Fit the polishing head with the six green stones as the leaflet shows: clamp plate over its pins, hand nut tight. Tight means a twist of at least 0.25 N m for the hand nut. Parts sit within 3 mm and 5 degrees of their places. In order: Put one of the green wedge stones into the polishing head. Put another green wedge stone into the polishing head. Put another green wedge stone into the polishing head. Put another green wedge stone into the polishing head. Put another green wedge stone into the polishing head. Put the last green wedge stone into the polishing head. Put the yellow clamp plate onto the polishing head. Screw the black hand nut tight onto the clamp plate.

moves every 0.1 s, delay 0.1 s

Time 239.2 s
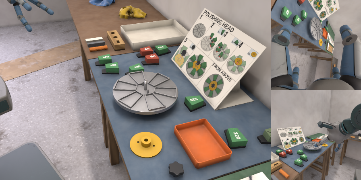C537 R398585504579550465487457410160t500407658i593500658m500593658r407500658e305544484

hold
B500500497
B501500489
B502500478
R501500500 B504500466
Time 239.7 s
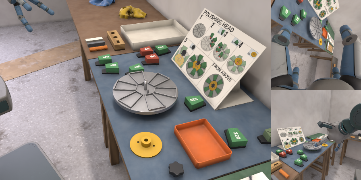C537 R401585501578550462483457411160t500407658i593500658m500593658r407500658e307544485

R501500499 B505500456
B505500447
B506500440
B507500433
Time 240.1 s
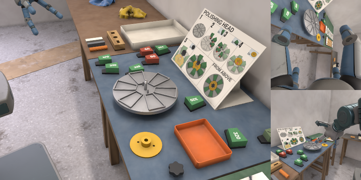C537 R412585489570550449469457415160t500407658i593500658m500593658r407500658e315544488

B507499428
B508499423
R500500499 B508499422
B508499421
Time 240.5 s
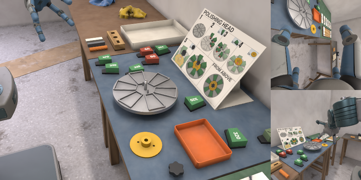C537 R422585471559550436452457423160t500407658i593500658m500593658r407500658e329544490

B508499422
B508499424
B508499429
B507499435
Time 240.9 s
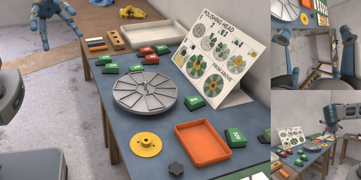C537 R430585447540550423434457438160t500407658i593500658m500593658r407500658e343544489

B506500442
B505500449
B504500458
B503500468
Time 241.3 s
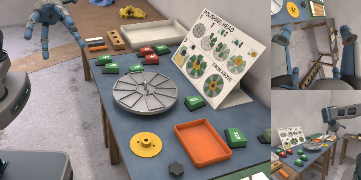C537 R432585433529550418426457448160t500407658i593500658m500593658r407500658e352544487

R500500501 B502500479
B501500490
B505500502
B516500515
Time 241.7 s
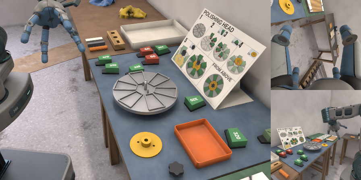C537 R432585430527550417425458450160t500407658i593500658m500593658r407500658e355544486

B530501529
R503501501 B543501541
R501500501 B552502549
B558503554
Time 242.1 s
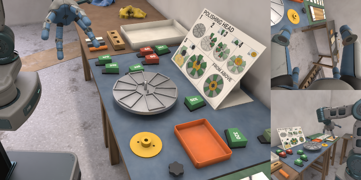C537 R450585440536550421431458442160t500407658i593500658m500593658r407500658e368544487

R500500500 B560503556
B557503551
B551502545
B542502536
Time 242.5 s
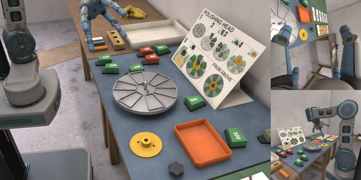C537 R474585458548550428441457432160t500407658i593500658m500593658r407500658e385544491

B529501525
B514500512
R498499498
hold
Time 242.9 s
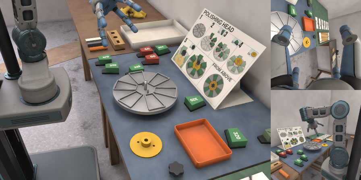C537 R481585464551550430444457429160t500407658i593500658m500593658r407500658e391544493

hold
hold
hold
R497506507501499503500t500502500i498500500m500498500r502500500
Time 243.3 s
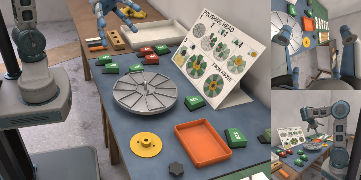C537 R481585464551550430444457429160t500407658i593500658m500593658r407500658e391544493

R494514515502497507500t500512500i488500500m500488500r512500500
R490523525504495511500
R488529532506493514500t500511500i489500500m500489500r511500500
R486533536507492516500t500511499i490500499m500490499r510500499
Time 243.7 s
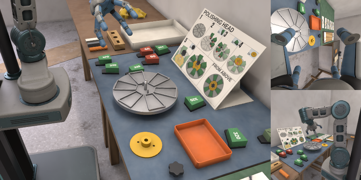C537 R477595475547562437458454422142t500420658i581500658m500581658r419500658e391544494

R485535538507492516500t500511500i489500500m500489500r511500500
R485536538507491516500t500511500i489500500m500489500r511500500
R485536538508490516500t500512500i489500500m500489500r511500500
R485536538509490515500t500512500i489500500m500489500r511500500
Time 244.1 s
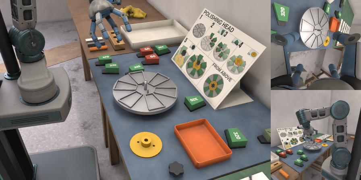C537 R471609490540576448476454414118t500432658i570500658m500570658r430500658e391545496

R485536538509489515500t500511500i489500500m500489500r511500500
R485536539509488515500t500512500i489500500m500489500r511500500
R485535538510488514500t500512500i489500500m500489500r511500500
R485535538510488513500t500505500i488500500m500488500r512500500
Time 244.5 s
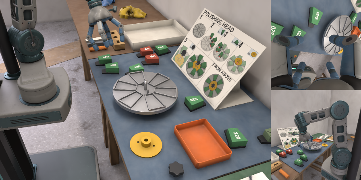C537 R464626508529589466502464407087t500449658i556500658m500556658r445500658e391545497

R485535537511488512500t500505500i495500500m500495500r505500500
R486535537511488512500i495500500m500495500r505500500
R487532534511488511500t500503499i497500499m500497499r503500499
R490525527509491508500t500508499i488500498m500488498r512500498
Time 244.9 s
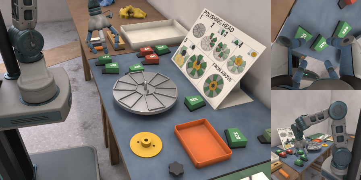C537 R458640524519597482522478405078t500452657i549500658m500549658r451500658e394546498

R493517518507494505500t500503499i496500499m500496499r504500499
R497509509504497503500t500499500i499500500m500499500r501500500
R500503503m500504501r496500501
Rt500497501i503500501m500503501r497500501
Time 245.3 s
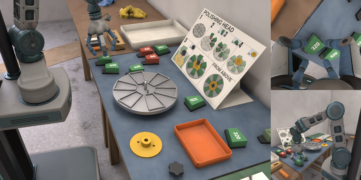C537 R456644527516598486527483405073t500454657i546500657m500546657r454500657e395546499

hold
hold
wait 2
R501500500
hold
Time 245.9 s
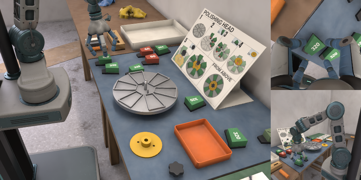C537 R457644527516598487526483405076t500452658i547500658m500547658r453500658e396546499

hold
hold
R501507500
R501515500
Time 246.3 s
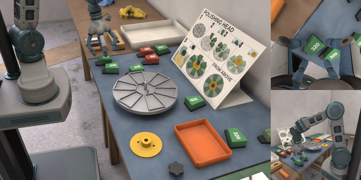C537 R457646527516598487526483405076t500452658i547500658m500547658r453500658e396546499

R501520499
R500520499t500505500i495500500m500495500r505500500
R500517500
R500513500t500505500i495500500m500495500r505500500
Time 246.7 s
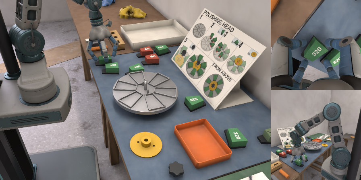C537 R457654527515598487526483405068t500456658i544500658m500544658r456500658e400547502

Rt500506498i492500498m500492498r508500498
Rt500501500i499500500m500499500r501500500
R500500500
Rt500503501i497500501m500497501r499500501
R500500500
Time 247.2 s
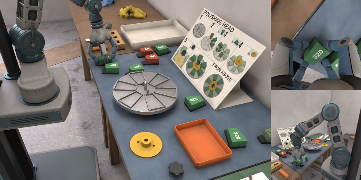C537 R457655527516598487526483405064t500458657i541500657m500541657r459500657e400548503

Rt500505500i495500500m500495500
Rt500505500i499500500m500494500
Rt500505500m500494500
Rt500505500m500495500
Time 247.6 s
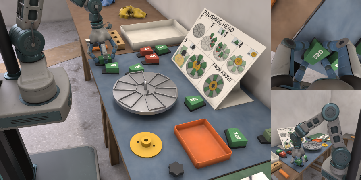C537 R457655527516598487526483405051t500465658i539500658m500535658r459500658e400548502

Rt500505500m500495500
Rt500505500m500495500
Rt500501500i498500500m500499500r502500500
Rt500510496i484500495m500485494r516500495
Rt500519491i470500488m500472486r530500489
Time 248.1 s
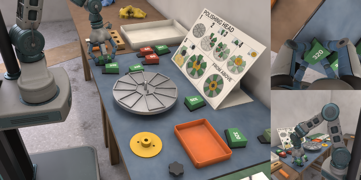C537 R457654527516598487526483405043t500469658i538500658m500531658r460500658e400548502

Rt500526487i461500480m500463478r538500482
Rt500524488m500464479
hold
hold
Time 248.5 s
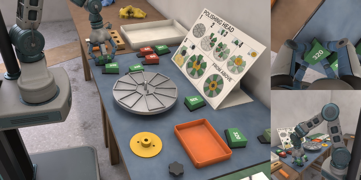C537 R457655527515598487526483405040t500470657i537500657m500529657r462500657e400548502

R500490500
R502480498
R509471491500501498500
R517467482500503497500
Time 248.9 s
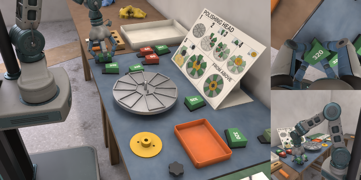C537 R459646525517598487525483405040t500470657i536500657m500529657r462500657e398546500

R525472472500505496500
R531480466500506495500
R535486462500507494500
R535486462500507494500
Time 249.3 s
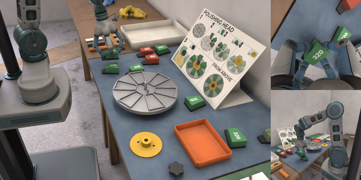C537 R471638513522596486517482403040t500470657i536500657m500529657r462500657e397545495

R535486462500507494500
R535486463500506494500
R535487462500506496500
R535486462500507497500
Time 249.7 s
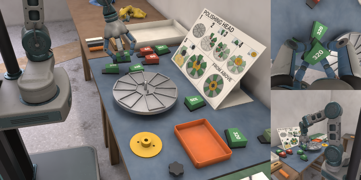C537 R487632494528595484505481402040t500470657i536500657m500529657r462500657e402544493

R536486462500507498500
R535486463501507498500
R535487463501507499500
R535486462501506500500
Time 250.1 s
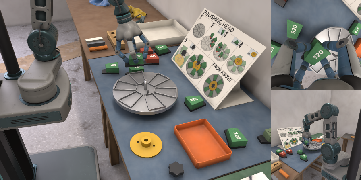C537 R500627480528594482496482402040t500470657i536500657m500529657r462500657e413545492

R536486462501506502500
R536486462501507503500
R536487463501507503500e545510490
R536489463501507503500
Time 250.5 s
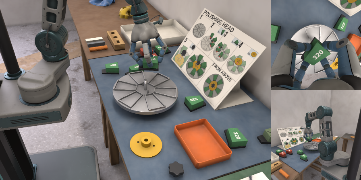C537 R515622464522596481487484402040t500470657i536500657m500529657r462500657e430547488

R535498463500507503500
R534509464500507503500
R526524473500505503500
R516533483500503501500
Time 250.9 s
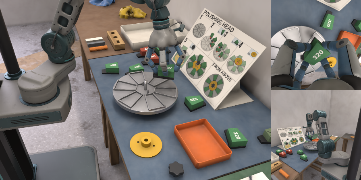C537 R528627449514597480479483404040t500470657i536500657m500529657r462500657e449552481

R507532492500502500500
R502524497m501464480
R500512500m501464480
Rm501464480
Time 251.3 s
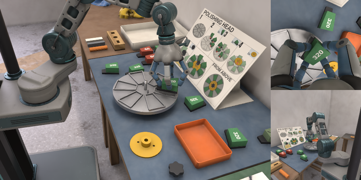C537 R530636448514597480478483404040t500470657i536500657m500529657r462500657e454555479

Rm501464480
Rm501464480
Rm502464480
R499501500m502464480
R499503500m502464480
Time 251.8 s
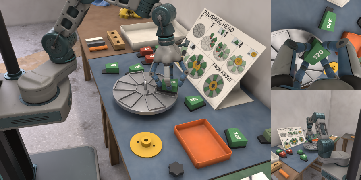C537 R529636448515597480478483404040t500470657i536500657m500529657r462500657e453555480

R499504500m502464480
R498504501m502464479
R496503501499500501500m502464479
R495501501m502464479
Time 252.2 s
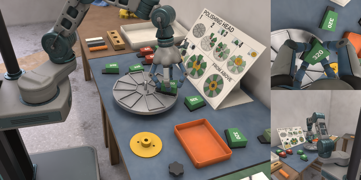C537 R528638448514597479478483404040t500470657i536500657m500529657r462500657e453555480

R496501501500500501500m502464480
R499502500501500503500m502464480
R501503499501500505500m502464479
R502504499501500505500m502464479
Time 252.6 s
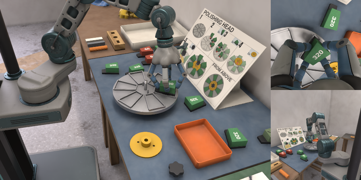C537 R528639448510597480479483404040t500470657i536500657m500529657r462500657e455556479

R501504499501500504500m502464479
Rm502464479
Rm502464479
R500500500m502464479
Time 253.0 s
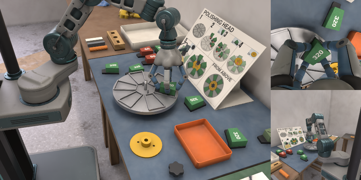C537 R528640448507598481479483404040t500470657i536500657m500529657r462500657e457557479

Rm502464479
Rt500522489i464500482m502466480r534500484
Rt500511495i482500493m501483492r517500494
Rt500499500i501500500m500501500r499500500
R500499500t500498500i502500500m500502500r498500500
Rt500496500i504500500m500504500r496500500
Rt500486500i511500500m500514500r489500500
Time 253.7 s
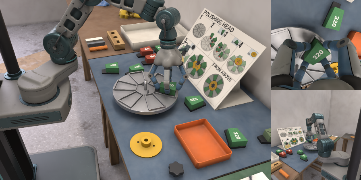C537 R528640448507598481479483404046t500467657i540500658m500532657r460500657e457557479

Rt500482500i514500500m500518500r486500500
Rt500487500i508500500m500513500r492500500
Rt500495500i501500500r500500501
R500498500r504500500
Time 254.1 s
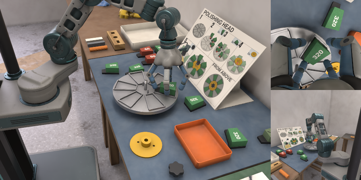C537 R528639448507598481479483404077t500452657i549500658m500548657r450500658e457557479

R500490500r503500500
R502479498
R506469494500499498500
R513468487499497495500
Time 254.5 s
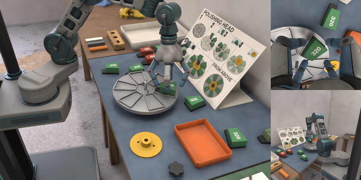C537 R529632447508598481480483404077t500452657i548500658m500548657r452500657e457555478

R524483476498495490500
R533501467497493487500
R537512464497492486500
R537515464498492487500e512512480
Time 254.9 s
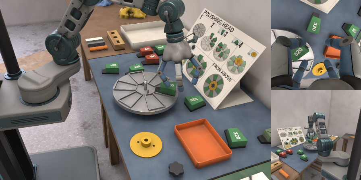C537 R544630433527594479487482403077t500452657i548500658m500548657r452500657e459556473

R537515464499493490500
R538515463500493493500
R539516463501493496500
R539516463502492497500
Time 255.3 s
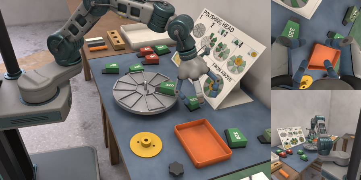C537 R559636418536591482495483402077t500452657i548500658m500548657r452500657e469563461

R539515464502492499500
R538515463503493501500
R537515465503493502500
R534514468504494502500
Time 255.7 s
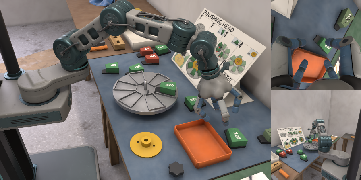C537 R575642403535593489505486401077t500452657i548500658m500548657r452500657e485574444

R527511475503495501500
R518508483502496501500
R509503492
R503501498
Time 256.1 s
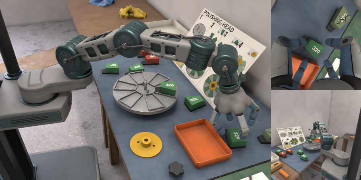C537 R581644397534594493510489401077t500452657i548500658m500548657r452500657e493582431

hold
hold
hold
R504503500
R507505502
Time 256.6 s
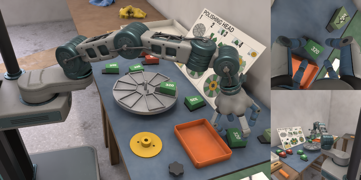C537 R581644397534594493510489401077t500452657i548500658m500548657r452500657e493583431

R508509502
R507510502
R507509501
R508507501
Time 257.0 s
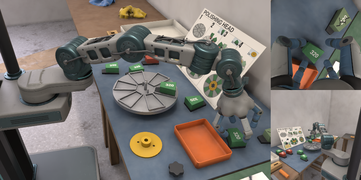C537 R584648398534594493510489401077t500452657i548500658m500548657r452500657e496586430

R511503501
R512501501
R513501501
R511501502r502500500
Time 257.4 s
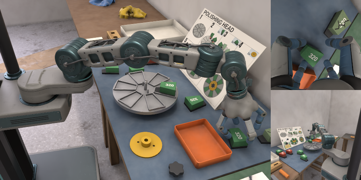C537 R588649398534594493509489401077t500452657i548500658m500548657r451500657e499591427

hold
R503500500
Rr502500500
Rr503500500
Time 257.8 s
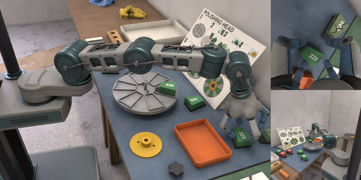C537 R591649398534594493510489401077t500452657i548500658m500548657r452500658e500593426

R500500500
R498502499
R495507497
R494510497
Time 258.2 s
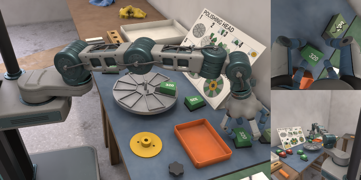C537 R590650398534594493510489401077t500452657i548500658m500548657r453500658e500592426

R496512498r499500500
R498509499t500504501i495500500m500495500r505500500
R498505500e499502503
R497500500500499500500t500510500i495500500m500495500r505500500e498501502
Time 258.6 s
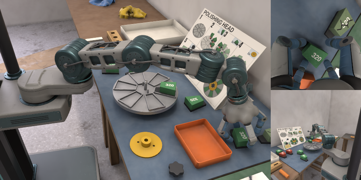C537 R589654397534594493510489401073t500454657i546500658m500546657r455500658e499592428

R496499499t500506500i495500500m500495500r505500500
R497500499t500506500i495500500m500495500r504500500
Rt500501500i495500500m500495500
Rt500504499i495500499m500496499r505500499
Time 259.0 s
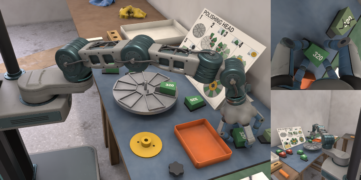C537 R588654397534594493511489401060t500461658i540500658m500540657r461500658e498592428

Rt500508497i489500496m500489496r511500496
Rt500517494i478500491m500477491r523500491
Rt500524490i468500485m500465484r532500484
Rt500524490i473500487m500465484
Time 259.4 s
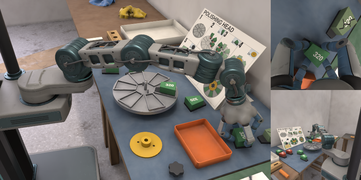C537 R588654397534594493510489401056t500463657i531500655m500538657r469500655e498592428

Rm500465483r528500486
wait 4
R499499500
hold
hold
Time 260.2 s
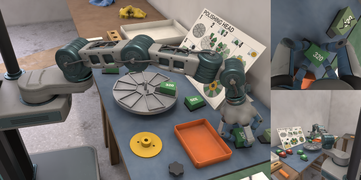C537 R587654397534594493510489401055t500464656i530500655m500538657r469500655e498592428

hold
R500489501
R497479501500501500500
R487471505499504499500
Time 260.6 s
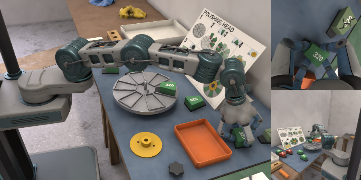C537 R587652397534594493510489401055t500464656i530500655m500538657r469500655e498590428

R475469510499506499500
R463474517498509498500
R454484517498511497500
R449490518498512497500e455468544
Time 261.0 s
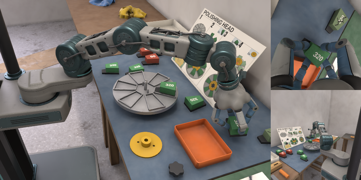C537 R574641403537592487498487401055t500464656i530500655m500538657r469500655e485574443

R448490519498513498500
R449491519498513498500
R449492519498512498500
R449492519499512499500
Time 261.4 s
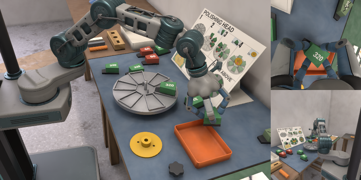C537 R555638410538590479482485403055t500464656i530500655m500538657r469500655e466563459

R449491519500513500500
R450491519500513501500
R450491519500512501500
R450491519500512502500
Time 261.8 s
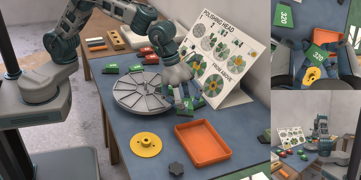C537 R532634419535590472463485408055t500464656i530500655m500538657r469500655e449554470

R450492518501513503500
R451492518501513504500
R451491519501513505500
R451491519501513505500
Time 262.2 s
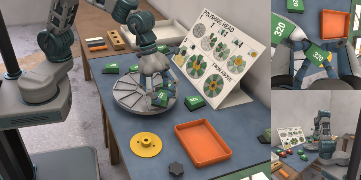C537 R511630427526591468448485416055t500464656i530500655m500538657r469500655e434548479

R452493519501513504500
R455500517501513504500
R461508514500511504500
R475516509500507503500
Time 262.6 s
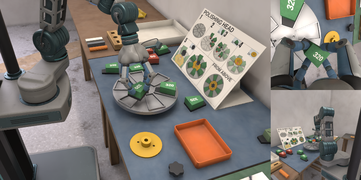C537 R494629433517592465436483425055t500464656i530500655m500538657r469500655e422546485

R489518504
R498512501
hold
hold
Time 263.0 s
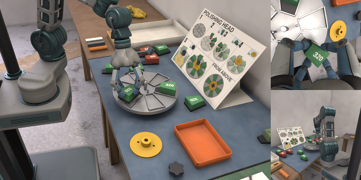C537 R490635435514593465433482427055t500464656i530500655m500538657r469500655e422546485

hold
hold
R500501500500500501500
R501503501501501501500
R502504501501501501500
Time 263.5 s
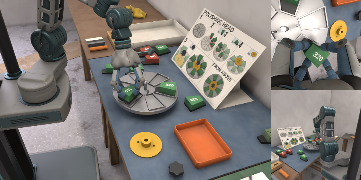C537 R490636435512593465433482428055t500464656i530500655m500538657r469500655e423546485

R502504501
R502503502500500501500
R502502503
R503501503501500500500
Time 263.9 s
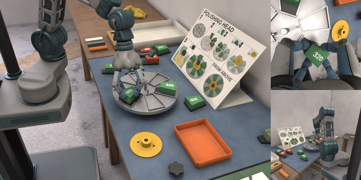C537 R491637436511593465433481428055t500464656i530500655m500538657r469500655e425547484

R502501502502500498500
R500503500503500497500
R498504499504500497500
R498504499504500497500
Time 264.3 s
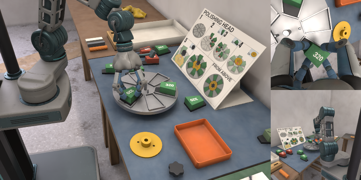C537 R491639436515594470433487427055t500464656i530500655m500538657r469500655e424546484

R499502499
R499501499501500499500
hold
hold
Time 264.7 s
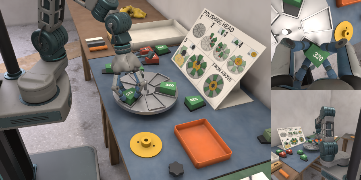C537 R491639436516594471432489427058t500462657i531500655m500539657r468500655e423546484

Rt500516494i481501491m500474489r520501491
R500499500t500505499i494500498m500492498r506500498
Rt500499500i501500500m500501500r499500500
Rt500497500i503500500m500503500r497500500
Rt500495500i507500500m500505500r494500500
Rt500490500i514500501m500509500r486500501
Rt500492500i513500502
Rm500504500
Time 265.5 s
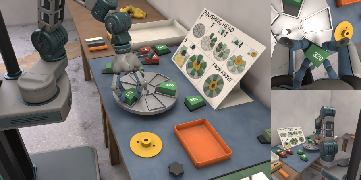C537 R491639436516594471432489427071t500455657i540500655m500545657r459500656e423546484

Rt500499500r496500501
R500495500t500500501i502500501
R500485500
R500473501500499500500
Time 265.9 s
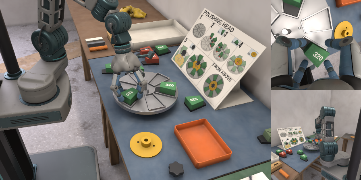C537 R491637436516594471432489427076t500452657i547500657m500548657r453500657e422546484

R500462505500497500500
R501463514499493499500
R501476527497487498500
R501492536496483497500
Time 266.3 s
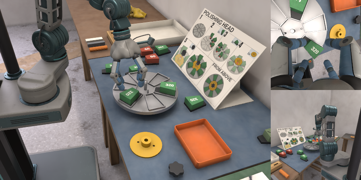C537 R491623442521593471440489421076t500452658i547500657m500548657r453500657e414544488

R501505539495482497500
R502512539495482498500
R502514539495482499500
R502515540495482501500
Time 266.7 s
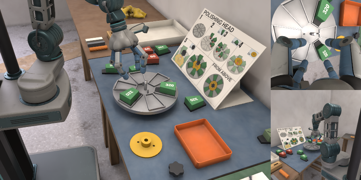C537 R493627458531591471462484409076t500452658i547500657m500548657r453500657e406544490

R501515541494482502500
R502514541494482504500
R502514540494482506500e507506508
R503514539495483507500
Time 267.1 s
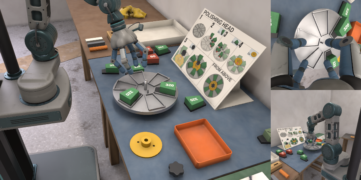C537 R494633475533590472488474404076t500452658i547500657m500548657r453500657e407545492

R502514539495483507500
R503514538495484507500
R503514538495484508500
R502513537496484509500
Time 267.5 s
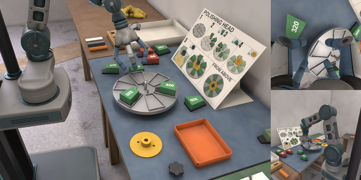C537 R495639492530591472514467407076t500452658i547500657m500548657r453500657e413548498

R503513535497485509500
R502511529498487508500
R501508522498491506500
R501504513499494503500
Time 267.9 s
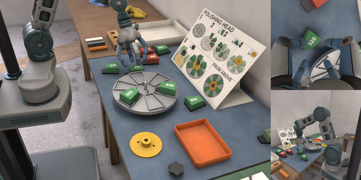C537 R496643503525593474534466412076t500452658i547500657m500548657r453500657e420550503

hold
hold
hold
hold
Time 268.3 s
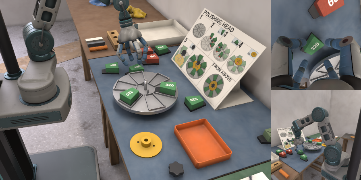C537 R496644505524594474537466414076t500452658i547500657m500548657r453500657e420551503

hold
R500501500
hold
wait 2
R501507498
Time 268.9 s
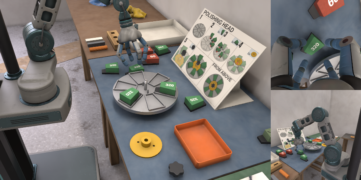C537 R496644505524594474537467414076t500452658i547500657m500548657r453500657e420551503

R503515497
R503520497
R501519499500499500500t500505500i495500500m500496501r505500500
R500516500
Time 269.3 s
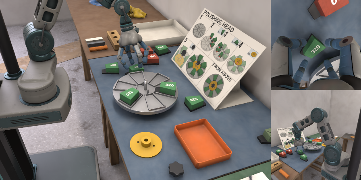C537 R497650505524594474537466414076t500452658i547500657m500548657r453500657e424552504

R500512500t500505500i495500500m500496500
R500507500
Rt500507498i491500498m500490498r509500498
Rt500503499i497500499m500496499r503500499
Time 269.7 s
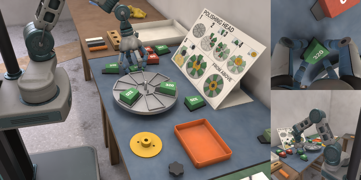C537 R497655505524594474538466414066t500458658i542500657m500543657r458500657e425553505

Rt500505500i496500500m500496500r504500500
Ri502500501m500497501r498500501
Rt500503501
Rt500504500m500496500
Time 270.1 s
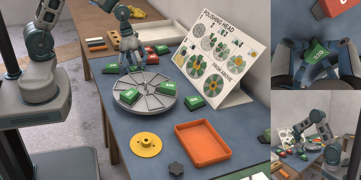C537 R497654505524594474538466414055t500463657i539500657m500538657r459500657e425553505

Rt500505500m500496500
Rt500505500m500496500
Rt500505500m500496500
Rt500504499i493500499m500495499r506500499
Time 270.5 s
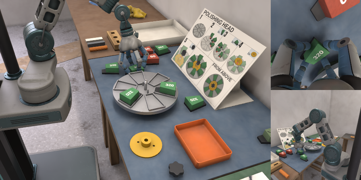C537 R497654505524594474538466414047t500468658i540500658m500534658r459500658e425553505

Rt500513494i479500493m500480492r521500493
Rt500521489i466500485m500467483r534500485
R500500499t500524488i464500483m500463480r537500483
Ri465500483
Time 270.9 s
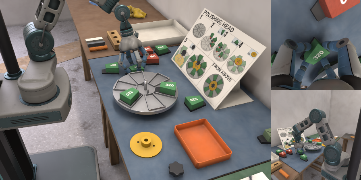C537 R497655505524594474538467414043t500470656i536500657m500532657r462500657e425553505

Rm500465481r535500484
Rt500522490
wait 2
R500491500
R500480500
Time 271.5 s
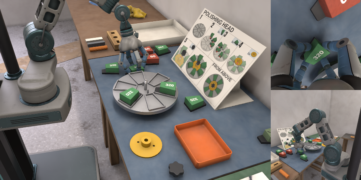C537 R497652505524594474538466414042t500470656i536500657m500532657r462500657e425553504

R502466498
R504458494501498499500
R510458485501495498500
R517463476501492497500
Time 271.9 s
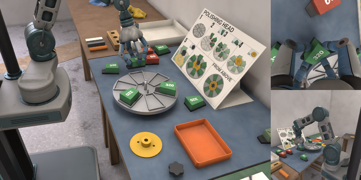C537 R499636501528593477542467416042t500470656i536500657m500532657r462500657e419549500

R525477466502489496500
R529491460502486496500
R531498457501485497500
R531500458501486498500
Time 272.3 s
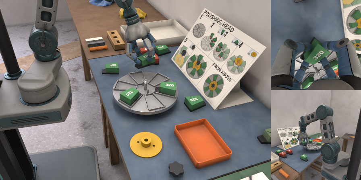C537 R510632486535592484554466423042t500470656i536500657m500532657r462500657e420546493

R530501460501487499500e521506486
R527503463500488501500e524506486
R518507474500491501500
R511510485500495500500
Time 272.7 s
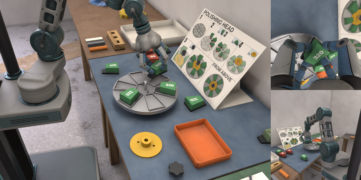C537 R521635471536593491567467434042t500470656i536500657m500532657r462500657e430548487

R503507495
R500501499
hold
hold
hold
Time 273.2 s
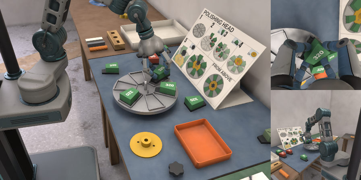C537 R522636470537592491568467434042t500470656i536500657m500532657r462500657e431549487

R499501500500500501500
R499503500501500502500
R499505500
R499504499501500501500
R498503498
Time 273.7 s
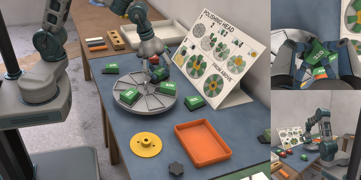C537 R521637470535593492568469434042t500470656i536500657m500532657r462500657e432549486

R497501496
R497501497499500501500
R498501499498500502500
R501503501497500503500
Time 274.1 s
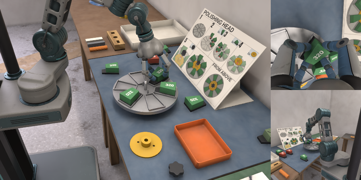C537 R520638470533594491569469435042t500470656i537500657m500532657r462500657e433549486

R501504501496500503500
R501504501496500503500
hold
hold
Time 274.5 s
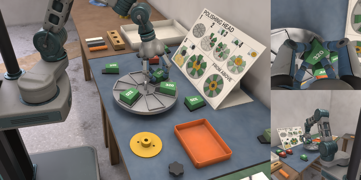C537 R521640470530594487570469436042t500470656i536500657m500532657r462500657e435550487

R500501500
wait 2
Rt500511496i481501493m500481492r519501494
R500500500t500499500i501500500m500499500r501500500
Rt500498500i502500500m500502500r498500500
Rt500496500i504500500m500504500r496500500
R501500500t500487500i510500500m500512500r490500500
Rt500482501i513500500m500515500r487500500
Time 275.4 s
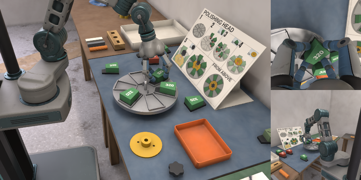C537 R521640470530595487570469436053t500465656i541500657m500537657r458500657e435550487

Rt500487501i508500500m500511500r492500500
Ri502500500r499500500
R500494500t500500501m500501500
R500485500t500501500
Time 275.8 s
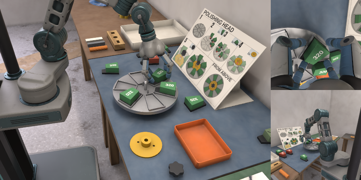C537 R521638470530594487570469436076t500452658i548500657m500548657r451500657e435550487

R502474498500498500500
R506466494501494500500
R512469490501490499500
R518481485502485498500
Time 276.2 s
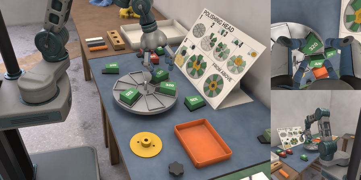C537 R523627468532594490575469441075t500453657i548500657m500548657r452500657e433548486

R522493483502482498500
R522500481502481498500
R522502481502481498500
R522502482502480499500
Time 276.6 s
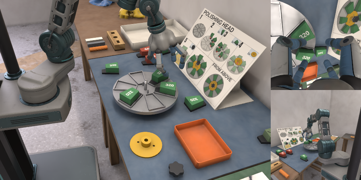C537 R532625461535594501587468462075t500453657i548500657m500548657r452500657e441549479

R523503482503480500500
R523503482504481501500
R523503482504482502500
R522503483504481504500
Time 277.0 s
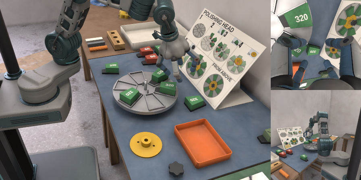C537 R543626453530594516595471490075t500453657i548500657m500548657r452500657e455553467

R522503484505481505500
R521504484506482505500
R520507484506483505500
R518510485506485505500
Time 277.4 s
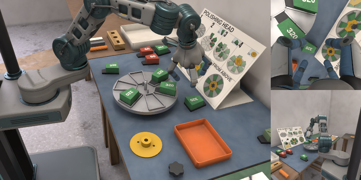C537 R550627447519595527597478510075t500453657i548500657m500548657r452500657e473560448

R517516486506486505500
R514527488506487504500
R512536490506489503500
R507533496505493502500e519528480
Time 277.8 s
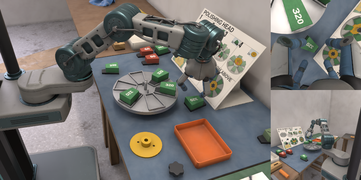C537 R556640442506593537594483528075t500453657i548500657m500548657r452500657e489571429

R503524498
R501512501
hold
hold
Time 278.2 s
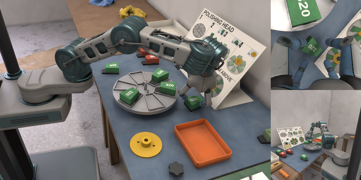C537 R556644442506592538594482529075t500453657i548500657m500548657r452500657e491576428

hold
hold
hold
R500507502
R500514504
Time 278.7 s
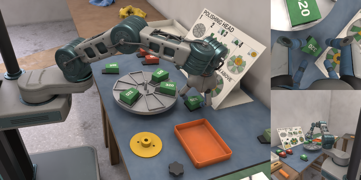C537 R556645442506592538594482529075t500453657i548500657m500548657r452500657e491576429

R500519505
R500520501t500505500i496500500m500495500r504500500
R500517499
R500512500t500505500i496500500r504500500
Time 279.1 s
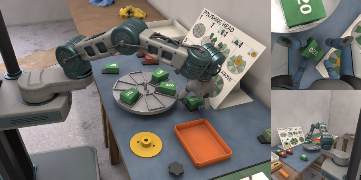C537 R556652443506592538594482529071t500455657i547500657m500546657r453500657e491580432

R500506501i496500500m500497500r504500500
Rt500504499i494500499m500495499r506500499
Rt500501500i498500500m500499500r502500500
Rt500505499i494500499m500494499r506500499
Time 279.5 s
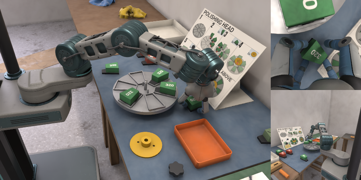C537 R556655443506592538594482529062t500460657i541500657m500541657r459500657e491581433

Rt500512497i483500495m500482495r517500495
Rt500521492i469500488m500468487r531500488
Rt500524490i468500485m500464483r532500485
Ri474500487m500464483r525500488
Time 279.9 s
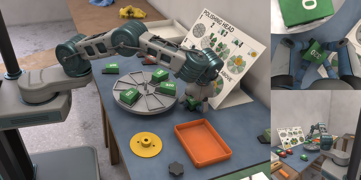C537 R556655443506592538594482529056t500463656i532500655m500538657r470500654e491581433

hold
hold
R500491500
R499480500
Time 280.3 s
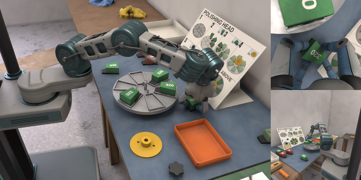C537 R556654443506592538594482529056t500463656i532500655m500538656r470500654e491581433

R498466501500501500500
R495456502499503500500
R489452505498508500500
R482454509498512500500
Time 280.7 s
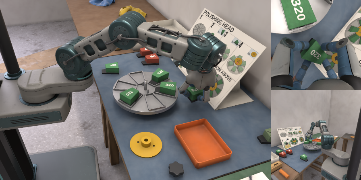C537 R553635444509593535596483521056t500463656i532500655m500538656r470500654e487570432

R478464513498515500500
R477476513498517500500e464477538
R476485514498519500500e462483542
R475491514498519500500e461484541
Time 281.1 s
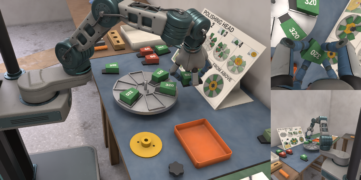C537 R544626450518594530598482497056t500463656i532500654m500538656r470500654e472559447

R475495513498518500500
R475497512499518500500
R475497513499519500500
R475497513499519500500
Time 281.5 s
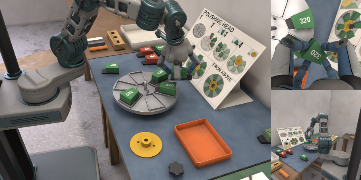C537 R534625455526594523594482470056t500463656i532500654m500538656r470500654e456553462

R475497513499518500500
R476498513500518500500
R476498513501519500500
R475497513501519501500
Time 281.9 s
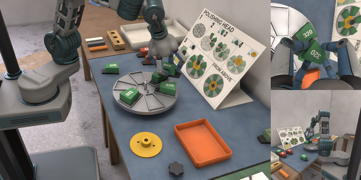C537 R526624460531594517584482449056t500463656i532500654m500538656r470500654e441548473

R475497513501518501500
R475498513501518501500
R476498513502519501500
R475497513502519501500
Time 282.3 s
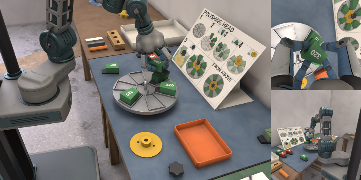C537 R514623466534594510565484425056t500463656i532500654m500538656r470500654e428545481

R476497513502518501500
R476498513502518501500
R476501513502518501500
R476506513502518500500
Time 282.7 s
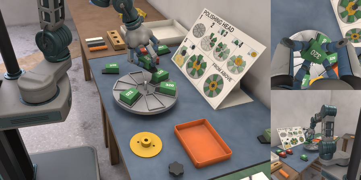C537 R504624472535594504543487411056t500463656i532500654m500538656r470500654e416544487

R478517512502516500500
R482527510502513500500i475500488
R490528506501508500500
R496521502
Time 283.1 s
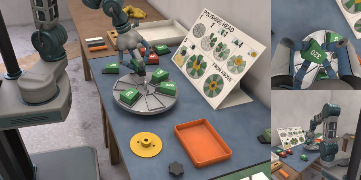C537 R498633475536593500528489405056t500463656i532500654m500538656r470500654e410544489

R499511500
R499503500500500500500
hold
R500499500
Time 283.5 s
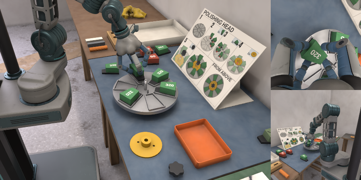C537 R498636475536593500527489404056t500463656i532500655m500538656r470500654e411544489

hold
R501501500
R501503500501500501500
R501504499502500502500
R501504497
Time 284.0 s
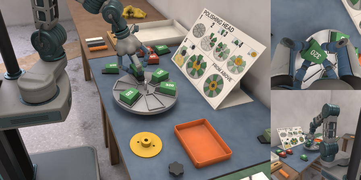C537 R498637475534594501528491404056t500463656i532500655m500538656r470500654e413544489

R501503496
R501501496
R501501496499500499500
R501502498497500499500
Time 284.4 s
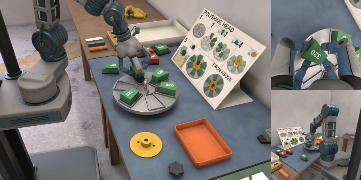C537 R499638474534594501528491404056t500463656i532500655m500538656r470500654e414544488

R499503501496500498500
R499504501495501498500
R499504501496500498500
hold
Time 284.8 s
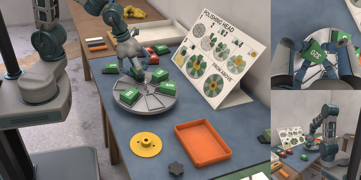C537 R499640474537593496527485405056t500463656i532500655m500538656r470500654e413544489

R500500500499500500500
hold
R500500500
Rt500522491i477499490m500466484r523499489
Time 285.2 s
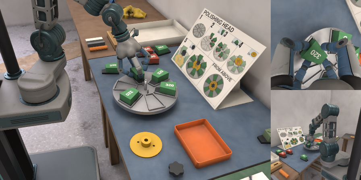C537 R498640474537593494527483405057t500462656i532500655m500538657r469500654e412544489

Rt500511497i488500496m500483494r511500496
Rt500499500i501500500m500501500r499500500
Rt500498500i502500500m500502500r498500500
Rt500496500i504500500m500504500r496500500
Rt500492500i510500501m500508500r488500501
Rt500491501i513500502m500508501r484500503
Rt500495501i510500502m500505501
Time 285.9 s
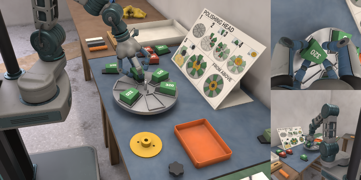C537 R498640474537593494527483405072t500454657i541500656m500545657r460500655e412544489

R500497500r493500502
R500490500i503500501
R501480501
R502467503
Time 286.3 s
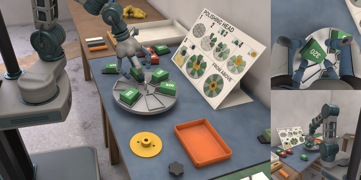C537 R498637474537593494527483405076t500453658i546500657m500547658r453500657e410544489

R503461508501500499500
R509468521502500498500
R515482535502499497500t500501500i499500500m500499500r501500500
R518499544502499496500t500506499i492500499m500492499r508500499
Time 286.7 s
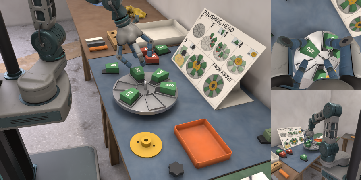C537 R501623480539592496527484405075t500453658i547500658m500547658r453500657e407544490

R518509546503499495500t500501500i499500500m500499500r501500500
R518514547503499497500t500507499i490500498m500489498r510500498
R519515547503499499500t500500501i501500500m500501500r499500500
R520514547502499501500e528510515
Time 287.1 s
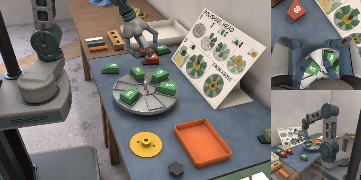C537 R509627500543590499527486405064t500458657i541500657m500541657r458500657e415545493

R520513546501499504500t500498500m500504501
R519514547501499506500t500499500r498500501
R521515546501500508500
R520514546500499510500
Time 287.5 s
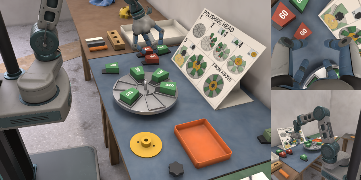C537 R518633519536593501529490405068t500456658i544500657m500544657r456500657e430551501

R520514547500499512500
R521514547500499513500
R521514546500500514500
R520513544500500514500
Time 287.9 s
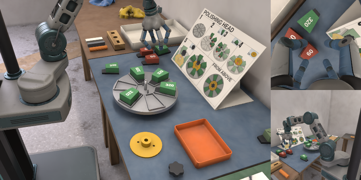C537 R526639539519598500531494405069t500456658i544500657m500544658r456500658e452563511

R518512540500499513500
R514510530500499510500
R510507519501500507500
R505503509501500503500
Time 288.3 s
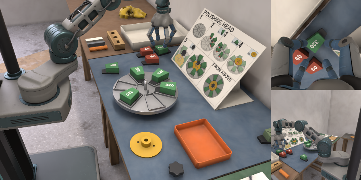C537 R532643553502600499532499405069t500456658i544500657m500544658r456500658e470579516

R503500502
hold
hold
hold
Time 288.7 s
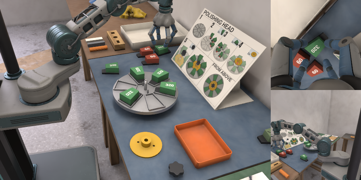C537 R533644555500600500532500405069t500456658i544500657m500544658r456500658e472581516

hold
R500504500
R501509501500499500500
R500512501
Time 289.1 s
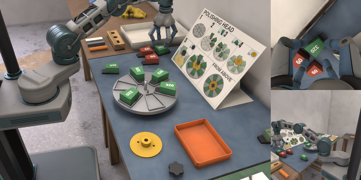C537 R533645555500600500532500405069t500456658i544500657m500544658r456500658e472581516

R500513501
R500512500
R500511500
R500510499
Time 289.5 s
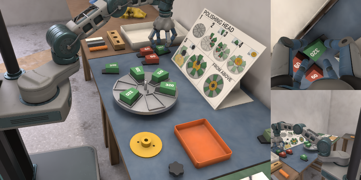C537 R533650555500600500533500405069t500456658i544500657m500544658r456500658e472582517

R500508499
R501504500
hold
R500500500
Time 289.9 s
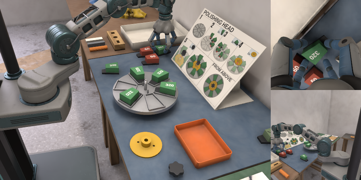C537 R533653555500600500533500405069t500456658i544500657m500544658r456500658e472583517

Rt500506500i496500500m500495500r505500500
hold
Rt500506500m500495500r505500500
R500501500i496500501m500496500r504500500
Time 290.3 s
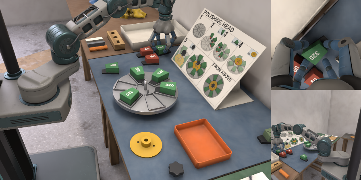C537 R533653555500600500533500405058t500462658i540500657m500539658r460500658e472583517

Rt500502499i498500500m500497499r503500499
Rt500505498i494500498m500493498r508500498
Rt500500499i498500500m500499500r503500500
Rt500499501i498500500r503500500
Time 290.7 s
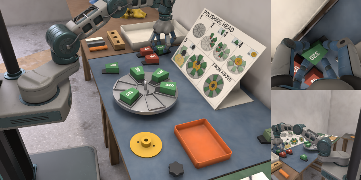C537 R533653555500600500533500405051t500465656i539500657m500535657r461500658e472583517

Ri498500500r503500500
R500501499i497500500
Rt500505500i499500500m500496500r502500499
Rt500506500r501500500
R500501500t500506500m500495500
Rt500505500i499500500m500495500r501500500
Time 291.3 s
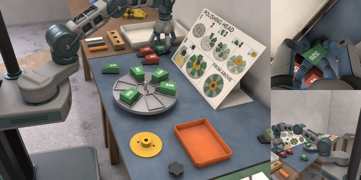C537 R533653555500600500533500405046t500468658i539500658m500533657r461500658e472583517

Rt500501500
Rm500495500
Rt500510496i485500495m500487495r515500495
Rt500520491i471500488m500475487r529500488
Rt500527487i461500481m500465480r539500481
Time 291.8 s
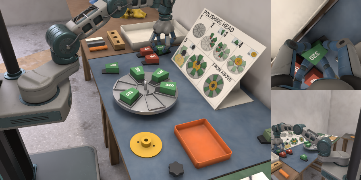C537 R533653555500600500532500405040t500470657i537500657m500529657r462500657e472583517

hold
Rt500525488
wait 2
R500490499
R498479497
R494469488501502499500
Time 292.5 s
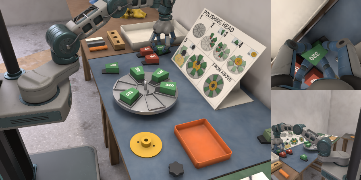C537 R533651555500600500533500405039t500471657i537500657m500529657r463500657e471581516

R488466477501504498500
R482471465501506497500e466461483
R478479457501507497500e459463480
R476485452501507496500
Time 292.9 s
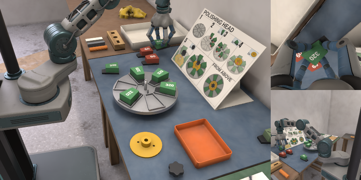C537 R527639544504600502526501404039t500471657i537500657m500529657r463500657e459566509

R476485451501507496500
R476486452501507497500
R476486452501508498500
R476486452501508499500
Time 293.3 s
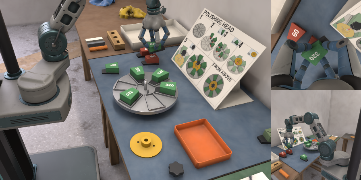C537 R516633522510599504515502401039t500471657i537500657m500529657r463500657e441554500

R477485452501507500500
R477486453500507501500
R478486452500508502500
R477486452500508503500
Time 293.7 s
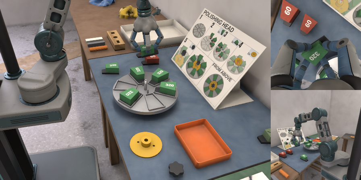C537 R506628502511599504505504400039t500471657i537500657m500529657r463500657e429547492

R478486452500508504500
R478486452499507505500
R478486452499507506500
R478487452499507507500
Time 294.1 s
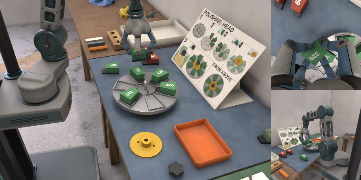C537 R497623485506600504495504400039t500471657i537500657m500529657r463500657e422545488

R478489452499508507500
R478497453498508507500
R479507455498507507500
R484522465498505506500
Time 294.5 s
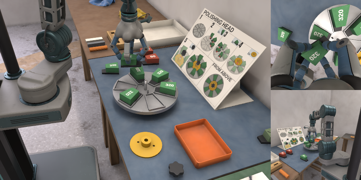C537 R486621464497600502483502401039t500471657i537500657m500529657r463500657e421544486

R489534476499504504500t500524488i463499482m500466480r538499481
R495533488i463499482r538499481
R498524495i463499482r538499481
R500512499i463499482r538499481
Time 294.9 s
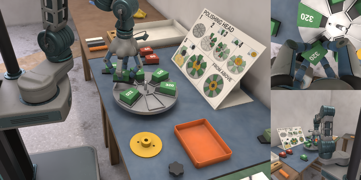C537 R483633457493600502480501402039t500471657i537500657m500529657r463500657e425545483

Ri463499482r538499481
Ri463499482r538499481
Ri463499482r538499481
Ri463498482m499466480r538498481
R500500500499500501500i463498482m499466480r538498481
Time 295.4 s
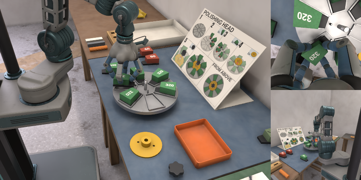C537 R483635457493600502480500402039t500471657i537500657m500529657r463500657e425545483

R501503500i463498482m499466480r538498482
R502505500499500501500i463498482m499466480r538498482
R502504499i463498482m499466480r538498482
R503503499i463498482m499466480r538498482e501504499
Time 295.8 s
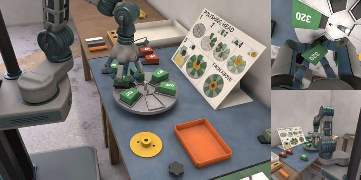C537 R483636457492600500480499402039t500471657i537500657m500529657r463500657e427545483

R504502499i463498482m499466480r538498482
R504501499499500499500i463498482m499466480r538498482
R502501499499500497500i463498482m499466480r538498482
R499503500499500495500i463498482m499466480r538498482
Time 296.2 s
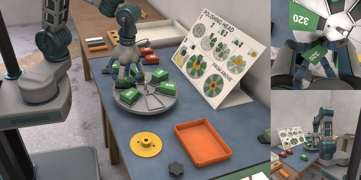C537 R485637457493600500479498402039t500471657i536500657m500529657r463500657e427546483

R498503500499500494500i463498482m499466480r538498482
R498504500499500496500i463498482m499466480r538498482
R499502500499500497500i463498482m499466480r538498482
R499501500500500499500i463498482m499466480r538498482
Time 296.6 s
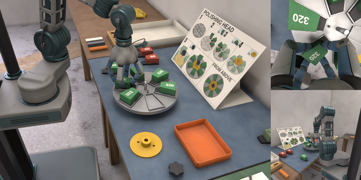C537 R484639457500600498479498402039t500471657i537500657m500529657r463500657e423545484

Ri463498482m499465480r538498482
R500501500i463498482m499465480r538498482
Ri463498482m499465480r538498482
R500501500t500513495i479499492m499480491r522499492
R500500500t500501499i498500499m500498499r502500499
Rt500498500i502500500m500502500r498500500
R500500500t500496500i504500500m500504500r496500500
Rt500489500i509500500m500512500r491500500
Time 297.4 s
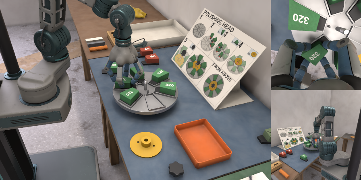C537 R484638457500600499479499402046t500467657i540500657m500532657r459500657e423545484

Rt500482500i515500500m500519500r485500500
Rt500486500i510500500m500514500r491500500
Rt500493500i502500500r498500500
R500499500r503500500
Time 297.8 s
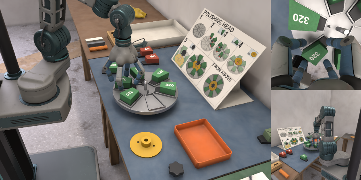C537 R484639457500600498479498402076t500452657i550500657m500547657r450500657e423545484

R500491500
R500482500
R499469502
R498462507502498500500
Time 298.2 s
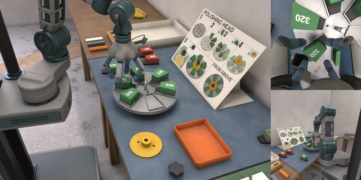C537 R484629458500600499479499402076t500452657i548500657m500548657r452500657e420545485

R493469520506495498500
R488485533509492497500
R484502542511491497500
R484514545512490498500
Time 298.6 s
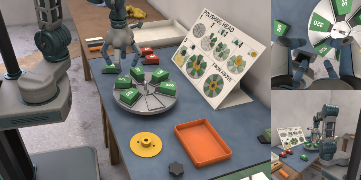C537 R479625472504599511491511401076t500452657i548500657m500548657r452500657e412544488

R485520546512490500500
R485521546511489502500
R485521546510489505500
R485521546509489507500
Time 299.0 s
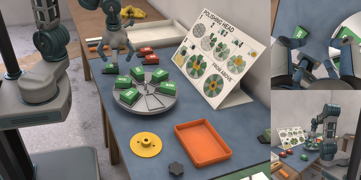C537 R474632489499597523503523403076t500452657i548500657m500548657r452500657e410544489

R486523543508490507500
R487524538507491507500
R491523527505493505500
R495520515503496503500
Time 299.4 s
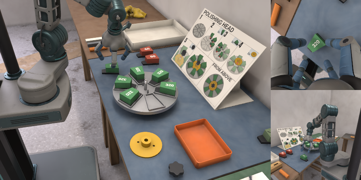C537 R469642505486594531514533406076t500452657i548500657m500548657r452500657e417545488

R498512506502499501500
R499504501
hold
hold
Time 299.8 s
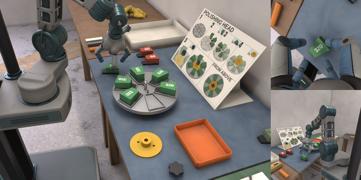C537 R468644506485594532514534407076t500452657i548500657m500548657r452500657e419545487

hold
R499507502
R498515504
R498520503
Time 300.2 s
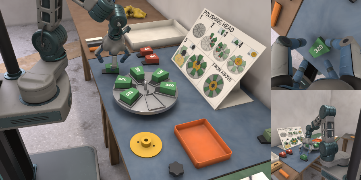C537 R468648507485594532514534407076t500452657i548500657m500548657r452500657e420545487

R499520501t500504500i495500500m500495500r505500500
R500516500
R500512500t500504500i495500500r505500500
R500507500m500497500
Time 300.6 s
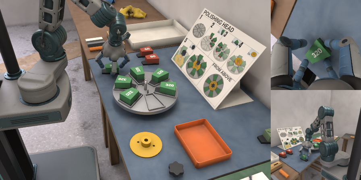C537 R468655507485594532514534407068t500456657i543500657m500543657r457500658e424546487

Rt500508498i487500497m500488497r513500497
Rt500502500i496500499m500496499r505500499e497502501
Rt500508499i488500497m500488497r513500497
Rt500512497i478500493m500481494r521500493
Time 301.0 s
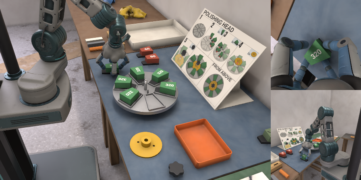C537 R468655507486594532514534407056t500461656i539500657m500536656r462500657e424547487

Rt500521492i466500485m500470487r534500485
Rt500518492i465500484m500473487r534500484
Rt500515493i465500483r534500483
Rt500514494
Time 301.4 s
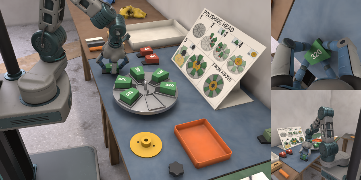C537 R468655507486594532514534407042t500468654i538500656m500530654r464500656e424547487

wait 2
R500490500
R500479498
R499467492499503500500
R496460485498507500500
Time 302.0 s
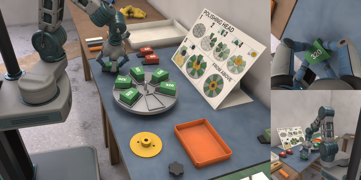C537 R468649507486594532513534407042t500468654i538500656m500530654r464500656e419546488

R493464473497512500500
R491473463497516500500
R490482458496518500500e478497504
R489487457496518500500
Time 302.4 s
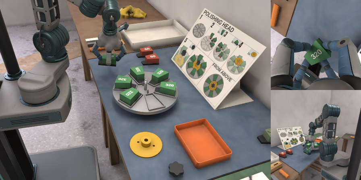C537 R465635492494595529493529405042t500468654i538500656m500530654r464500656e407544490

R489489457496519500500
R494490458497519500500
R498490459497519500500
R503489460497519499500
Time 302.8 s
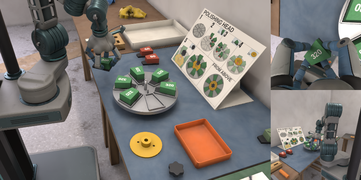C537 R461631477501596527471526408042t500468654i538500656m500530654r464500656e405544493

R510489461498519499500
R516489463498519499500
R523489464498519498500t500513495i465501483r534501484
R529489466499519498500
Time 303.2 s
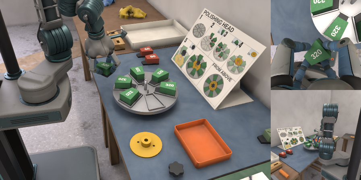C537 R466627461510597522447524419042t500468654i538500656m500530654r464500656e412544491

R535490468500519498500
R539490469500519497500
R542490471500518497500
R545490474501517497500
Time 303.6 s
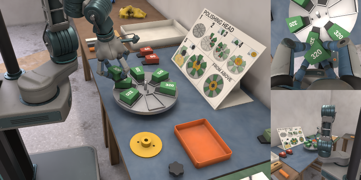C537 R483622446519597517426526438042t500468654i538500656m500530654r464500656e423544482

R547491475502517496500i465501483m500474487r534501484
R547493475502517496500i465501483r534501484
R545501476502516496500i465501483r534501483
R542513477502515496500i465501483r534501484
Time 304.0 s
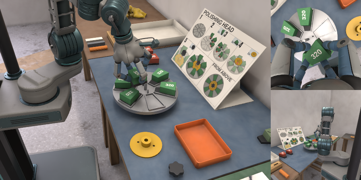C537 R503620435526595515414530459042t500468654i538500656m500530654r464500656e435545470

R533527483501511497500i464501483r534501484
R521535489500507497500i464501483r534501484
R510533495500504498500i464501483r534501484
R503524499t500512495i464502482r534502483
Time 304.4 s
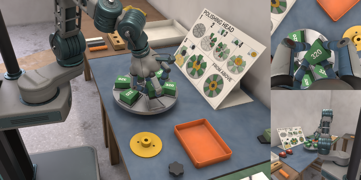C537 R513632429531594513411533470042t500468654i538500656m500530654r464500656e442548463

R500513501i464502482r534502483
Ri464502482r534502483
Ri464502483r534502484
Ri464502483r534502484
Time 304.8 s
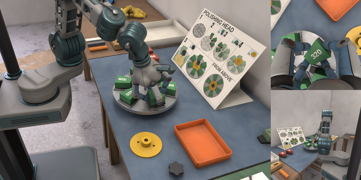C537 R513636430531594513411534470042t500468654i538500656m500530654r464500656e442548463

Ri464502483r534502484
R499501500499500500500i464502482m501474486r534502483
R499503501499500501500i464502482m501474486r534502483
R500504502499500501500i464502482m501474486r534502483
R500504503499500501500t500512496i464502483r534502484
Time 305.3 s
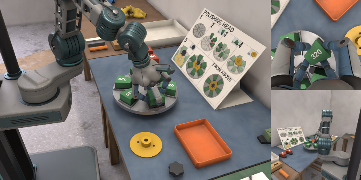C537 R513637430531595512410533470042t500468654i538500656m500530654r464500656e442548463

R499503503i464502483r534502484
R498502504i464502482m501474486r534502483
R498501504i464502482m501474486r534502483
R499501502502500501500i464502482m501474486r534502483e500504498
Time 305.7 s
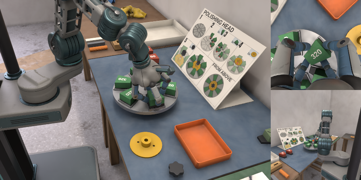C537 R512638431530595511410532469042t500468655i538500656m500530654r464500656e442548464

R500502499504500502500i464502482m501474486r534502483
R500504498505499502500i464502482m501474486r534502483
R501504498505500501500i464502482m501474486r534502483
R501503499i464502482m501474486r534502483
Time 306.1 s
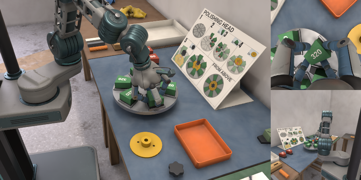C537 R512640431528595516410531471042t500468655i538500656m500530654r464500656e444550461

R500501500501500500500i464502482m501474486r534502483
Ri464502482m501474486r534502483
Ri464502482m501474486r534502483
Ri464502482m501474486r534502483
Rt500508497i476502490m501483492r523502491
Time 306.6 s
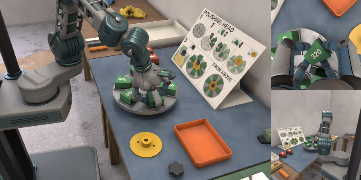C537 R513640431527595518410532471045t500467655i539500657m500531654r462500656e445550460

R500500500t500502499i494500498m500496498r506500498
R500499500t500498500i502500500m500502500r498500500
Rt500497500i503500500m500504500r496500500
Rt500493501i506500500m500509501r493500500
Rt500488502i509500501m500515503r490500501
Ri507500501r493500501
Ri503500501m500509502
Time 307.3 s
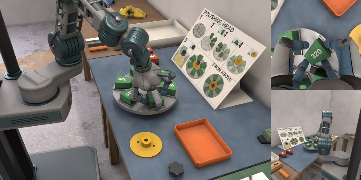C537 R513640431528594518410532471068t500456657i547500657m500543656r454500657e445550460

Rt500497501
R500493500
R500484500
R500471499m500501500
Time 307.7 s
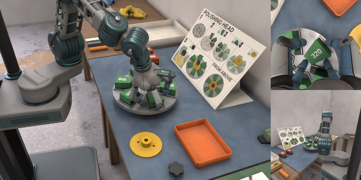C537 R513637431528594518410532471074t500453657i547500658m500546657r453500657e444550461

R500461498499500500500t500502500i497500500m500498500r502500500
R499460491495498500500t500512500i488500500m500489500r512500500
R496467483490496499500t500512500i488500500
R495487476487495499500t500511500i489500500m500489500r511500500
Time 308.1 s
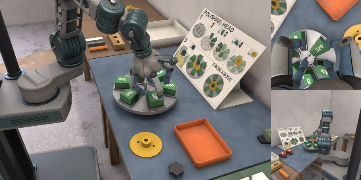C537 R512623428528595513410531468064t500459658i542500658m500542657r458500657e441547464

R494509471484494499500t500505498i491500497m500493498r508500498
R494526468483493503500t500501500i498500500m500500501r501500500
R493532465483493506500t500504499i494500498m500496499r505500498
R493534464485492509500t500509498i487500496m500488496r512500496
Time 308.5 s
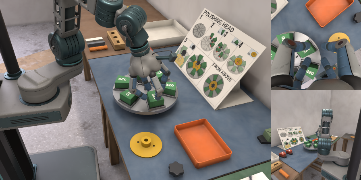C537 R510627416526596495414521454049t500466657i533500657m500534657r467500657e441548465

R493535463487492512500t500500501i501500501m500500501r499500501
R494534465489493514500t500497501m500502501r497500502
R495531468491493514500e528518485
R495525475493494512500m500503501
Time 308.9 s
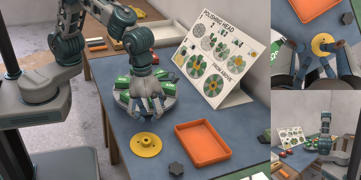C537 R506641401511598482418499443045t500468657i531500657m500532657r468500657e451553458

R496518482495496509500
R498510490497498506500
hold
R500501500
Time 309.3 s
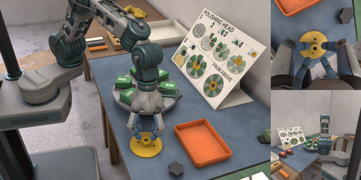C537 R505647394501597477422486439048t500467657i533500658m500533657r467500657e457557455

hold
hold
R500506499
R500512497
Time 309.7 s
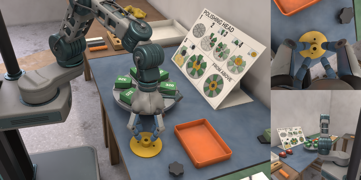C537 R505648394501597477422486439048t500467657i533500658m500533657r467500657e457557455

R500516497
R500516498t500505500i495500500m500495500r505500500
R499514500
R500510500i495500500r505500500
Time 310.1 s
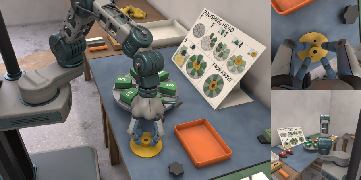C537 R505654393500597477422486440044t500469657i532500658m500532657r469500658e459559453

R500505500t500502499i496500499m500497499r504500499
Rt500506497i490500496m500490496r510500496
Rt500511496i483500493m500484493r516500493
Rt500516493i475500487m500475488r524500487
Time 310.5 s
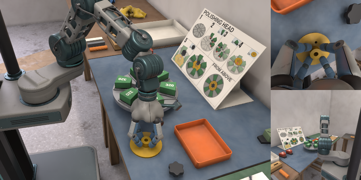C537 R505656393501597477422486439031t500474656i525500656m500525656r475500656e459559453

Rt500520490i468500481m500469482r532500481
hold
Ri469500481
hold
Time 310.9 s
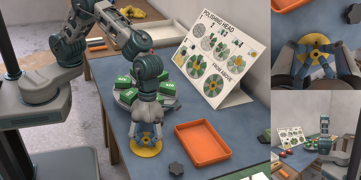C537 R505656393501597477422486439026t500477655i523500656m500522655r477500655e459559453

hold
R500489500
R499478501500499500500
R498463504500496500500
R496453509501492501500
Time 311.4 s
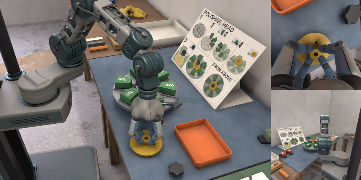C537 R504648394501597477423486437026t500477655i523500656m500522655r477500655e456557455

R493455514502487502500
R491463518503483502500
R489474520503481502500
R489481520503481502500
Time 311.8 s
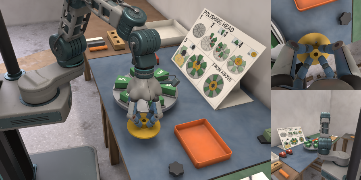C537 R501633401504598481440487421026t500477655i523500656m500522655r477500655e449551461

R489487520503481503500
R489490520503481502500
R490492520502480501500
R489492520502481501500
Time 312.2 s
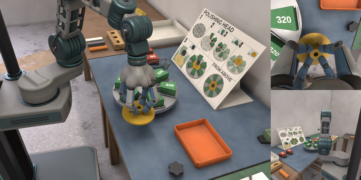C537 R497629409506599485464488407026t500477655i523500656m500522655r477500655e442548467

R491492520503481502500
R492492519503481502500
R494492518502481501500
R494493519502481500500
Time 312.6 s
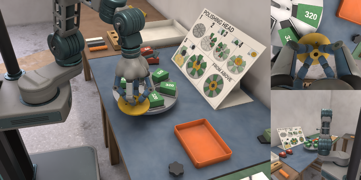C537 R494627418508599490491491401026t500477655i523500656m500522655r477500655e436546471

R496492519502480500500
R497492518502480500500
R499492518502481500500
R500492518502481499500
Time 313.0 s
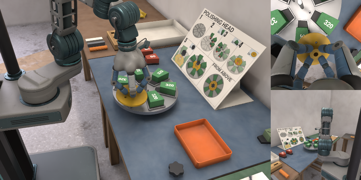C537 R492625425510599494517493402026t500477655i523500656m500522655r477500655e432545475

R502493517501481499500
R503493517501481499500
R504492517502481499500
R505492517502481499500
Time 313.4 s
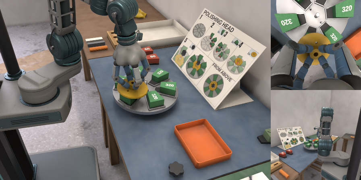C537 R494622433512599500546494412026t500477655i523500656m500522655r477500655e430545477

R507492516501481498500
R508493516501480498500
R509492516501480497500
R510492515501481497500
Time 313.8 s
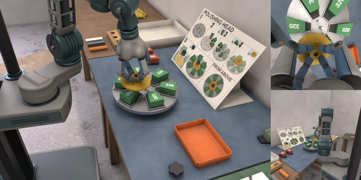C537 R497619440514599505569493428026t500477655i523500656m500522655r477500655e430545477

R511492516501481497500
R511493516501481497500
R510496515500481497500
R510500515500481496500
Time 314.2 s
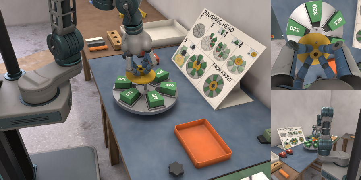C537 R502617447516598509586490450026t500477655i523500656m500522655r477500655e431545476

R509509515500482496500
R508519513501485497500
R505523509500490498500
R502520504
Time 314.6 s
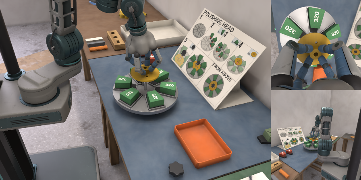C537 R506624452518597514594487470026t500477655i523500656m500522655r477500655e433546476

R500511501500499499500
R500503499
hold
hold
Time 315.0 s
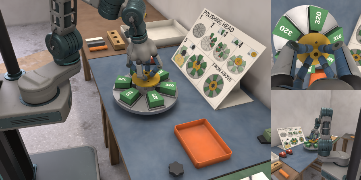C537 R506628452519597514595486471026t500477655i523500656m500522655r477500655e433546476

R499498500
R499499500500499501500
R500500500499498501500
R501501500499498501500
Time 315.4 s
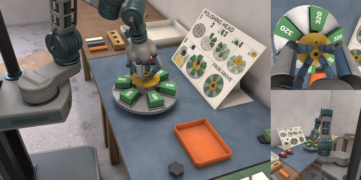C537 R506628452518598513595486472026t500477655i523500656m500522655r477500655e434546475

R500503500
R500504500
R499504500
R500504500
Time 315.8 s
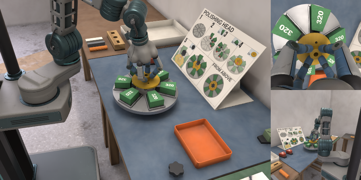C537 R506630452517598513595487473026t500477655i523500656m500522655r477500655e435546475

R500504499
R500504499
R499504500
R499504500
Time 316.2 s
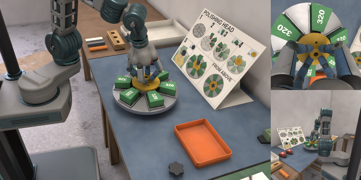C537 R506632452517598513595487473026t500477655i523500656m500522655r477500655e435546475

R499504500
R499504500
R500504500
R500504499
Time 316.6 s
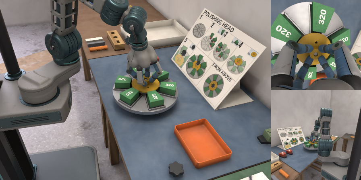C537 R506635452517598513595487473026t500477655i523500656m500522655r477500655e436546475

R500504499
R499504500
R499504500
R500504500
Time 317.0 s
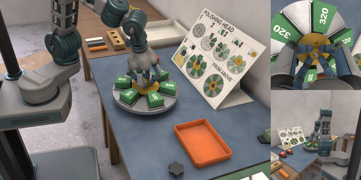C537 R506638452517598513595487473026t500477655i523500656m500522655r477500655e436547474

R500503500
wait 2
R500500500t500512494i479500488m500481490r521500489
R500499500t500503499i495500498m500495498r505500498
R500498500t500498500i502500500m500502500r498500500
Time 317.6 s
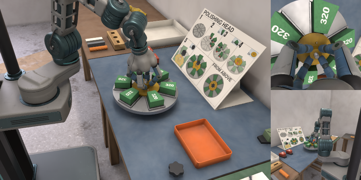C537 R506638452517598513595487473028t500476655i523500656m500523655r476500656e437547474

Rt500497500i503500500m500503500r497500500
hold
hold
hold
R500490500t500489501i512500501m500512501r489500501
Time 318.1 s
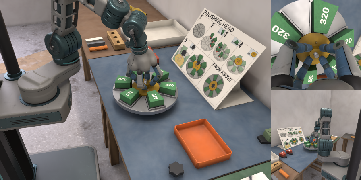C537 R506638452517598513595487473033t500473655i526500656m500526655r474500656e437547474

R500478500t500488502i513500502m500513502r487500502
R501465497t500489502i512500501m500512502r488500501
R502457492499500499500t500494501i507500501m500507501r493500501
R505460479496500496500
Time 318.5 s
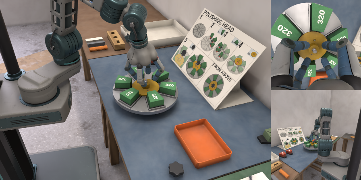C537 R506627452518598513595486473056t500462657i538500657m500537657r462500657e434546475

R508471466494501493500
R510491455493502491500r499500500
R512507450492502490500m500501500
R512517450492502491500r499500500
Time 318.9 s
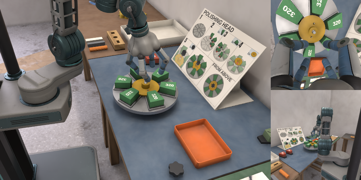C537 R510619436528596504593474473061t500460657i540500658m500540657r460500657e434545473

R512520450493502493500
R512522449495502497500
R512522449496501500500
R513521449497501503500
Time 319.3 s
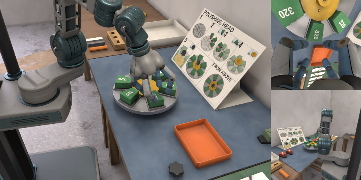C537 R515627415535594495590466473062t500460657i540500658m500540657r460500657e443547463

R514521450498501505500
R514521450500501507500e533521459
R514521450501501509500e535524456
R513521450501501510500
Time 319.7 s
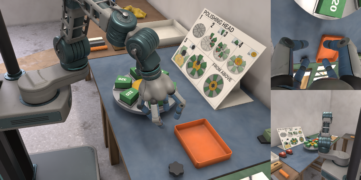C537 R520635394526596495593473473062t500460657i540500658m500540657r460500657e456555445

R514521449502501512500
R514520451502501512500
R513519455502501512500
R510515466502501510500
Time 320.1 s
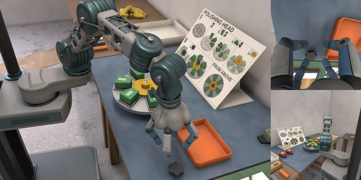C537 R525644373509600498595491471062t500460657i540500658m500540657r460500657e472567424

R507510477502500507500
R503504489
R501502496
R500500500
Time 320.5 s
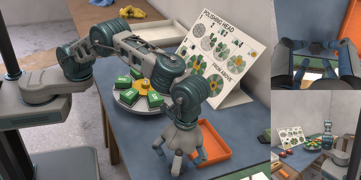C537 R527648365500600501596500471062t500460657i540500658m500540657r460500657e477573416

hold
hold
R500506499
R500512499
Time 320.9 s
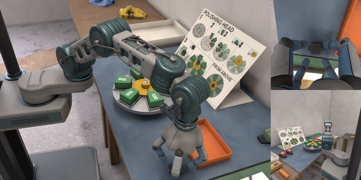C537 R527648365500600500596500471062t500460657i540500658m500540657r460500657e477573416

R500516499
R499515500t500504500i495500500m500496500r505500500
R500513500
R500510500t500504500i495500500m500496500r505500500
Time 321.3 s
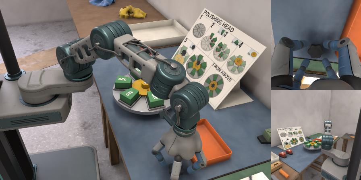C537 R527654365500600500596500471058t500461657i538500658m500539657r461500657e478575416

R500506500t500500501i498500500m500499500r501500500
Rt500504499i492500498m500493498r508500498
Rt500502500i499500500m500498500r501500500
Rt500505499i493500498m500493499r507500498
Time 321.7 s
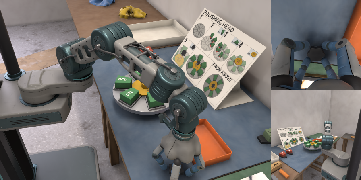C537 R527656365500600500596500471051t500465657i533500657m500534656r467500657e478575416

Rt500511496i483500493m500484494r517500493
Rt500519492i470500486m500472487r529500486
Rt500521490i466500482m500468483r534500482
Ri467500482
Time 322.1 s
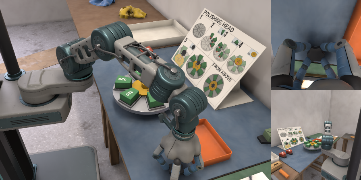C537 R527656365500600500596500471041t500470655i529500656m500530656r470500656e478575416

hold
hold
R500490503500499500500
R498481508500497500500
R495476521500492500500
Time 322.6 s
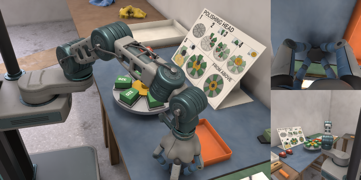C537 R526653366500600500596500473041t500470655i529500656m500530656r470500656e477573417

R491476535500486500500
R489477544500482501500e485479539
R488479547500481501500
R488480547500481501500
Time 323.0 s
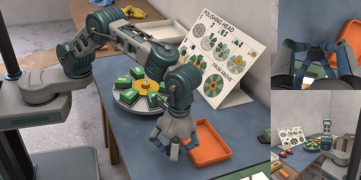C537 R523644380501600500600499492040t500470655i529500656m500530656r470500656e471564432

R488480547500481501500
R488480548500481501500
R488480548501480501500
R488480548501480500500
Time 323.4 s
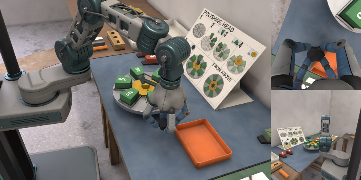C537 R518635403500600500597500524040t500470655i529500656m500530656r470500656e463556447

R488480547500481500500
R488480548500481501500
R488480548501481501500
R488481547501481501500
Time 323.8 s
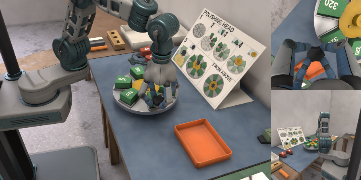C537 R514628420501600500588500547040t500470655i529500656m500530656r470500656e453550461

R488480547500481501500
R488481548500480501500
R488485547501481500500
R490499541501483500500
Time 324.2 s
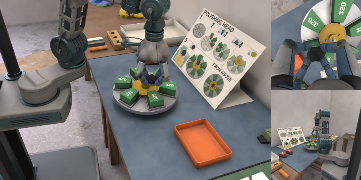C537 R509620440500600500572500570040t500470655i529500656m500530656r470500656e443547472

R492513534500486501500
R496521521500492501500
R498520509500497500500t500518492
R499512501
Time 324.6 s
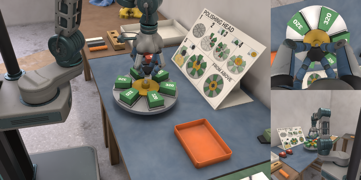C537 R506625453500600500559500581040t500470655i529500656m500530656r470500656e440546476

hold
hold
R500500499
hold
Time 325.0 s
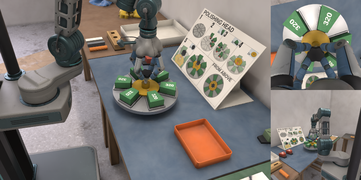C537 R506627452500600500559500581041t500470655i529500656m500530656r470500656e440546476

R500501500
R500502500
R500503501
R500504500
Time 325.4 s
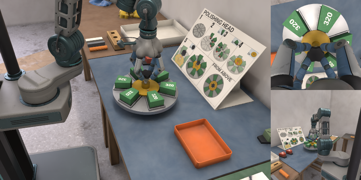C537 R506628453500600500559500581041t500470655i529500656m500530656r470500656e440546476

R500504500
R500504500
R500505500
R500505500
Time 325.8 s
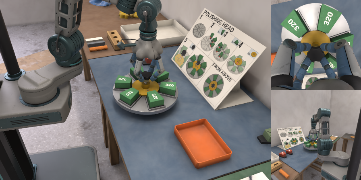C537 R506630453500600500559500581041t500470655i529500656m500530656r470500656e440547476

R500503500
hold
hold
R500501500500523500500
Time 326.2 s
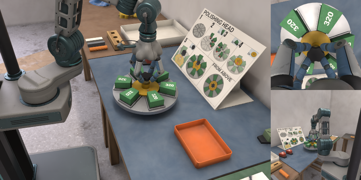C537 R506631453500600500559500581040t500470655i529500656m500529655r470500656e440547476

R500501500500546500500e501503503
R500501500500556500500
R500501500500557500500
R500501500500557500500
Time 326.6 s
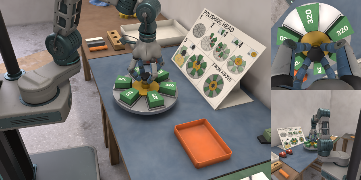C537 R506631453501600500598499522040t500470655i529500656m500529656r470500656e440547477

R500501500500554500500i467500481
R500501500500534500500
R500501500500513500500
hold
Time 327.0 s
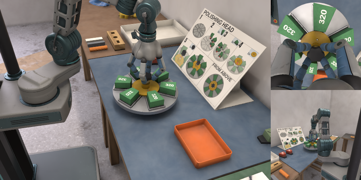C537 R506631453501600500596499471040t500470655i529500656m500529656r470500656e440547477

hold
R500500500t500513495i474500487m500476489r526500488
R500500500500499501500t500505499i491500497m500492497r509500497
Rt500499500i501500500m500501500r499500500
R497501498t500497500i503500500m500503500r497500500
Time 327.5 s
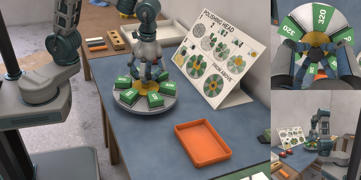C537 R506631453500600500596500471043t500469656i530500656m500531656r469500656e441547477

R485501491500499500500t500495500i505500500m500505500r495500500
R475501484t500490501i510500501m500510501r490500501
R488501480500497501500t500492501i508500500m500508500
R511500480500493501500t500494501i503500499m500503500
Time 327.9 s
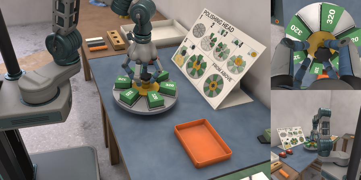C537 R501631448500600500597500475064t500459657i550500658m500543657r460500657e437546477

R531501487500492500500m500502500
R536501494499493499500i491500498m500499500r498500500
R527500509499492500500i486500498
R516500526500491500500i487500498
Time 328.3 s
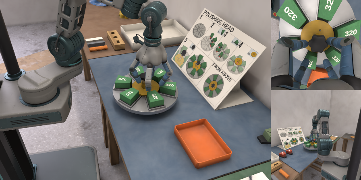C537 R512631446499600500599501485069t500455657i547500657m500543657r458500657e447549472

R507500537500491499500t500505499i498500499m500496499r505500499
R502500540500492498500t500518497i493500498m500488497r513500497
R489500528500492498500t500528494i483500495m500476493r525500492
R474500513500492499500t500530490i471500489m500468487r533500486
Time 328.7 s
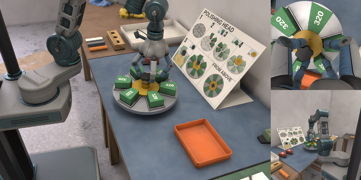C537 R512631458501600500600499497055t500459657i537500655m500533655r459500657e444548477

R462501504501492501500t500516495i483500494m500482493r529500489
R455501498501493503500t500506498i501500501m500501501r525500493
R462501485501494504500t500492503i516500506m500516507r525500494
R477503474501494504500t500482506i522500509m500519506r509500499
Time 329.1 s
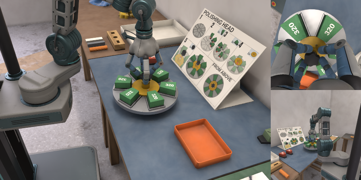C537 R501630457503600499599497512049t500472653i526500652m500540656r454500658e434546480

R494505465500494503500i516500506m500506502r506500499
R506504461500495502500m500496500r497500500
R519502475500494502500m500488499r496500500e526507487
R530500494500493501500m500488499r497500500
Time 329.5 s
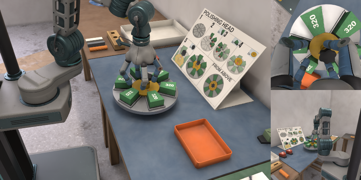C537 R502632445499600501597500523071t500458658i546500658m500548658r460500657e440547474

R537500507499493499500i497500499m500494499
R536501512499493499500i488500498
R520501521499493499500i483500498
R502500531500492499500i485500497
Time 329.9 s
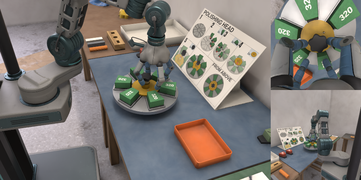C537 R514632450499600500594501534071t500452659i542500658m500542657r458500657e449549473

R488500536500491499500i495500499m500501500
R483500536500491499500t500510498i501500500
R477501521500491499500t500514498i504500501
R470500499500492500500t500512498
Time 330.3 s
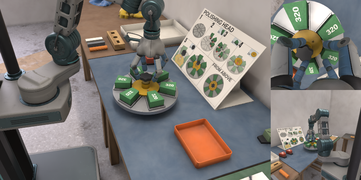C537 R508632461501600499589500546066t500457657i541500657m500543657r455500658e440547479

R466500484501493501500t500503499
R468501478501493502500t500498500r512500499
R486501474500492501500r518500498
R505501470500492501500r515500498
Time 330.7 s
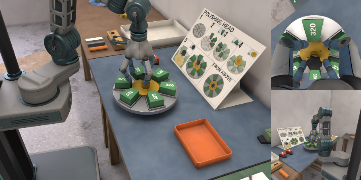C537 R497632454500600500583500556068t500459657i542500657m500545658r455500658e434546479

R519500468500493500500m500497500r505500499
R525501470500494500500m500489499r499500500
R528501488499494501500m500483498r496500501
R529501509499492500500m500485498
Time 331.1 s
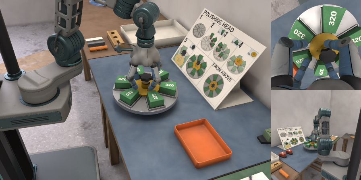C537 R507632444499600501575501566065t500458657i550500658m500543658r459500657e444547472

R529500524499491499500m500495499
R526501529499492499500i487500498m500501500
R508501528500493499500i482500498
R488500528500493498500i485500498m500503501
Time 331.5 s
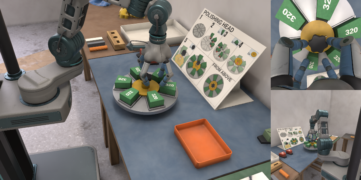C537 R514632454500600500567500575069t500452658i542500657m500541657r458500658e448549474

R473500527500492499500i494500499
R468501525500491500500t500509499i501500500m500501500
R471501507501491500500t500514499i504500501
R474500485501492500500t500512499
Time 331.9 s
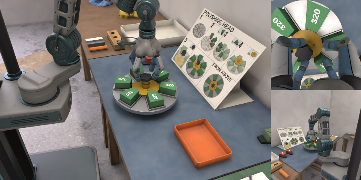C537 R503632461502600500555499583064t500458657i541500657m500542657r451500659e436546480

R478500469501493501500t500503500
R481501464500494502500t500498500i501500500r512500498
R499501469500493502500r518500497
R519501476500492501500r515500497e524506487
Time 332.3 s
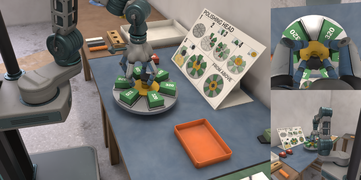C537 R498632449500600501547499588068t500459657i542500658m500545658r455500658e435545477

R533500480499493500500t500499500r506500499e530509487
R535501486499494500500m500488499r499500501
R529501502499493500500m500483498r496500501
R521501521500492499500m500486498
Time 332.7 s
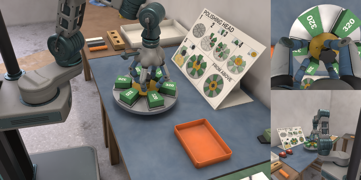C537 R510632445499600500537500593067t500458657i545500658m500544658r460500657e447549472

R514500535500492499500m500496499
R510501539499492499500i488500498m500501500
R494501530499492499500i483500498m500504501
R476500519500492499500i485500498
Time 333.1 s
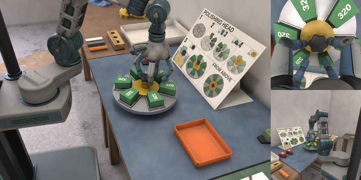C537 R513633458500600499524501597066t500455658i545500658m500541657r458500657e446549477

R463500510501492500500i495500499
R462500506501492500500t500510498i501500500
R472501493500492501500t500514498
R484501475500492501500t500511498i503500501
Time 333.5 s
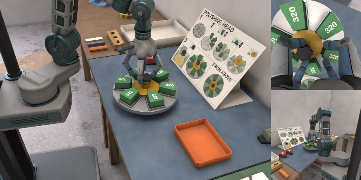C537 R500632459501600500512500599066t500457657i541500657m500542658r455500658e434546480

R494501463500493501500t500503500
R500501459500494501500t500498501r511500499
R513501472500493502500r517500498
R527501487500493501500r515500498
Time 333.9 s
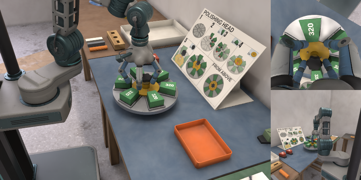C537 R500633446500600500500500600068t500459658i542500658m500546658r455500658e439546475

R536501499500493500500t500499500m500496499r505500499
R532501505499493499500t500504500i495500500m500498499r504500500
R508499514499490499500t500507498i490500497m500486497r507500498
R484497521500487499500t500515495i477500492m500476493r520500493
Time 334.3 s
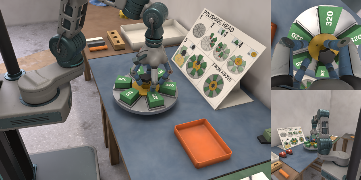C537 R511633448499600500487500599069t500461657i539500658m500550658r463500657e446548473

R481497518500490499500t500523490i465500484m500463487r533500485
Rt500517494i471500488m500472491r525500489
Rt500490505i507500503m500503504r491500504
Rt500484506i508500503m500504504r489500504
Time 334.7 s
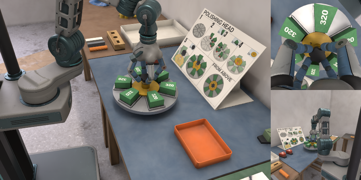C537 R506632452501600500479500598045t500471655i533500656m500535656r468500656e441546475

R498500504t500483506i509500503m500504504r488500504
Rt500506499i489500497m500491498r511500497
R500500499t500522492i471500488m500475489r530500488
Rt500506500i495500500m500495500r505500500
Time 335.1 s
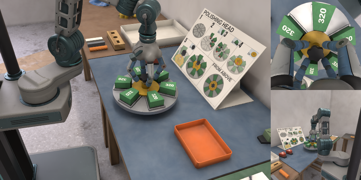C537 R506632453500600500478500598040t500470656i532500656m500529655r469500656e441546476

Rt500498501m500503502r499500501
Rt500507498i486500495m500489497r514500495
Rt500518492i471500486m500474487r529500486
Rt500523489i464500480m500466481r536500480
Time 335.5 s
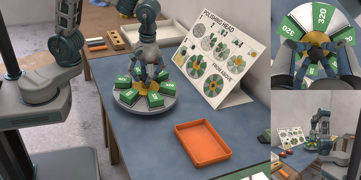C537 R506632453500600500478500598040t500470656i532500657m500529656r469500657e441546476

Rm500468482
R500499500500509500500
R500499500500525500500
R500499500500537500500
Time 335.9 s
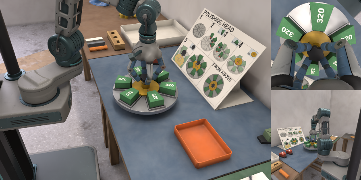C537 R506632453500600500494500600038t500471656i531500657m500528656r469500657e441547476

R500499499500542500500
R500499499500542500500
R500499499500542500500
R500499500500542500500
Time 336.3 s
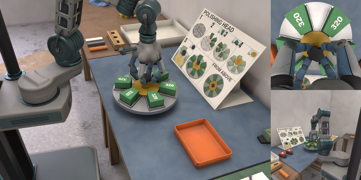C537 R506632453500600500558500581038t500471656i531500657m500528656r469500657e441547476

R500499500500542500500
R500499500500542500500
R500499500500541500500e500503503
R500499500500541500500
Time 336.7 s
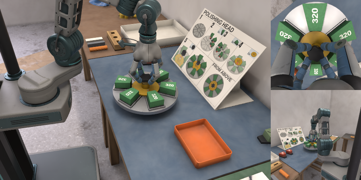C537 R506632453500600500591500541038t500471656i531500657m500528656r469500657e441547476

R500499500500542500500
R500499500500542500500
R499499500500542500500
R499499500500542500500
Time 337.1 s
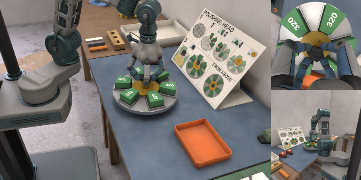C537 R506632453500600500598500482038t500471656i531500657m500528656r469500657e441548477

R500499500500542500500
R500499500500542500500
R500499500500542500500
R500499500500542500500
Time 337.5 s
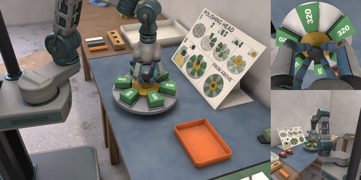C537 R506632452500600500566500425038t500471656i531500657m500528656r469500657e441548477

R499499500500543499500
R500500500500492500500
hold
hold
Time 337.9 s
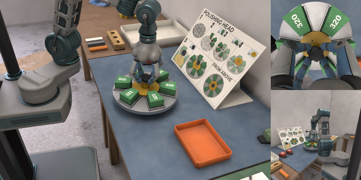C537 R506632452500600500565500424038t500471656i531500657m500528656r469500656e441548477

hold
hold
R500500500500505500500
R500500500500510500500
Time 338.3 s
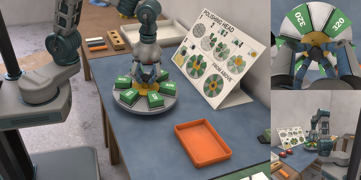C537 R506632452500600500562500421038t500471656i531500657m500528656r469500656e441548477

R500500500500508500500
hold
hold
R500499500t500516493i473500487m500476488r527500487
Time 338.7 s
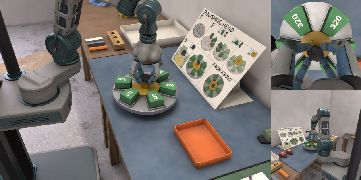C537 R506632452500600500558500418038t500471656i531500657m500528656r469500657e441548477

R500498500t500505498i490500497m500491497r510500497
R500497500t500499500i501500500m500501500r499500500
R500495500t500497500i503500500m500503500r497500500
R500487500t500495500i505500500m500505500r495500500
R500477500t500482500i517500499m500520500r483500499
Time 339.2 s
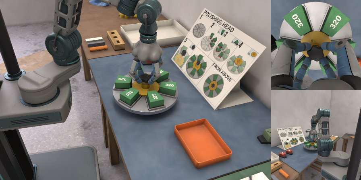C537 R506631452500600500557500418044t500468656i534500657m500531656r466500657e441547477

R500465500499501497500t500473501i526500500m500528501r473500500
R499456501498501493500i522500500r478500500
R498454501496500487500
R498458501494500484500
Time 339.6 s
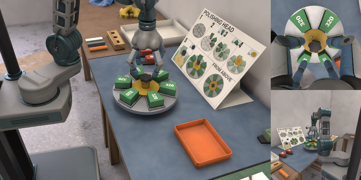C537 R506615453507600497556494417094t500442657i557500657m500556657r443500657e432545480

R498464501494500483500
R498469501495500484500
R498477500496500487500
R499484500497500491500
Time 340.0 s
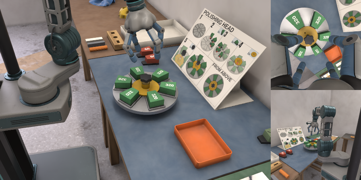C537 R506601453530595489552474419099t500440657i559500657m500559657r441500657e418545486

R500492500498500495500
hold
hold
hold
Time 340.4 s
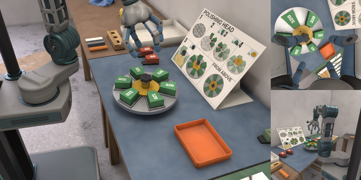C537 R506598453536592487550469419099t500440657i559500657m500559657r441500657e415545487

hold
hold
hold
hold
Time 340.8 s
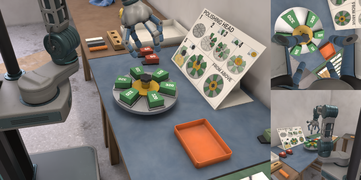C537 R506598453536592487550469419099t500440657i559500657m500559657r441500657e415545487

hold
hold
hold
hold
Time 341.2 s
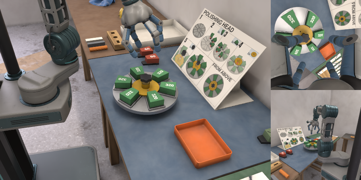C537 R506598453536592487550469419099t500440657i559500657m500559657r441500657e415545487

done
